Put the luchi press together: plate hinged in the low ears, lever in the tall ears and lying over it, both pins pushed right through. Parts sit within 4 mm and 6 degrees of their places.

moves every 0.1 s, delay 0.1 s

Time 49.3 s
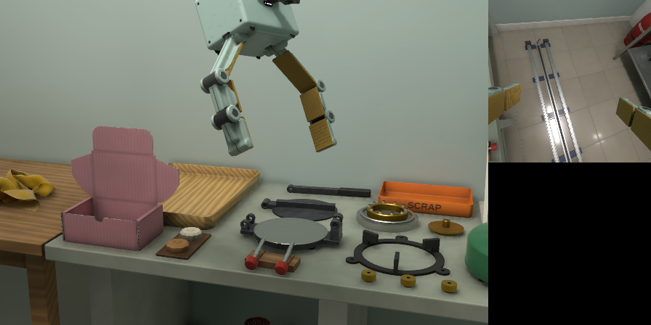C515 R516551454528586458434485426176e418386490

hold
R500501502501501500500
R500501504502502499495
R501503509504503498500
R501504514506505497494
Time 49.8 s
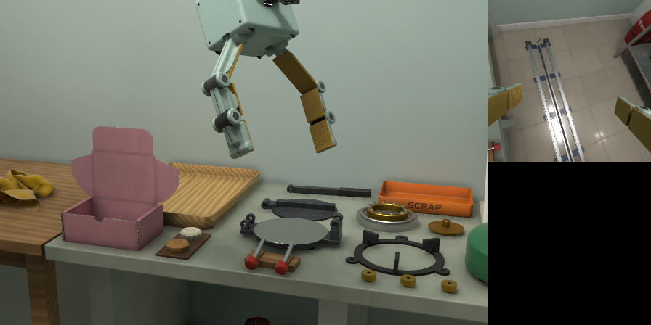C515 R516551455528587459433487427171e418386490

R502507520508508496500
R502509525511510496494
R503510528513511495500
R503510528513511495494
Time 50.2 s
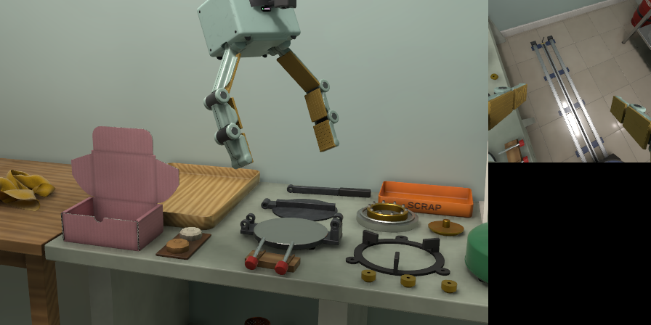C515 R517555466528590468422503438159e419387492

R502510530514511495500
R502511531514512495493
R502510531514512495500
R503511532514512495493
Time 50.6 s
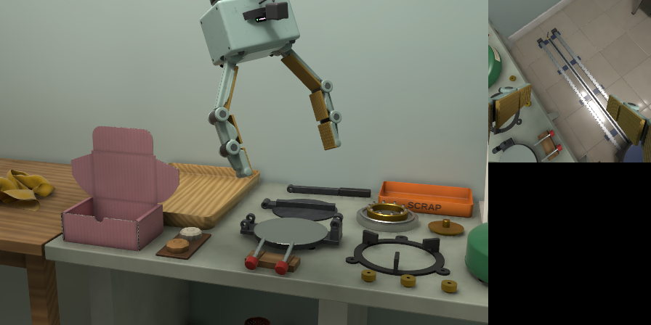C515 R518558477530593478413517453147e419387493

R502511530514512496500
R502511531514513496494
R503511532514513496500
R503511533514513496493
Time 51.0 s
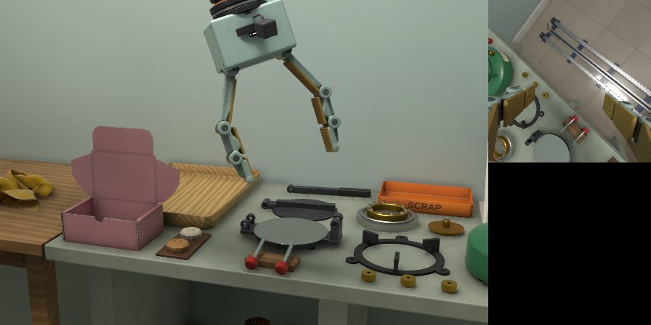C515 R519563491533594489408530476134e421388496

R502512533513513496500
R502512533513513497492
R502513534513513497500
R502513535513514497493
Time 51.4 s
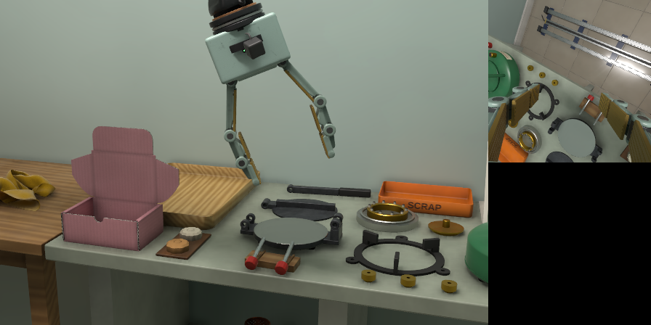C515 R521567505537593499407537502120e424390499

R501513537512514497500
R501512537511514497492
R502513539511514497500
R502514541511515496492
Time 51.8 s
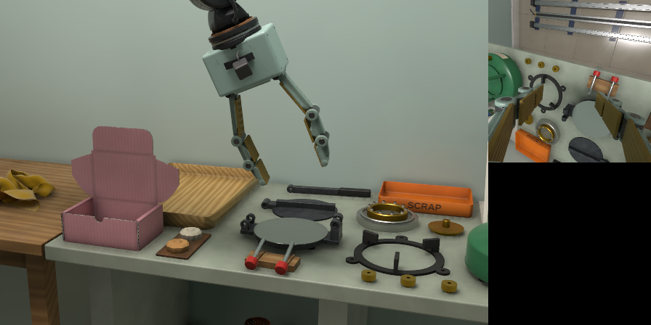C515 R522572519541591506412538528105e427393505

R502513542510515496500
R502513542510515497491
R503512541510515497500
R504512541509515496491
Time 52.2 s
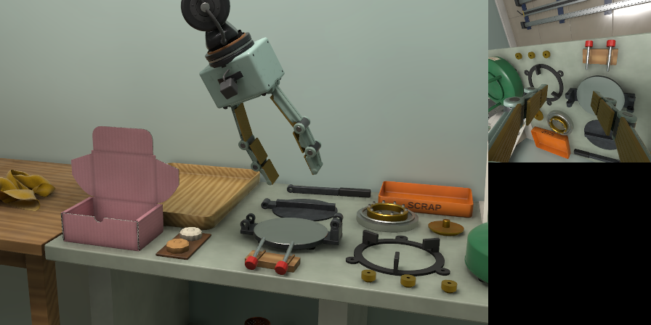C515 R523578536546588509423535554089e431398515

R503512541509515496500
R504513541509515496491
R504513540509516496500
R504513542509516495491
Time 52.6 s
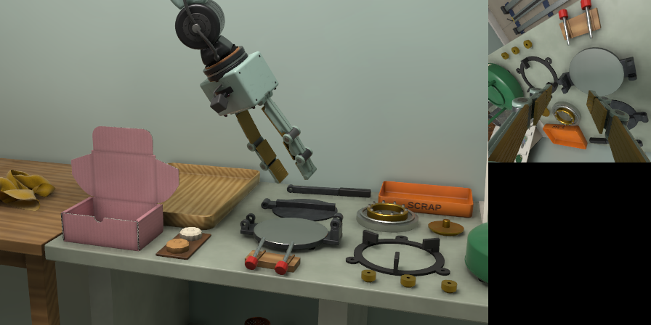C515 R524584554553585508441530575072e434404528

R504513542508515495500
R504513541508515494491
R504513541508515494500
R504513541507516494493
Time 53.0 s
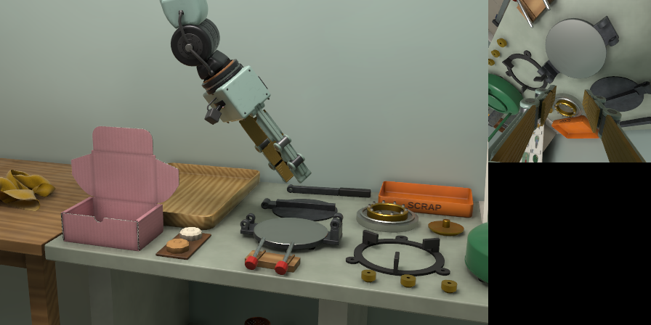C515 R526590572560580504463523590056e435412545

R503514540507516494500
R503515539507515493497
R503517538507515492500
R503519537507515493500
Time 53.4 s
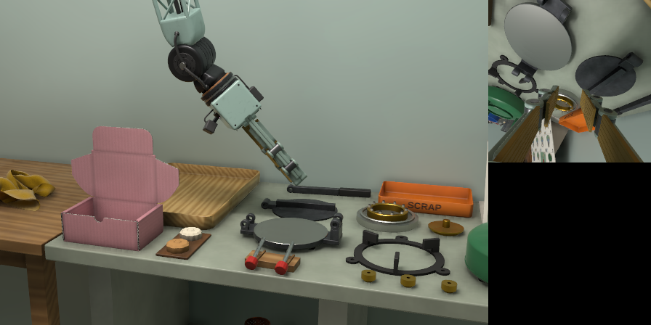C515 R527596589567575497488515598047e435422563

R503520534506515493500
R503519531506515493500
R502518528506513493500
R501515522505510494500
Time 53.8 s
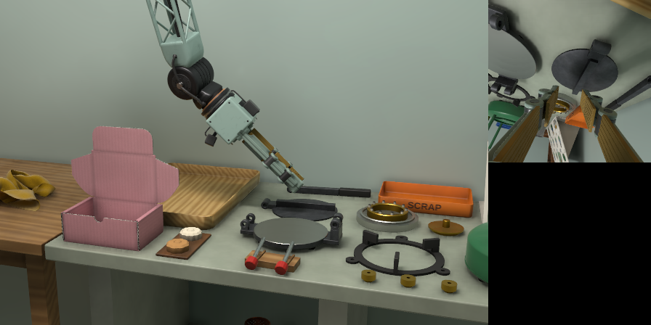C515 R529605603571569487512505599047e433436581

R501511515503507496500
R501507509502504497500
R501504504
R501500502501500499500
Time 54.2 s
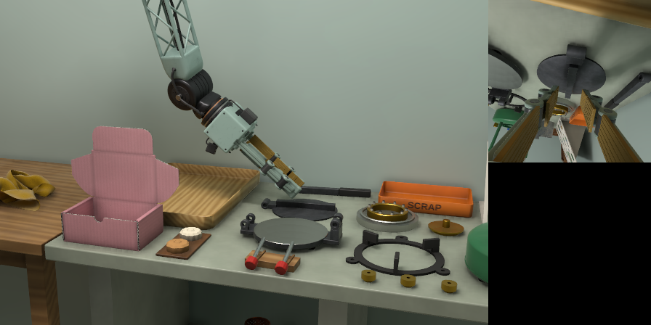C515 R529609609573566483522500597047e432445590

hold
hold
R500501499500500500496
R502503499
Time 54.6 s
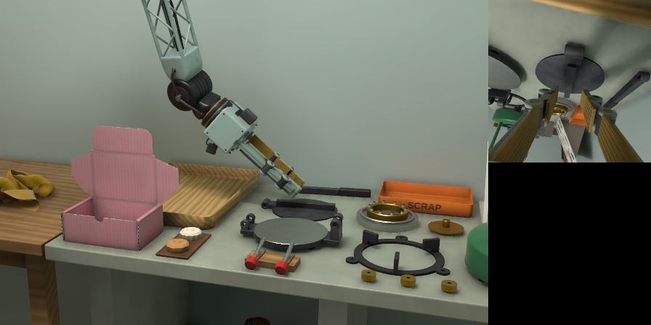C515 R529609609574566483522500597047e432446590

R504507498500500500490
R507511496
R508514495500499500496
R506514497
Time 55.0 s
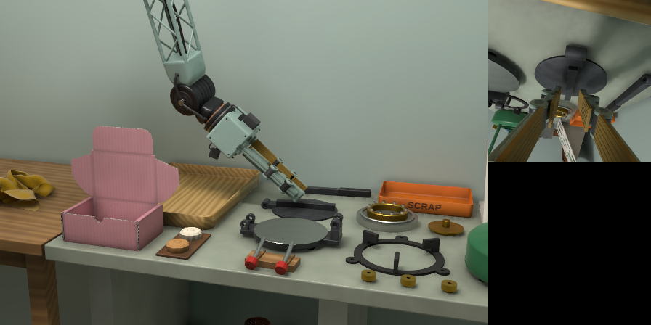C515 R531612608573566483523500597034e434448590

R504510499
R502506500500500500500
R501503500
R500501500
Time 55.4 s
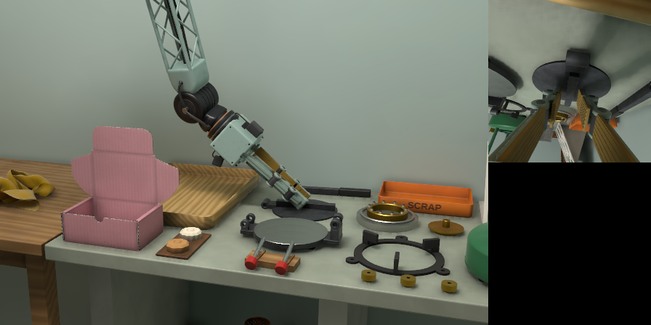C515 R533616608574566483522500597033e437452590

hold
R500501500
hold
R500501500500500500490
R500501500500500500490
R500501500500500501490
hold
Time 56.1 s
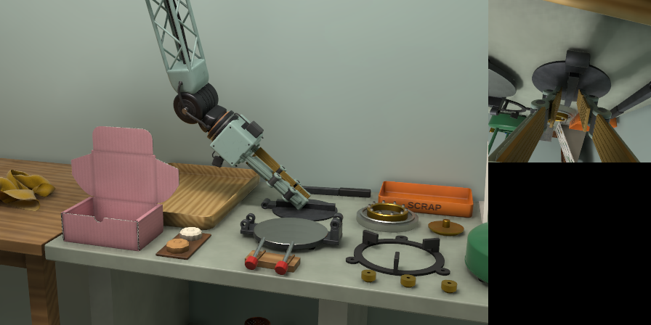C515 R533616607574565483522500598032e437452590

R500501500500500500477
hold
hold
hold
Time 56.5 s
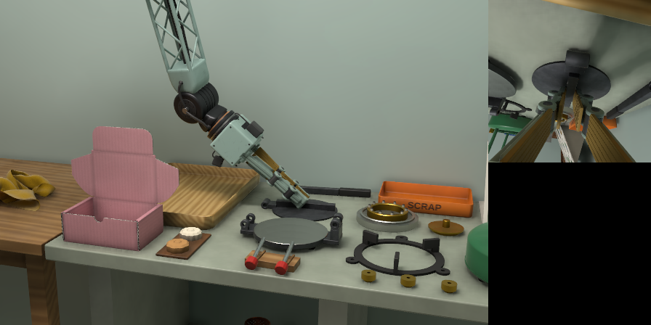C515 R533616608573566483522500598016e437452590

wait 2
R500498500
R500494500
R500487500
R500479499
R499475495
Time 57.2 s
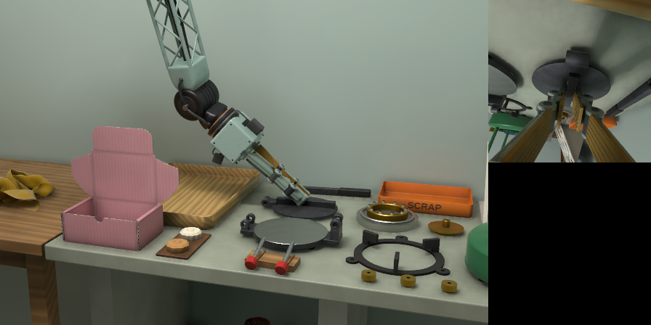C515 R533614607573566484522500598016e436451590

R496472489
R493476480500501499500
R492480472500502499500
R491488463499503500500
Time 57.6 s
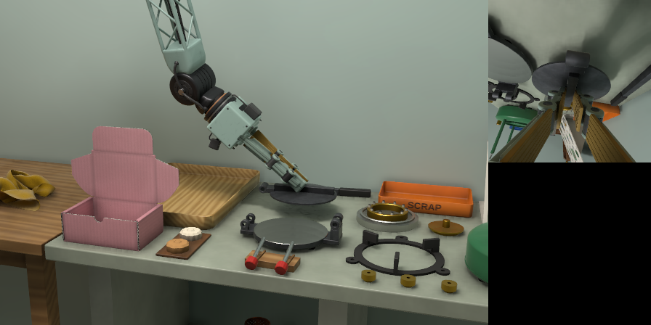C515 R531604601573566484522499598016e434441585

R489491456499503500500
R487494453499503500500
R487497452499504500500
R488501454
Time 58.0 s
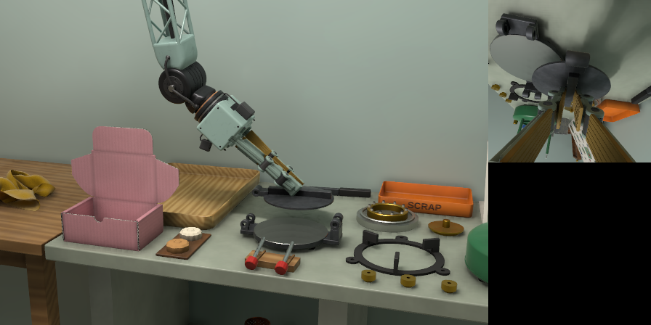C515 R526601582573566482524499597016e435434576

R489503457499504500500
R491504464
R493505474
R496504483498502500500
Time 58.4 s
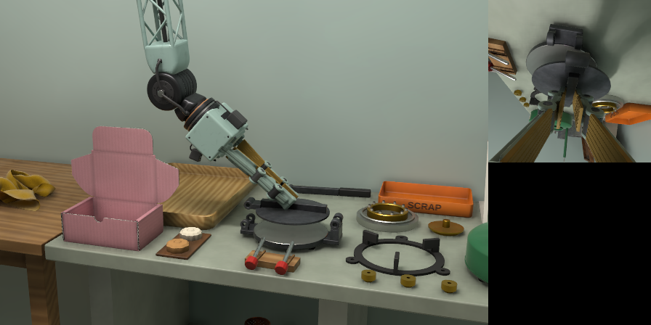C515 R522604564572566480527499596016e441432567

R497502490499502500500
R498500496
hold
hold
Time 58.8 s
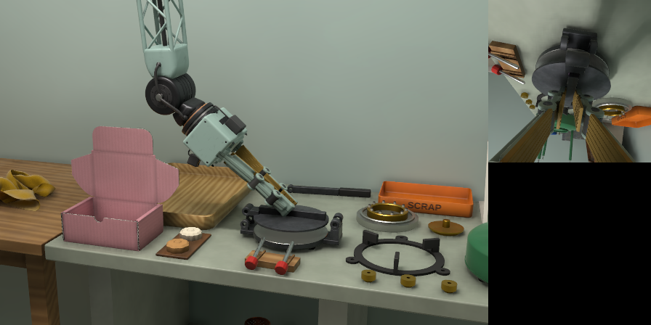C515 R521605561572566479529499596016e442433567

hold
hold
R499499500500500499500
R498500500
R498502501
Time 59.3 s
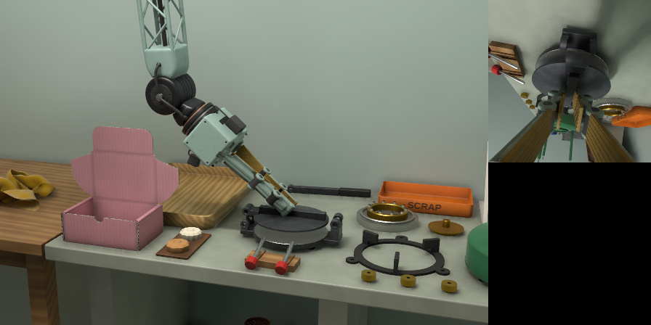C515 R521605561572566478529499596016e442433567

R499503501
R500504500
R499504500
R499503500
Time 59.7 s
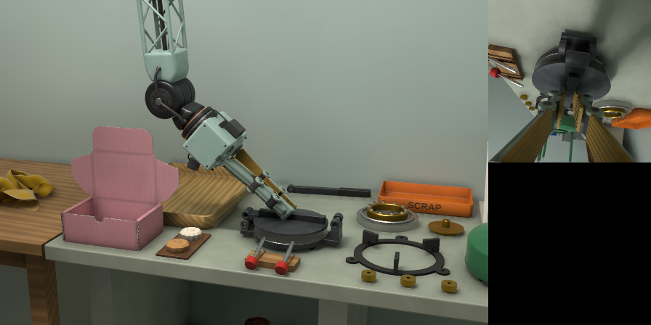C515 R521607562572566478529500596016e443435568

R499503500
R499503500
R499503500
R499503500
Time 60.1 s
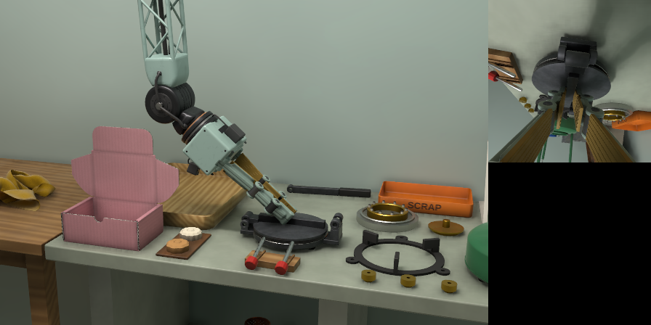C515 R521610562572566478529499596016e444438569

R499502500
R499500500
hold
hold
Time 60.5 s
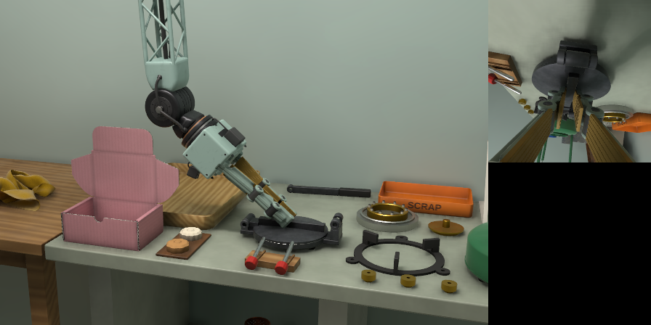C515 R521611562572566478529500596016e445439569

R500500500500500500511
hold
hold
hold
hold
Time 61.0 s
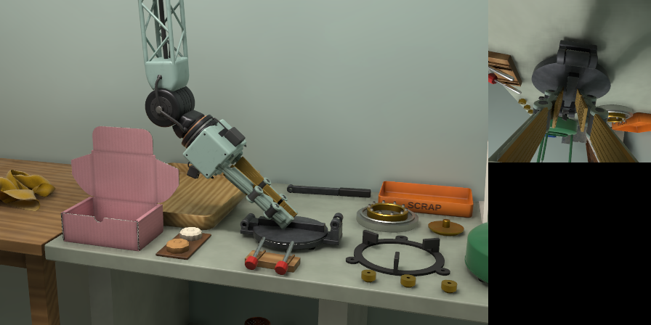C515 R521611562572566478529500596027e445439569

hold
R500498500
R500494500
R500489501
R501485504
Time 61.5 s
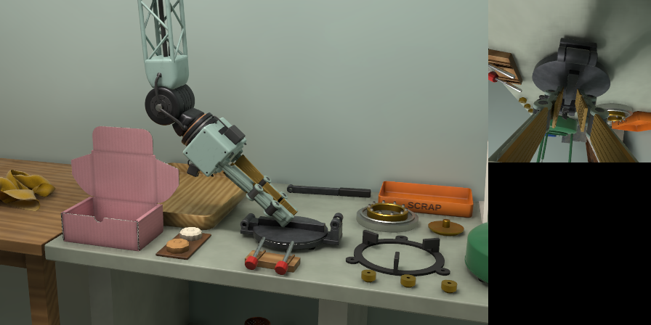C515 R521610562572566478529500596027e444438569

R504484511
R508485520500499500504
R511490531500499499500
R514495539500499499507
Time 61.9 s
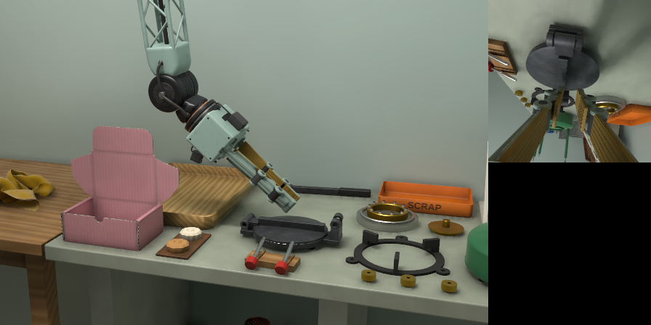C515 R523603568572566479528499596027e440433569

R516500547499498499500
R517502550
R518503552500497498500
R518502551500497498505
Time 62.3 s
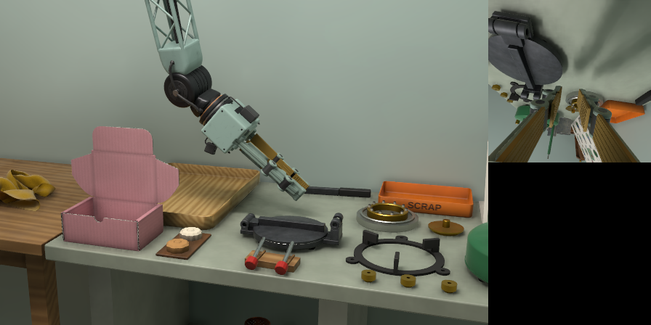C515 R530603589573565479527501596034e436437578

R518503551501497498500
R518503553501497498503
R518503552501496498500
R518503552501496498500
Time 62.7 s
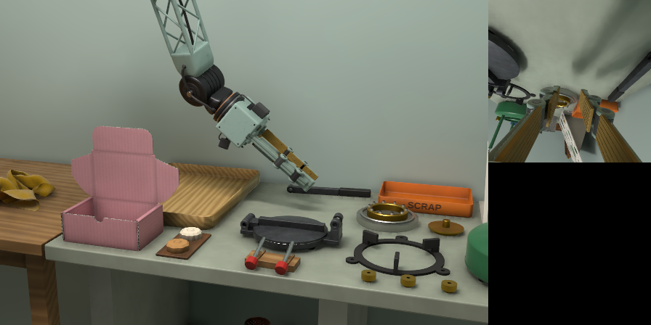C515 R538605611575564480525501597042e434446588

R518505549501496498500
R517506547501496498504
R514507540
R511505531501497498500
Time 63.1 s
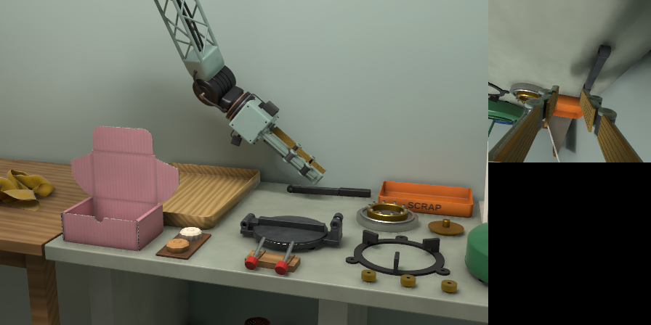C515 R545607632576563482522501598046e433456597

R509504520501497498500
R505503512
hold
R501500501
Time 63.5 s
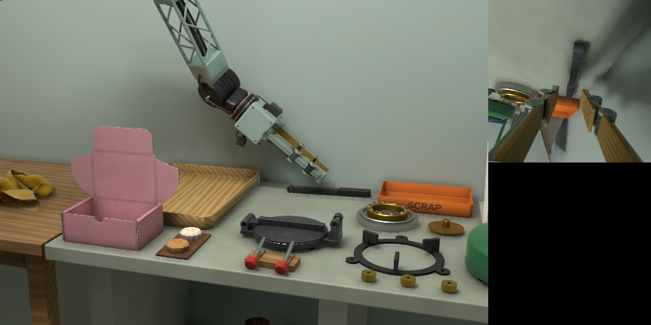C515 R548609640577562484520501598046e433463601

hold
hold
R502503499500499500497
R504508499500499500490
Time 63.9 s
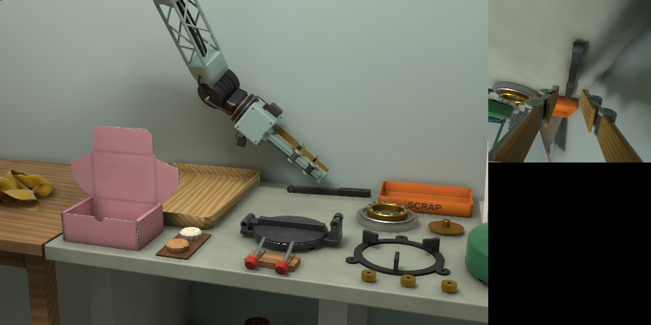C515 R548609640577562485519500598046e433463601

R507514499
R508516499500500499492
R507515499
R505512499
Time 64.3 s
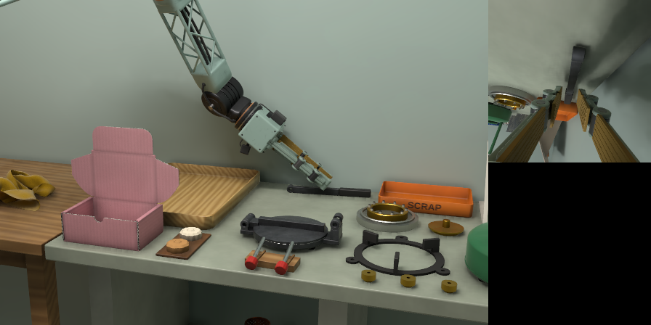C515 R551616640577562485519500598033e436470601

R503507499
hold
R500501500
R500500500
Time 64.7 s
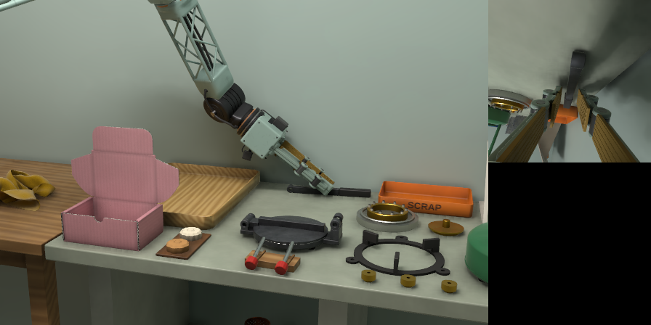C515 R552617639578561485519500598033e437471601

hold
hold
R500500500500500500467
hold
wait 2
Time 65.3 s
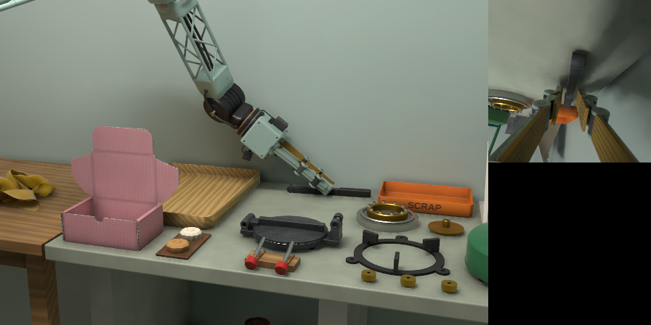C515 R552618639578561485519500598024e437471601

hold
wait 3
R500497500
R500494499500499500500
R499489498500497500500
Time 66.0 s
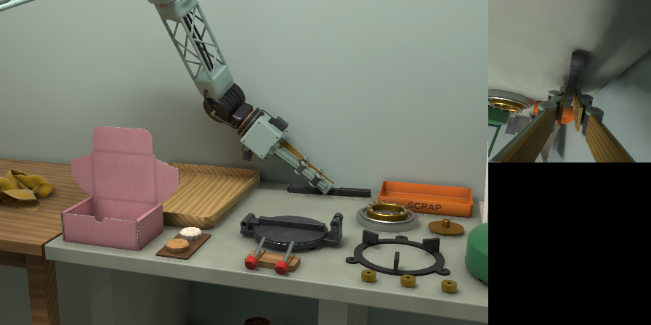C515 R552617639578561485519500598015e437471601

R499485495501495500500
R498481492500492500500
R497479489500489501500
R496482486500487501500
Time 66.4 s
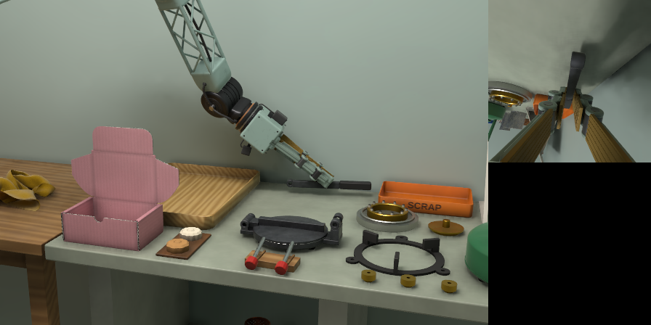C515 R552612638579561492511500599015e437463597

R496485484500485501500
R496489485500484501500
R496491485500484500500
R496494485500484501500
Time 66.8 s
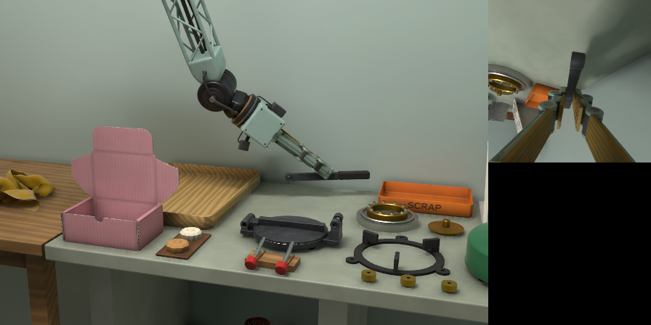C515 R550605632579561509488500599015e439450586

R496495485500484501500
R496495484500484501500
R496496485501483500500
R496497484501483501500
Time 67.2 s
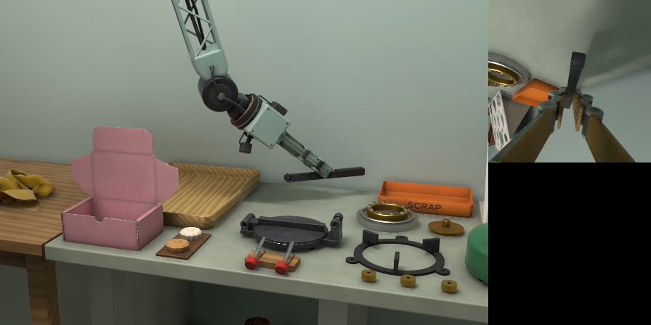C515 R548603625574561527465501594015e445444573

R496498484500483501500
R496497484500482501500
R496496483501481500500
R496496483502481500500
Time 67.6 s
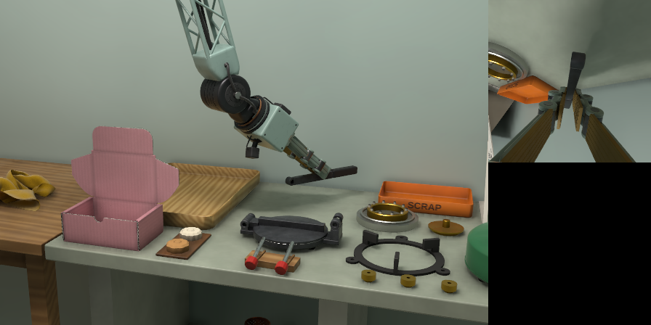C515 R546602618565562544443501582015e451440559

R496496483502480501500
R495496482501480501500
R495496482501480500500
R496496482501481500500
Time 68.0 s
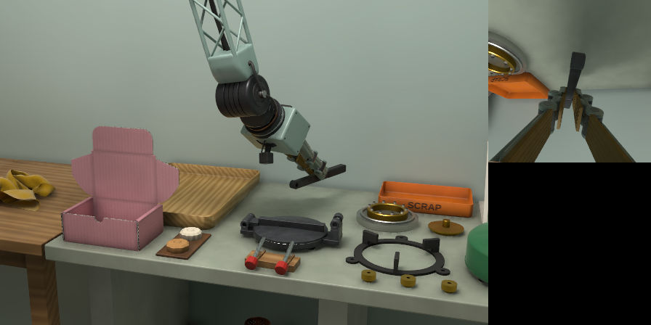C515 R543600611550562561422501563015e459439543

R496497482501480501500
R496496482501480500500
R496496481501480500500
R495495482502480500500
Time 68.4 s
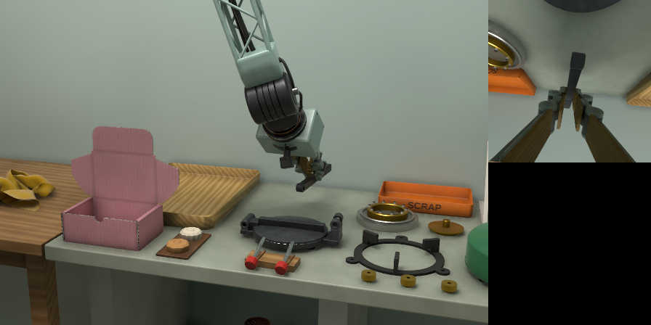C515 R541599603530562572407501538015e465441528

R495496481501480500500
R496497482501481500500
R496496482501481500500
R496496482501481500500
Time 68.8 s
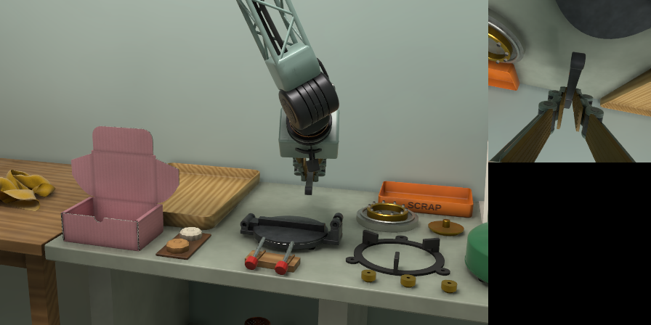C515 R538598595507562578400500509015e470446518

R495496482501481500500
R496497482502481500500
R495497482502481500500
R495498483501481500500
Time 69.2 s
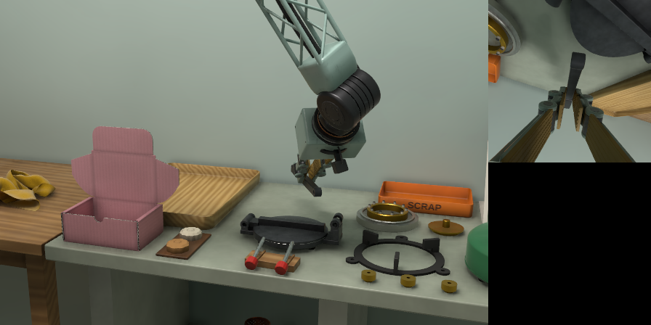C515 R536596587484562577402500480015e474453511

R495498483501481500500
R496499482501481500500
R495500482502481501500
R494500483502481501500
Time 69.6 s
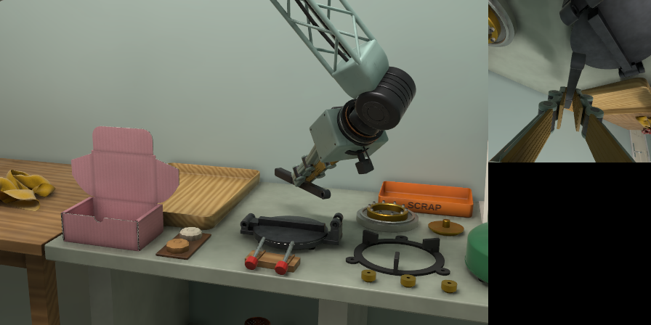C515 R534595579463562569412500452015e479463510

R495500483501481500500
R495499483501480500500
R495500484501480501500
R495502484501481501500
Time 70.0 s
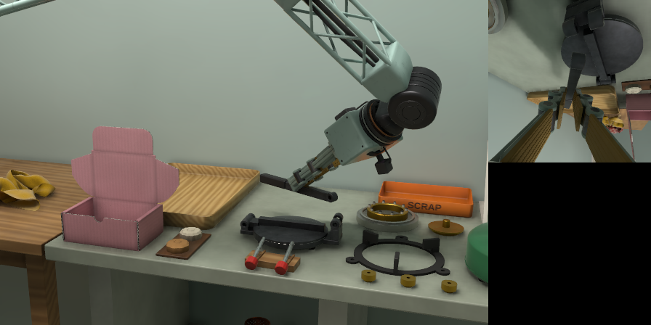C515 R531595570445562556429501429015e483474511

R494504484501481501500
R495506486501481501500
R496508488501482501500
R496508491500484501500
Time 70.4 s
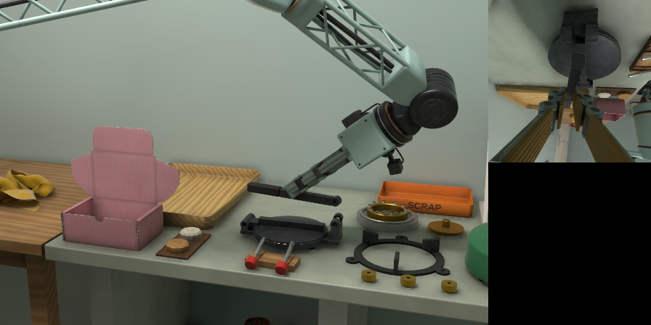C515 R529597562430562536455501411015e486490516

R497507494500488501500
R498505496500492501500
R499503498501496501500
hold
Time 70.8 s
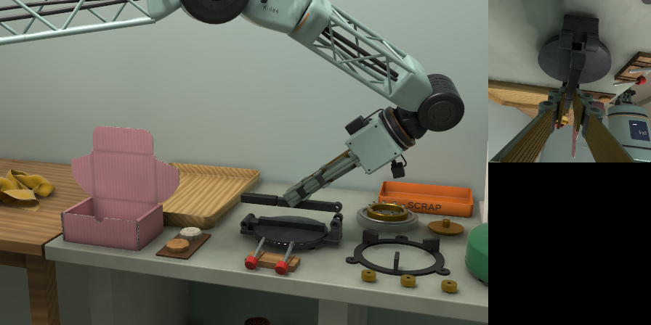C515 R528600559425562524469500405015e487496520

hold
R500499500500499500500
hold
hold
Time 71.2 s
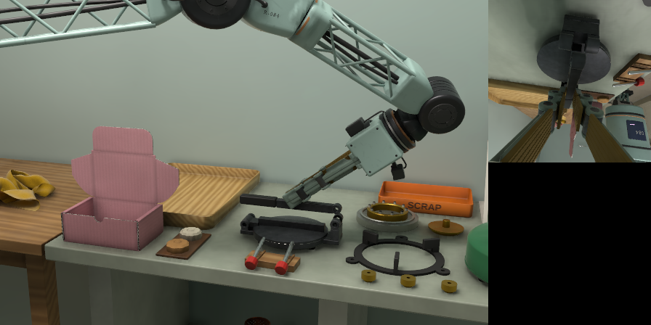C515 R528600559425561524470501404015e487498520

R500500501
R501501501
R501503500
R501504500500500500500
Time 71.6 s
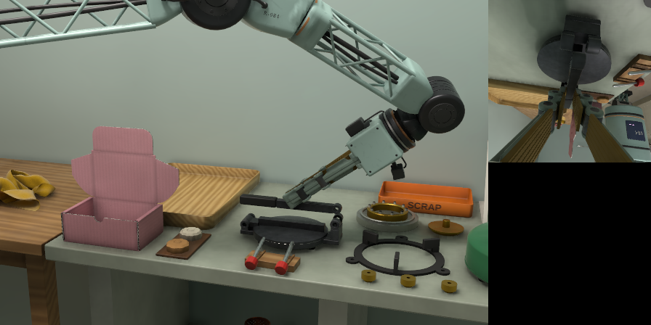C515 R528601559424561523471501404015e487498520

R500505500
R500505500499500500500
R500505500
R500505500
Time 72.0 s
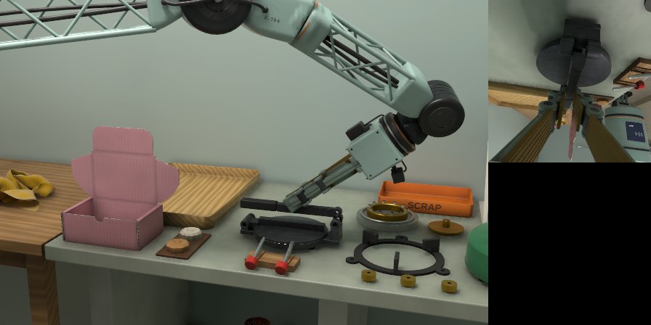C515 R528603559425561523471500404015e487500520

R500505500
R500505500
R500505500
R500505500
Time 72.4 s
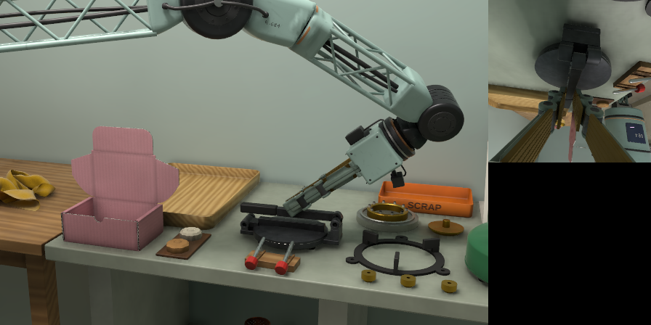C515 R528605559425562523471500404015e487502521

R501504500
R501502500
R500501500
hold
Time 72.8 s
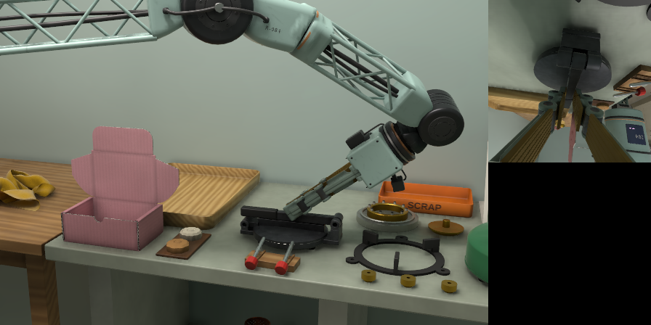C515 R529607559424562523471500404015e488504521

hold
hold
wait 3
R499501500500499499511
hold
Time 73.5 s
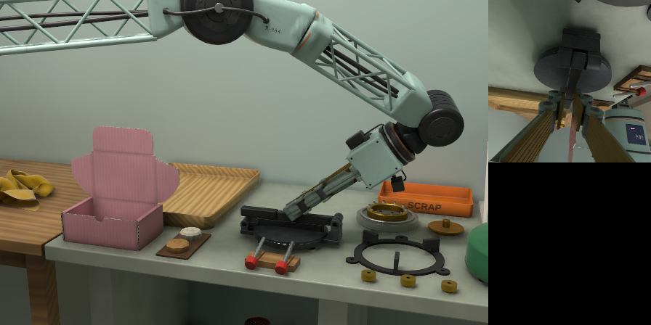C515 R529607559425562523471500404015e488504521

R499501500500500500500
hold
hold
hold
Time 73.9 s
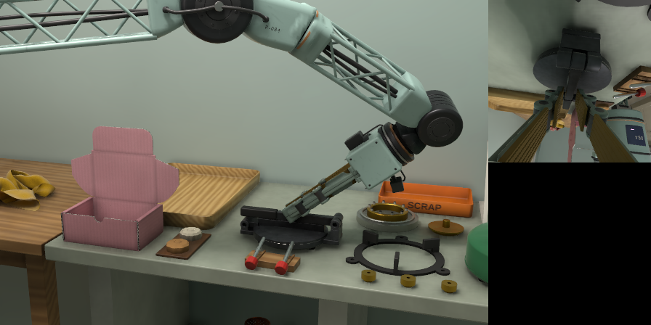C515 R528608559425562523471500404026e488503521

hold
hold
R501499500
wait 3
R500497500
R500494500
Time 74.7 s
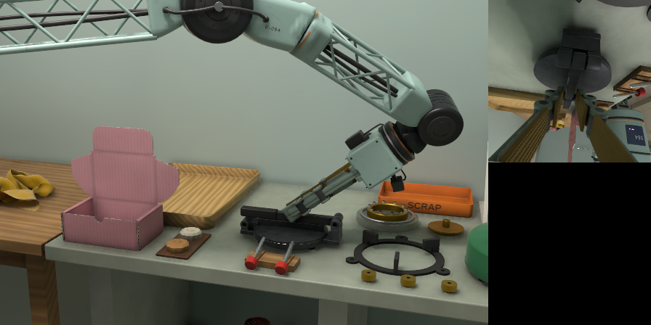C515 R528607559425562522471500404026e488503521

R500489500
R499486499501501500500
R498484497502504499500
R497485494503506499503
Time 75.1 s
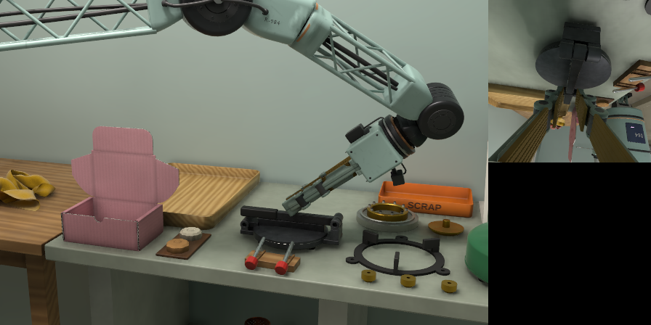C515 R528603559425562523471500404026e487500520

R495488491504510499503
R494493489505513498500
R493496486506515497500
R492500485506517497500
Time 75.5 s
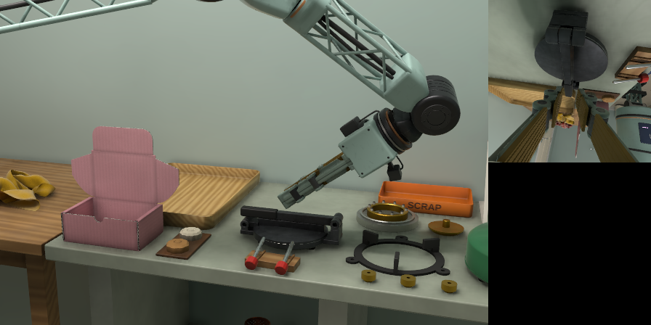C515 R526598556430561537458506409029e486485512

R491502484505519497500
R492501484504519497503
R492501483503519497500
R491502482502518498500
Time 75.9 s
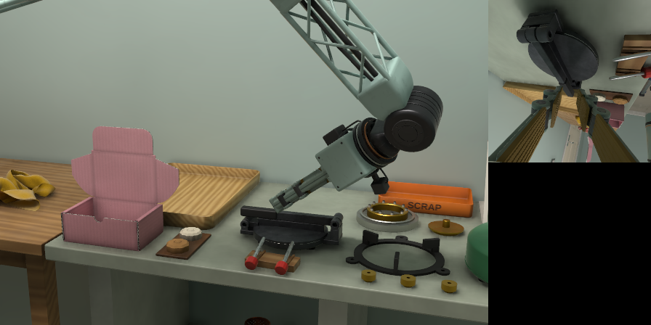C515 R522599550445559558436515424032e482469497

R490501482501519499500
R490502482500519499503
R489502482500518500500
R489502481500518501500
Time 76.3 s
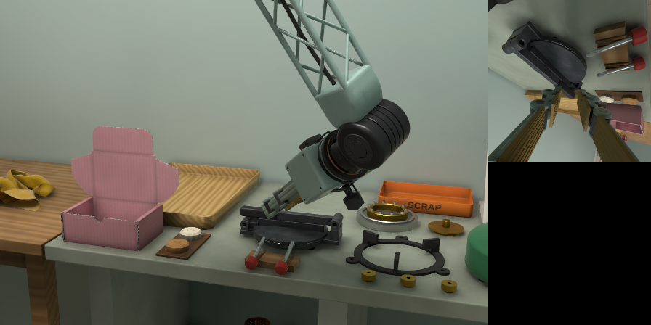C515 R518600542465558573418518446035e477456484

R489503481500518502500
R489502480500518502503
R489503480501517503500
R488502479501517504500
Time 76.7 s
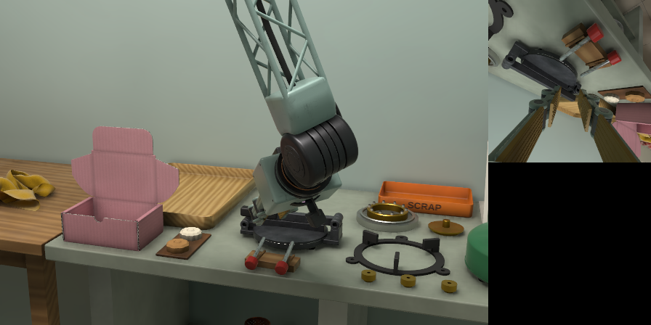C515 R513601534486556581406517472038e472448472

R488504479501517504500
R487504481501517505503
R488506480501517505500
R488508480501517505500
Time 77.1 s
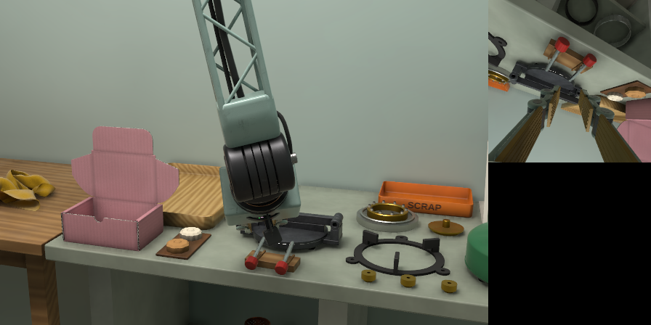C515 R508603525505554584401511499041e469445462

R489510481500516506500
R490512483500515506500
R491512486499513505500
R493510488499510504500
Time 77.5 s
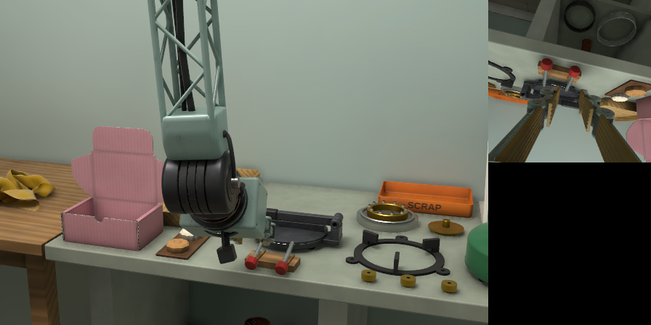C515 R503608516524554581404503527041e467445452

R495507492499507503500
R497504495499504502500
R499502499
hold
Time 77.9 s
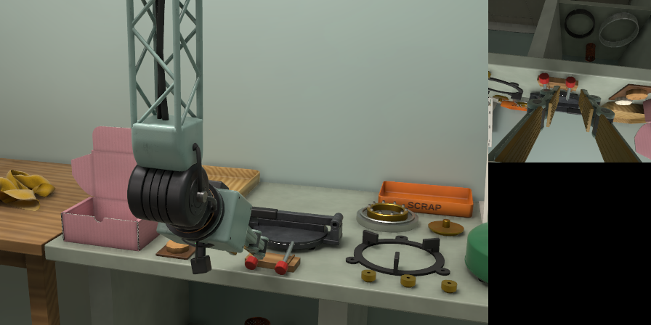C515 R501610513530555578407500536041e466446450

hold
hold
R501503502
R502507504500500500497
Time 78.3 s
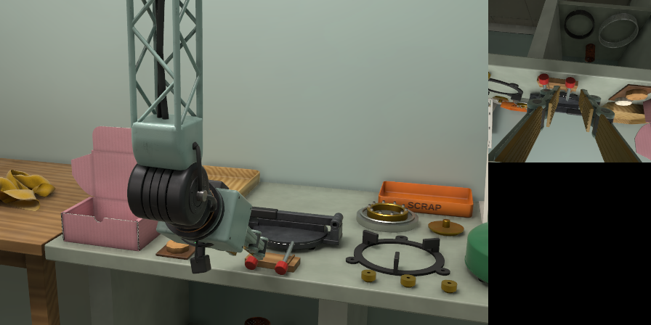C515 R501610513529556578407500536041e466445450

R503511507
R504514508500500500495
R504514506
R502510504
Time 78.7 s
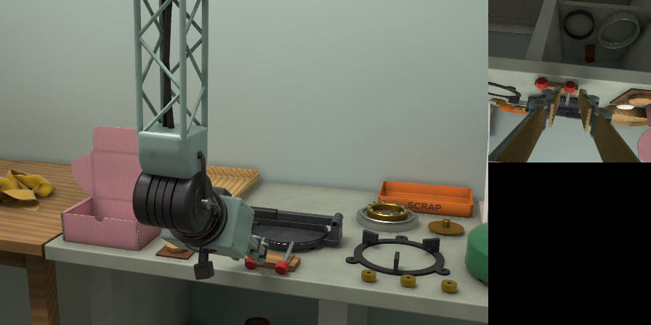C515 R502615516529556578406499535036e469450452

R500506502
hold
R500501500
hold
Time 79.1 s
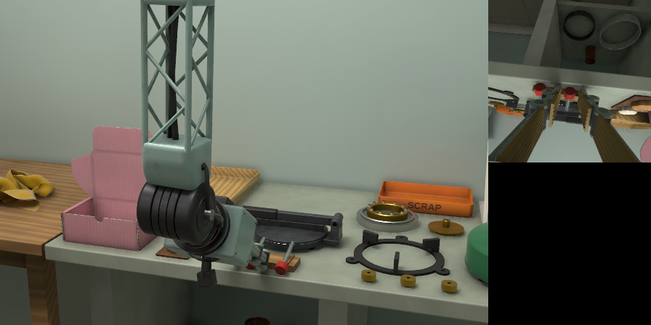C515 R503618517529556578406499535036e471453453

hold
R500500500500500500464
hold
hold
hold
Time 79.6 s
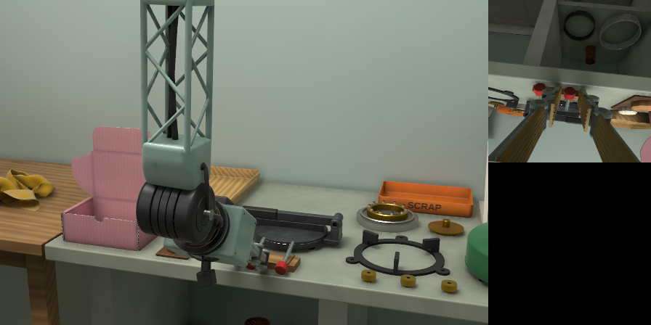C515 R503618517529556578406500535030e471453453

hold
hold
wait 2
R500497500
R500493501
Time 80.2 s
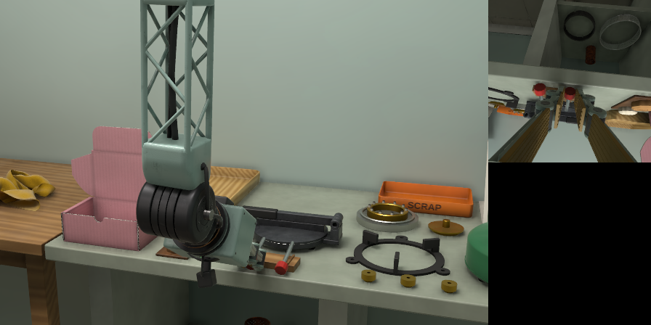C515 R503618517529556578406500535022e471453453

R499488502499500500500
R498485505497499500500
R494485511494498502500
R490487519491498504500
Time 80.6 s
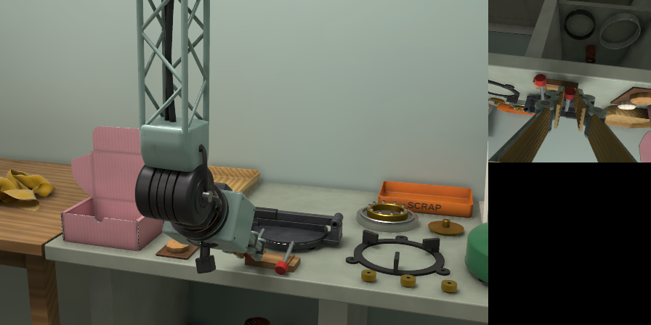C515 R502613518529558576406501535022e469447455

R487492527487497505500
R484497531484496505500
R486501531485497505500
R489503528487498505500
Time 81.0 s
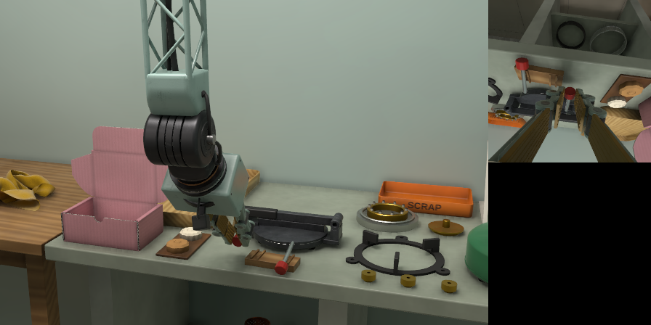C515 R496610530522573565405501531022e464433473

R494505521492498503500
R497506515495498502500
R500504508
R501503505
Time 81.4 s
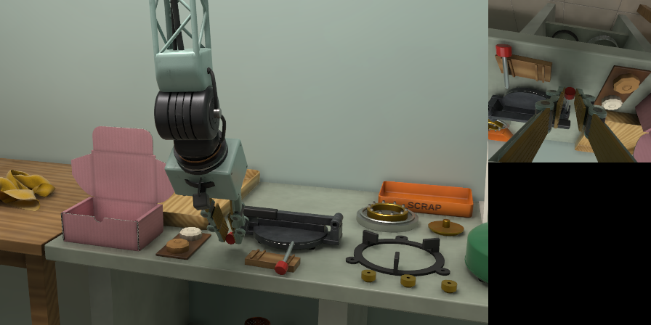C515 R494612538517580557404500529022e461427490

hold
hold
hold
hold
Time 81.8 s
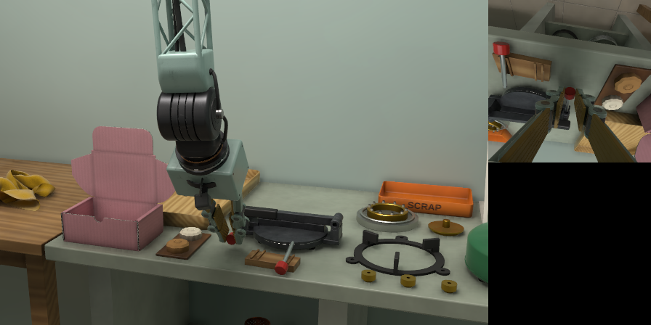C515 R494613539517580557404500529022e461428491

R500500501501500500500
R500500503
R501500504
R502500505
R502500505500501500500
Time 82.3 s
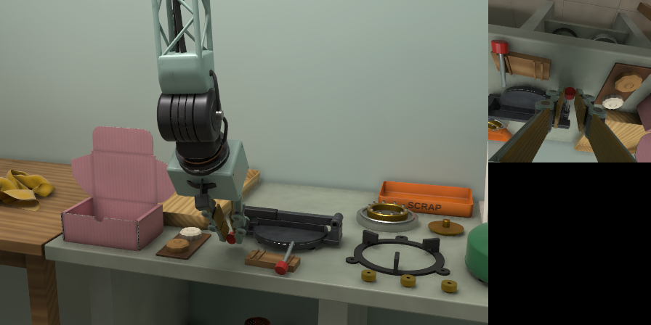C515 R494613540517580558404500529022e462429491

R502500506
R502500506
R502500505
R502500505501500499500
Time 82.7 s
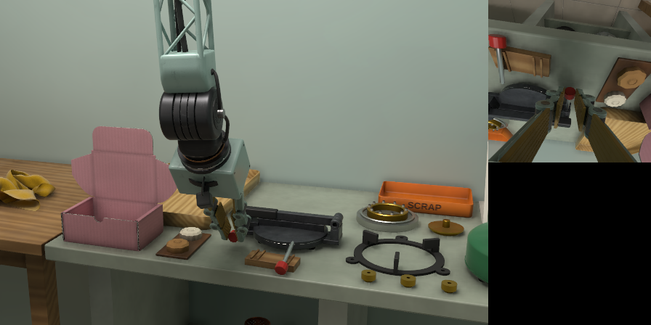C515 R495613543517580558404500529022e462429493

R502500506
R501500506
R502500505
R502500505
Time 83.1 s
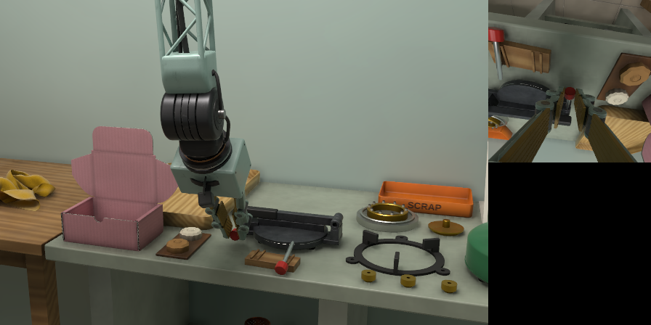C515 R495613545518579558404500529022e462429495

R502500505
R502500505
R502500505
R502500506
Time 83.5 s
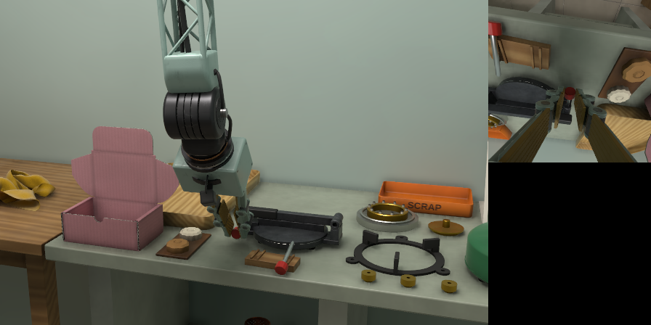C515 R496613547518579558404500529022e462429497

R502500506
R502500505
R502500505
R502500505
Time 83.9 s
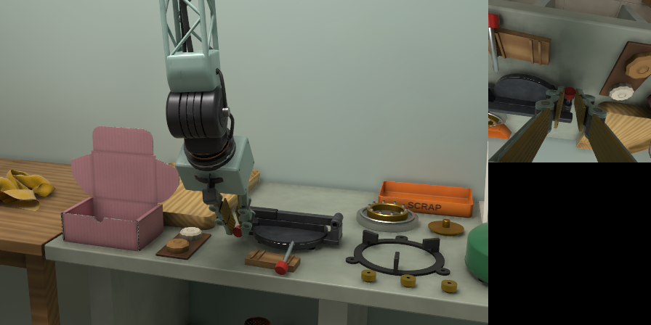C515 R497613550518579558404500529022e462429500

R502500506
R502500505
R502500505
R502500505
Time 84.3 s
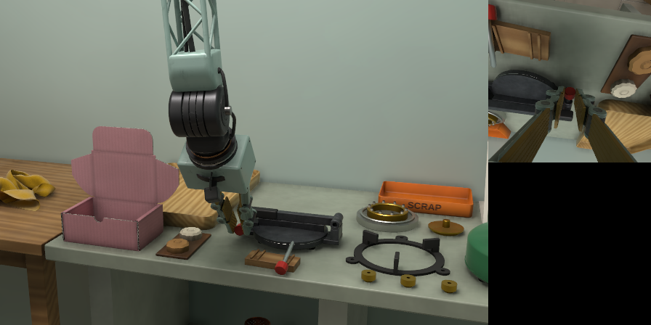C515 R498613552518579558404500529022e462430501

R502500506
R502500506
R502500506
R502500505
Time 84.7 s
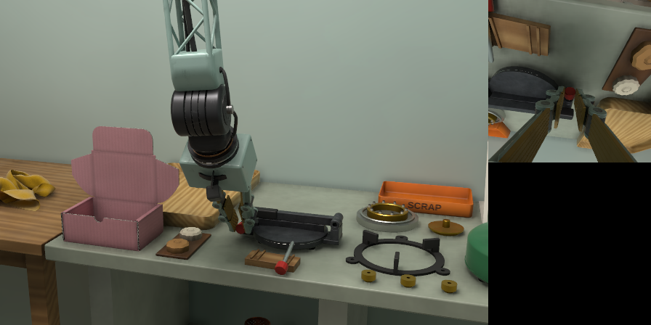C515 R498613554518579558404500529022e462430503

R502500504
R501500503
hold
hold
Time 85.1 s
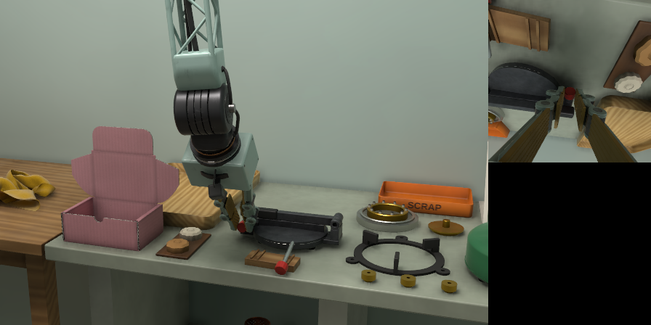C515 R499613556518579558404500529022e462430505

R500500500500500500510
R500500500500500500505
hold
hold
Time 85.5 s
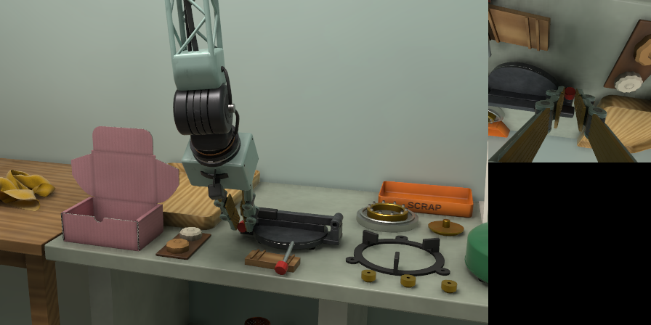C515 R499613556518579558404500529025e462430505

hold
hold
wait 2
R500498499
R499495496
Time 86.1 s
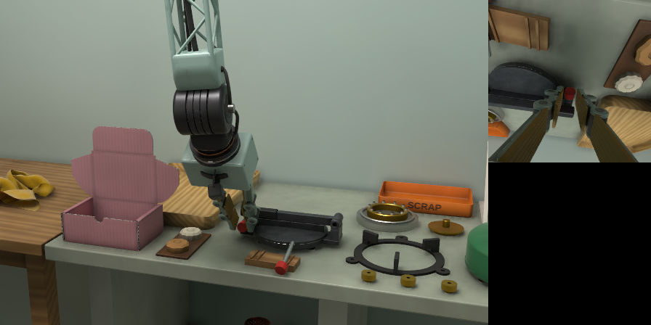C515 R499613556518579558404500529027e462430505

R499492492
R500490487501500500503
R503489479503500500500
R506490470505501499505
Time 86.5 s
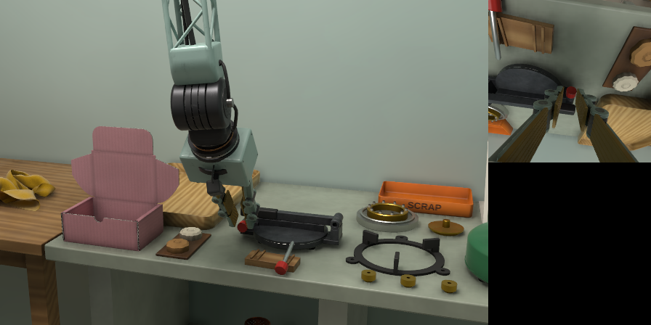C515 R499609552519579559404500530028e460427502

R511494462508501498500
R514498457510501497504
R517502453511502496500
R518503452512502496503
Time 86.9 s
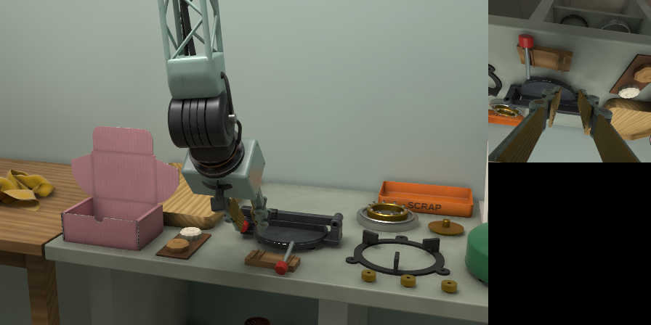C515 R505607533523569568405500532036e464432477

R519505452512502496500
R518507455512502496500
R515507462510503496503
R512507470508503497500
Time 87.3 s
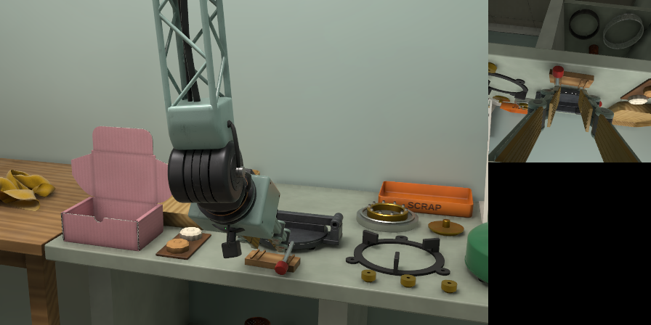C515 R512609515527558577406500534041e467442459

R507504481505502498500
R504504489503501499500
R502502496501501499500
hold
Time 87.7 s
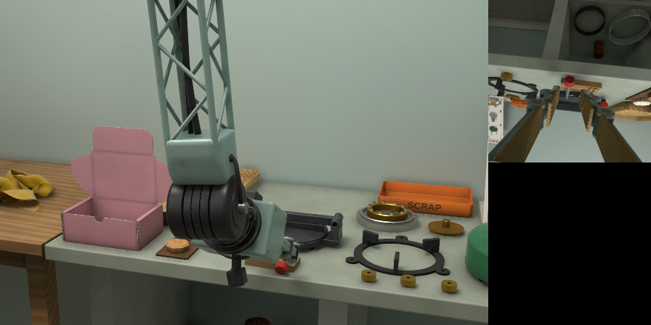C515 R515611508530552580406499535042e468451447

hold
hold
R501503502
R502506504500500500496
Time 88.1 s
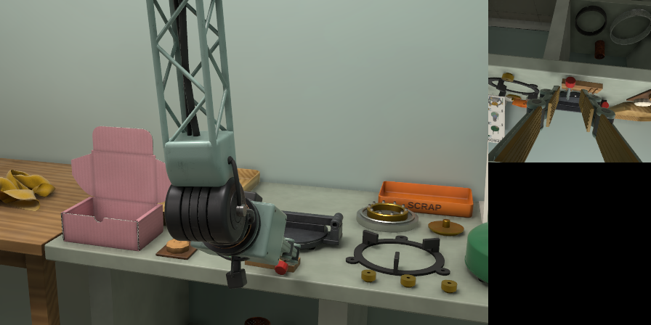C515 R515611508531552580407500536042e468451447

R504511507
R504513509500500500494
R504512508
R502510505
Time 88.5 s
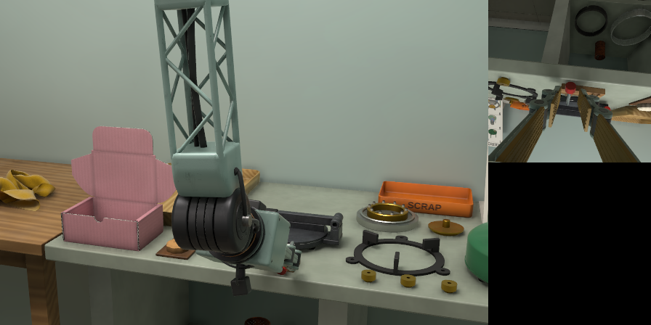C515 R517616511530552580407499536036e471455449

R501507502
hold
R500500500
R500500500
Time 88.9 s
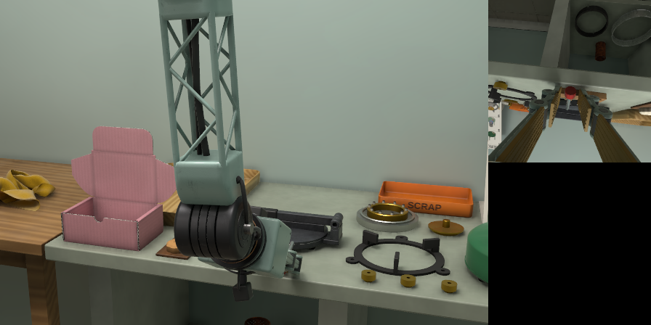C515 R517618512530551580407500536036e473458450

hold
hold
R500500500500500500464
hold
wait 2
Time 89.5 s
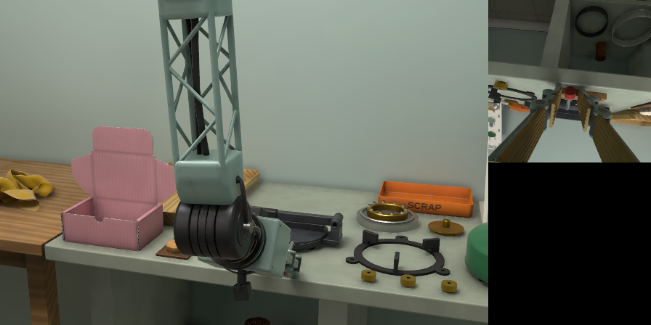C515 R517618512531552580407500536023e473458450

hold
hold
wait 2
R500497500
R500494500
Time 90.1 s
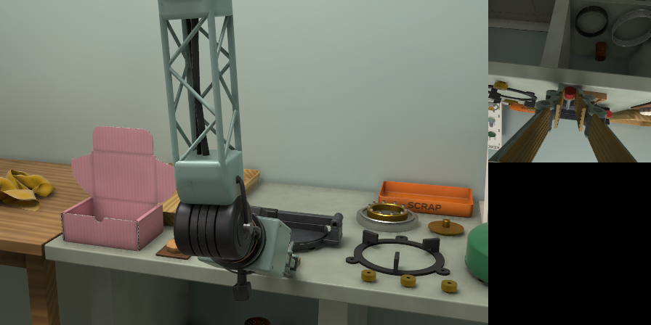C515 R517618512531552580407500536022e472458450

R501489501499499500500
R504485502498499500500
R511483505495499502500
R520484508492499503500
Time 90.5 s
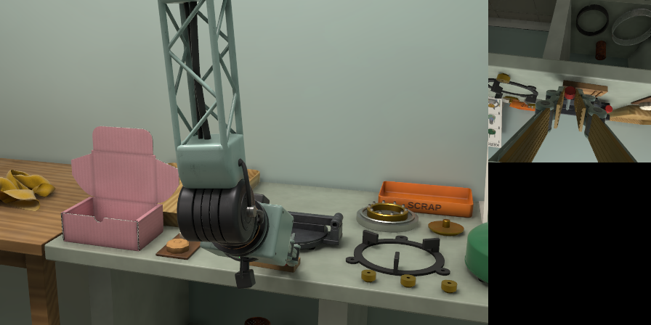C515 R518613513530553579406500535022e471453451

R528488513488498505500
R535491515485498505500
R535493517485498504500
R531495517487499503500
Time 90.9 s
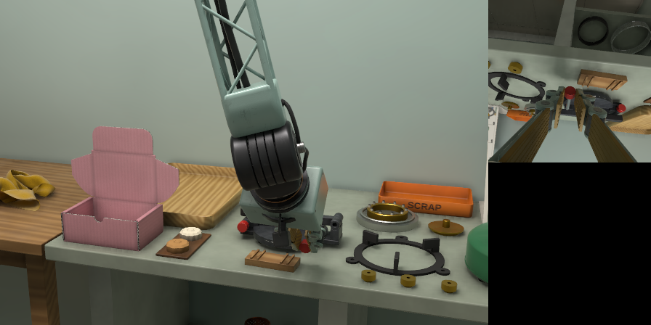C515 R531608518522568570405499531022e468443464

R524498515490500502500
R516499512493501500500
R507500508497501499500
R502500505
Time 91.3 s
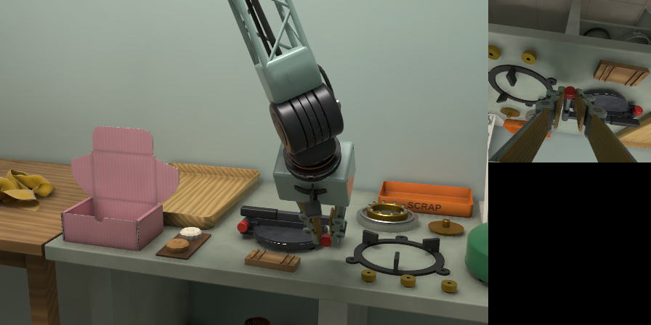C515 R540607524519577561405500530022e468439477

hold
hold
hold
hold
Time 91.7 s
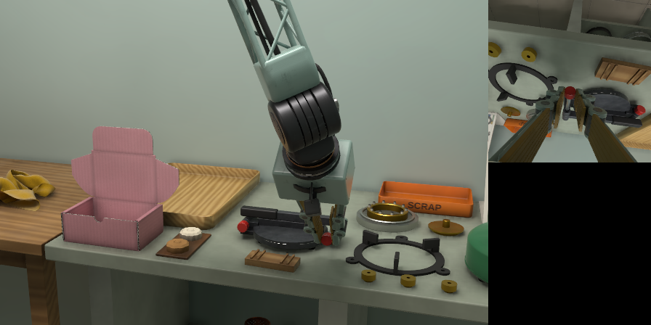C515 R540607525520577561405500531022e468438478

hold
R501501501
R501501503
R502501504
R502500505
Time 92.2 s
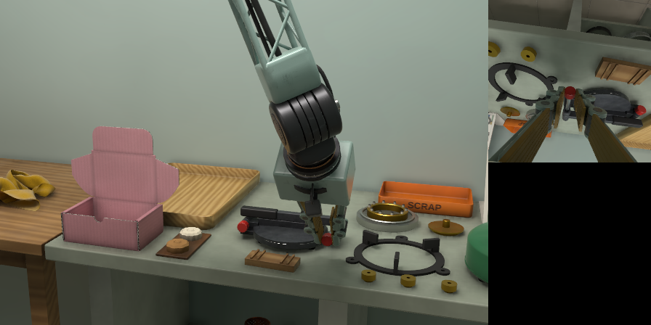C515 R540608526520577561405500531022e468439479

R502500505
R502500505
R502500505
R502500506
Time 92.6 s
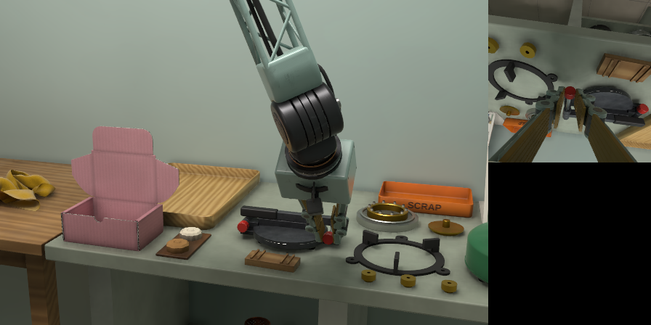C515 R541608528520577561405500531022e468439480

R502500506500501500500
R502500506
R502500506
R502500505
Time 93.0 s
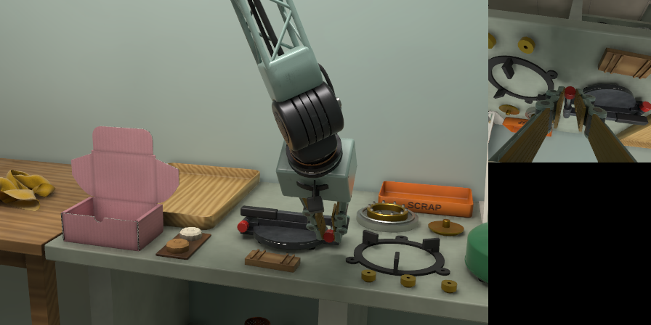C515 R542608531520577561405500531022e468439482

R502500505
R502500505
R502500505
R501500505
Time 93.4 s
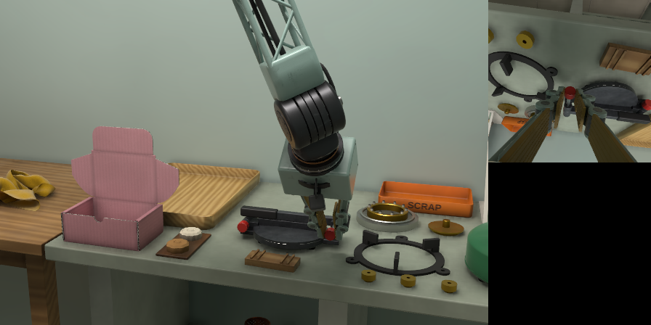C515 R543608533520577561405500531022e469440484

R502500506
R502500506
R502500505
R502500505
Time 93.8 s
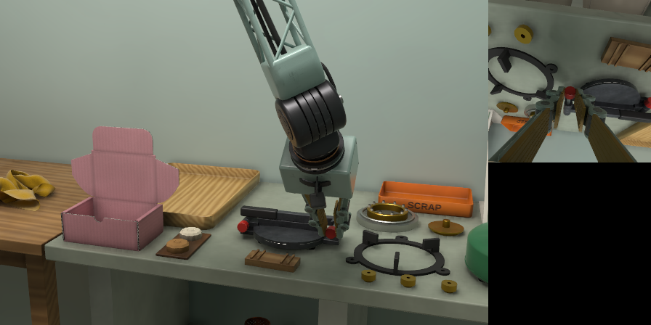C515 R543608535520577561405500531022e469440485

R502500506
R502500506
R502500505
R502500505
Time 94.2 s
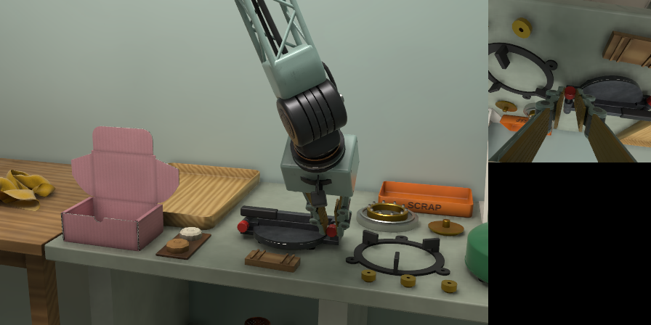C515 R544608537520577561405500531022e469440487

R502500506
R502500506
R502500506
R502501505
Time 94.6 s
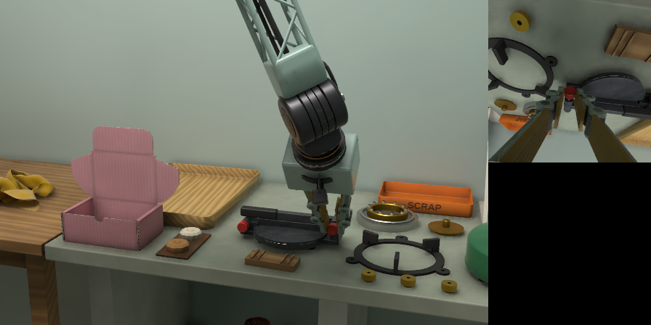C515 R545608540520577561405500531022e469440489

R502501505
R502501505
R502501505
R501501504
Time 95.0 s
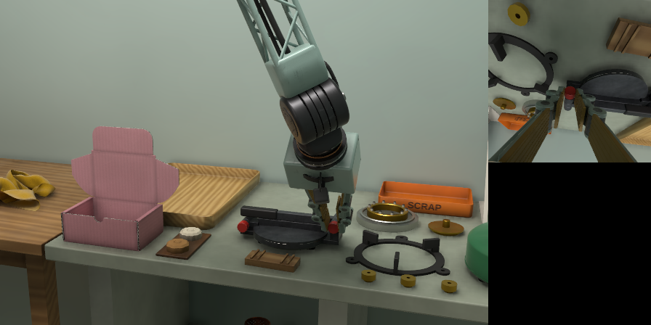C515 R545608542520576561405500531022e470441490

hold
hold
R500501500500500500510
R501501500500500501508
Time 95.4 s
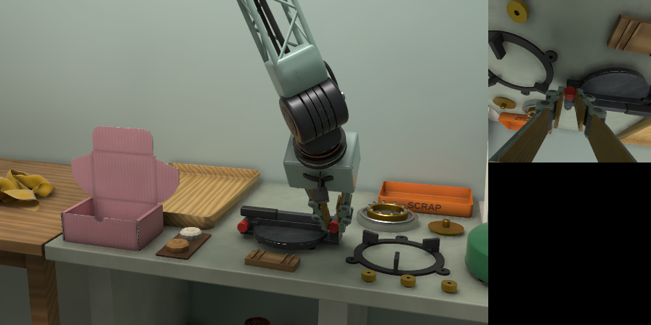C515 R546608543520576561405500531022e469441491

hold
hold
R499499500
R499498499
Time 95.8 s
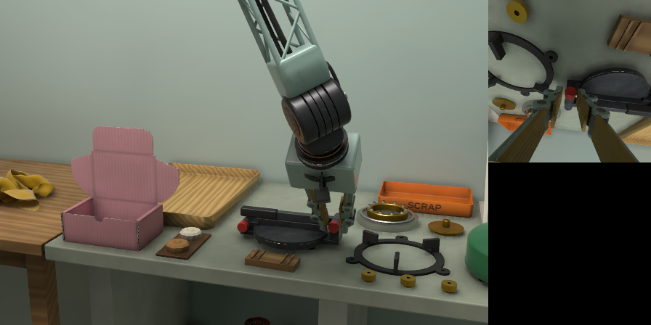C515 R546608543520577561405499531030e470441491

R499496497
R498491493
R496485489500500500512
R494478485
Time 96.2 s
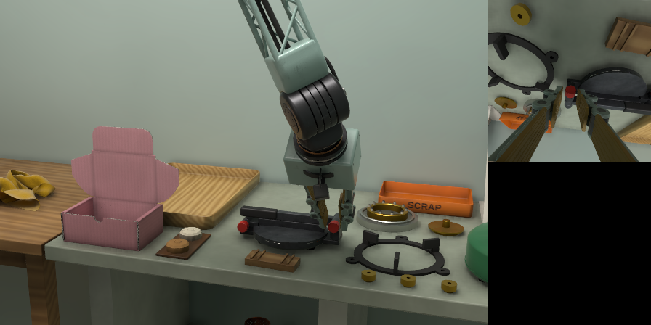C515 R545605541520577561405500532030e469439490

R494473482500499500527
R493467479
R493465478500499501514
R494468481
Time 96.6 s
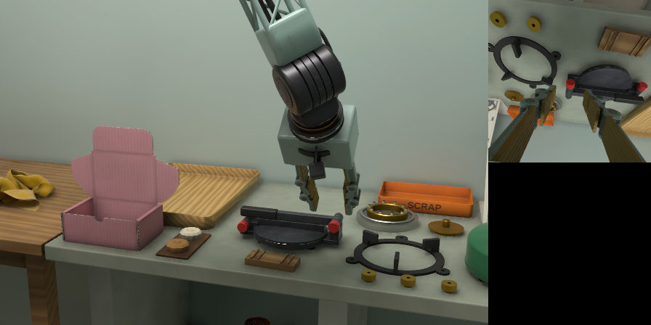C515 R542592532521576561405500532060e462430485

R495475484500500501505
R496484489
R498490494
R500496497
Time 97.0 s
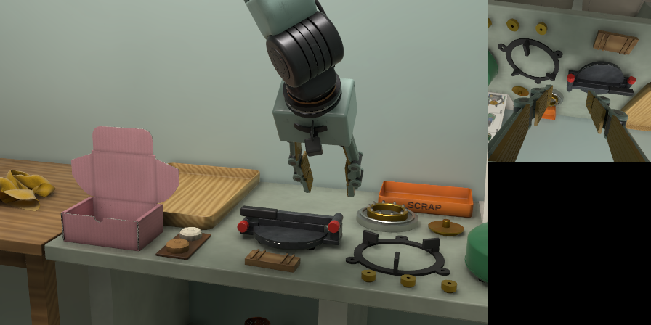C515 R540582526521577561405500532070e456421480

hold
hold
hold
hold
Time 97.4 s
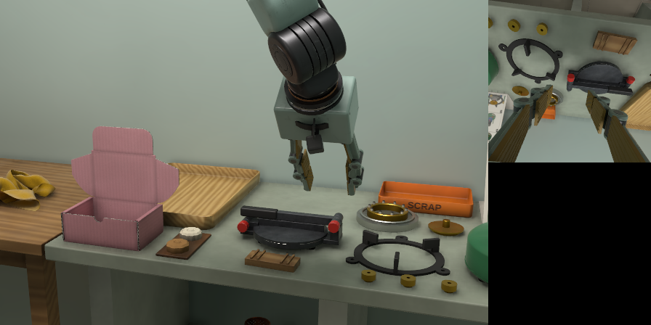C515 R540582526520577561405500531070e455421480

hold
hold
hold
hold
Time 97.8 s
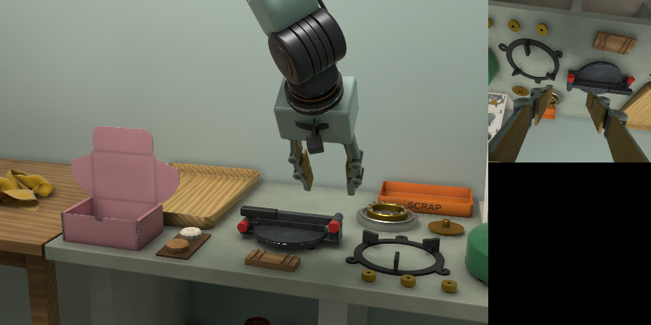C515 R540582526520577561405500531070e455421480

hold
hold
hold
hold
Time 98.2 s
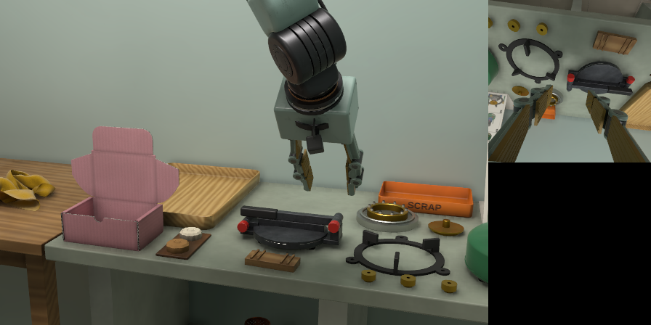C515 R540582526520577561405500531070e455421480

done
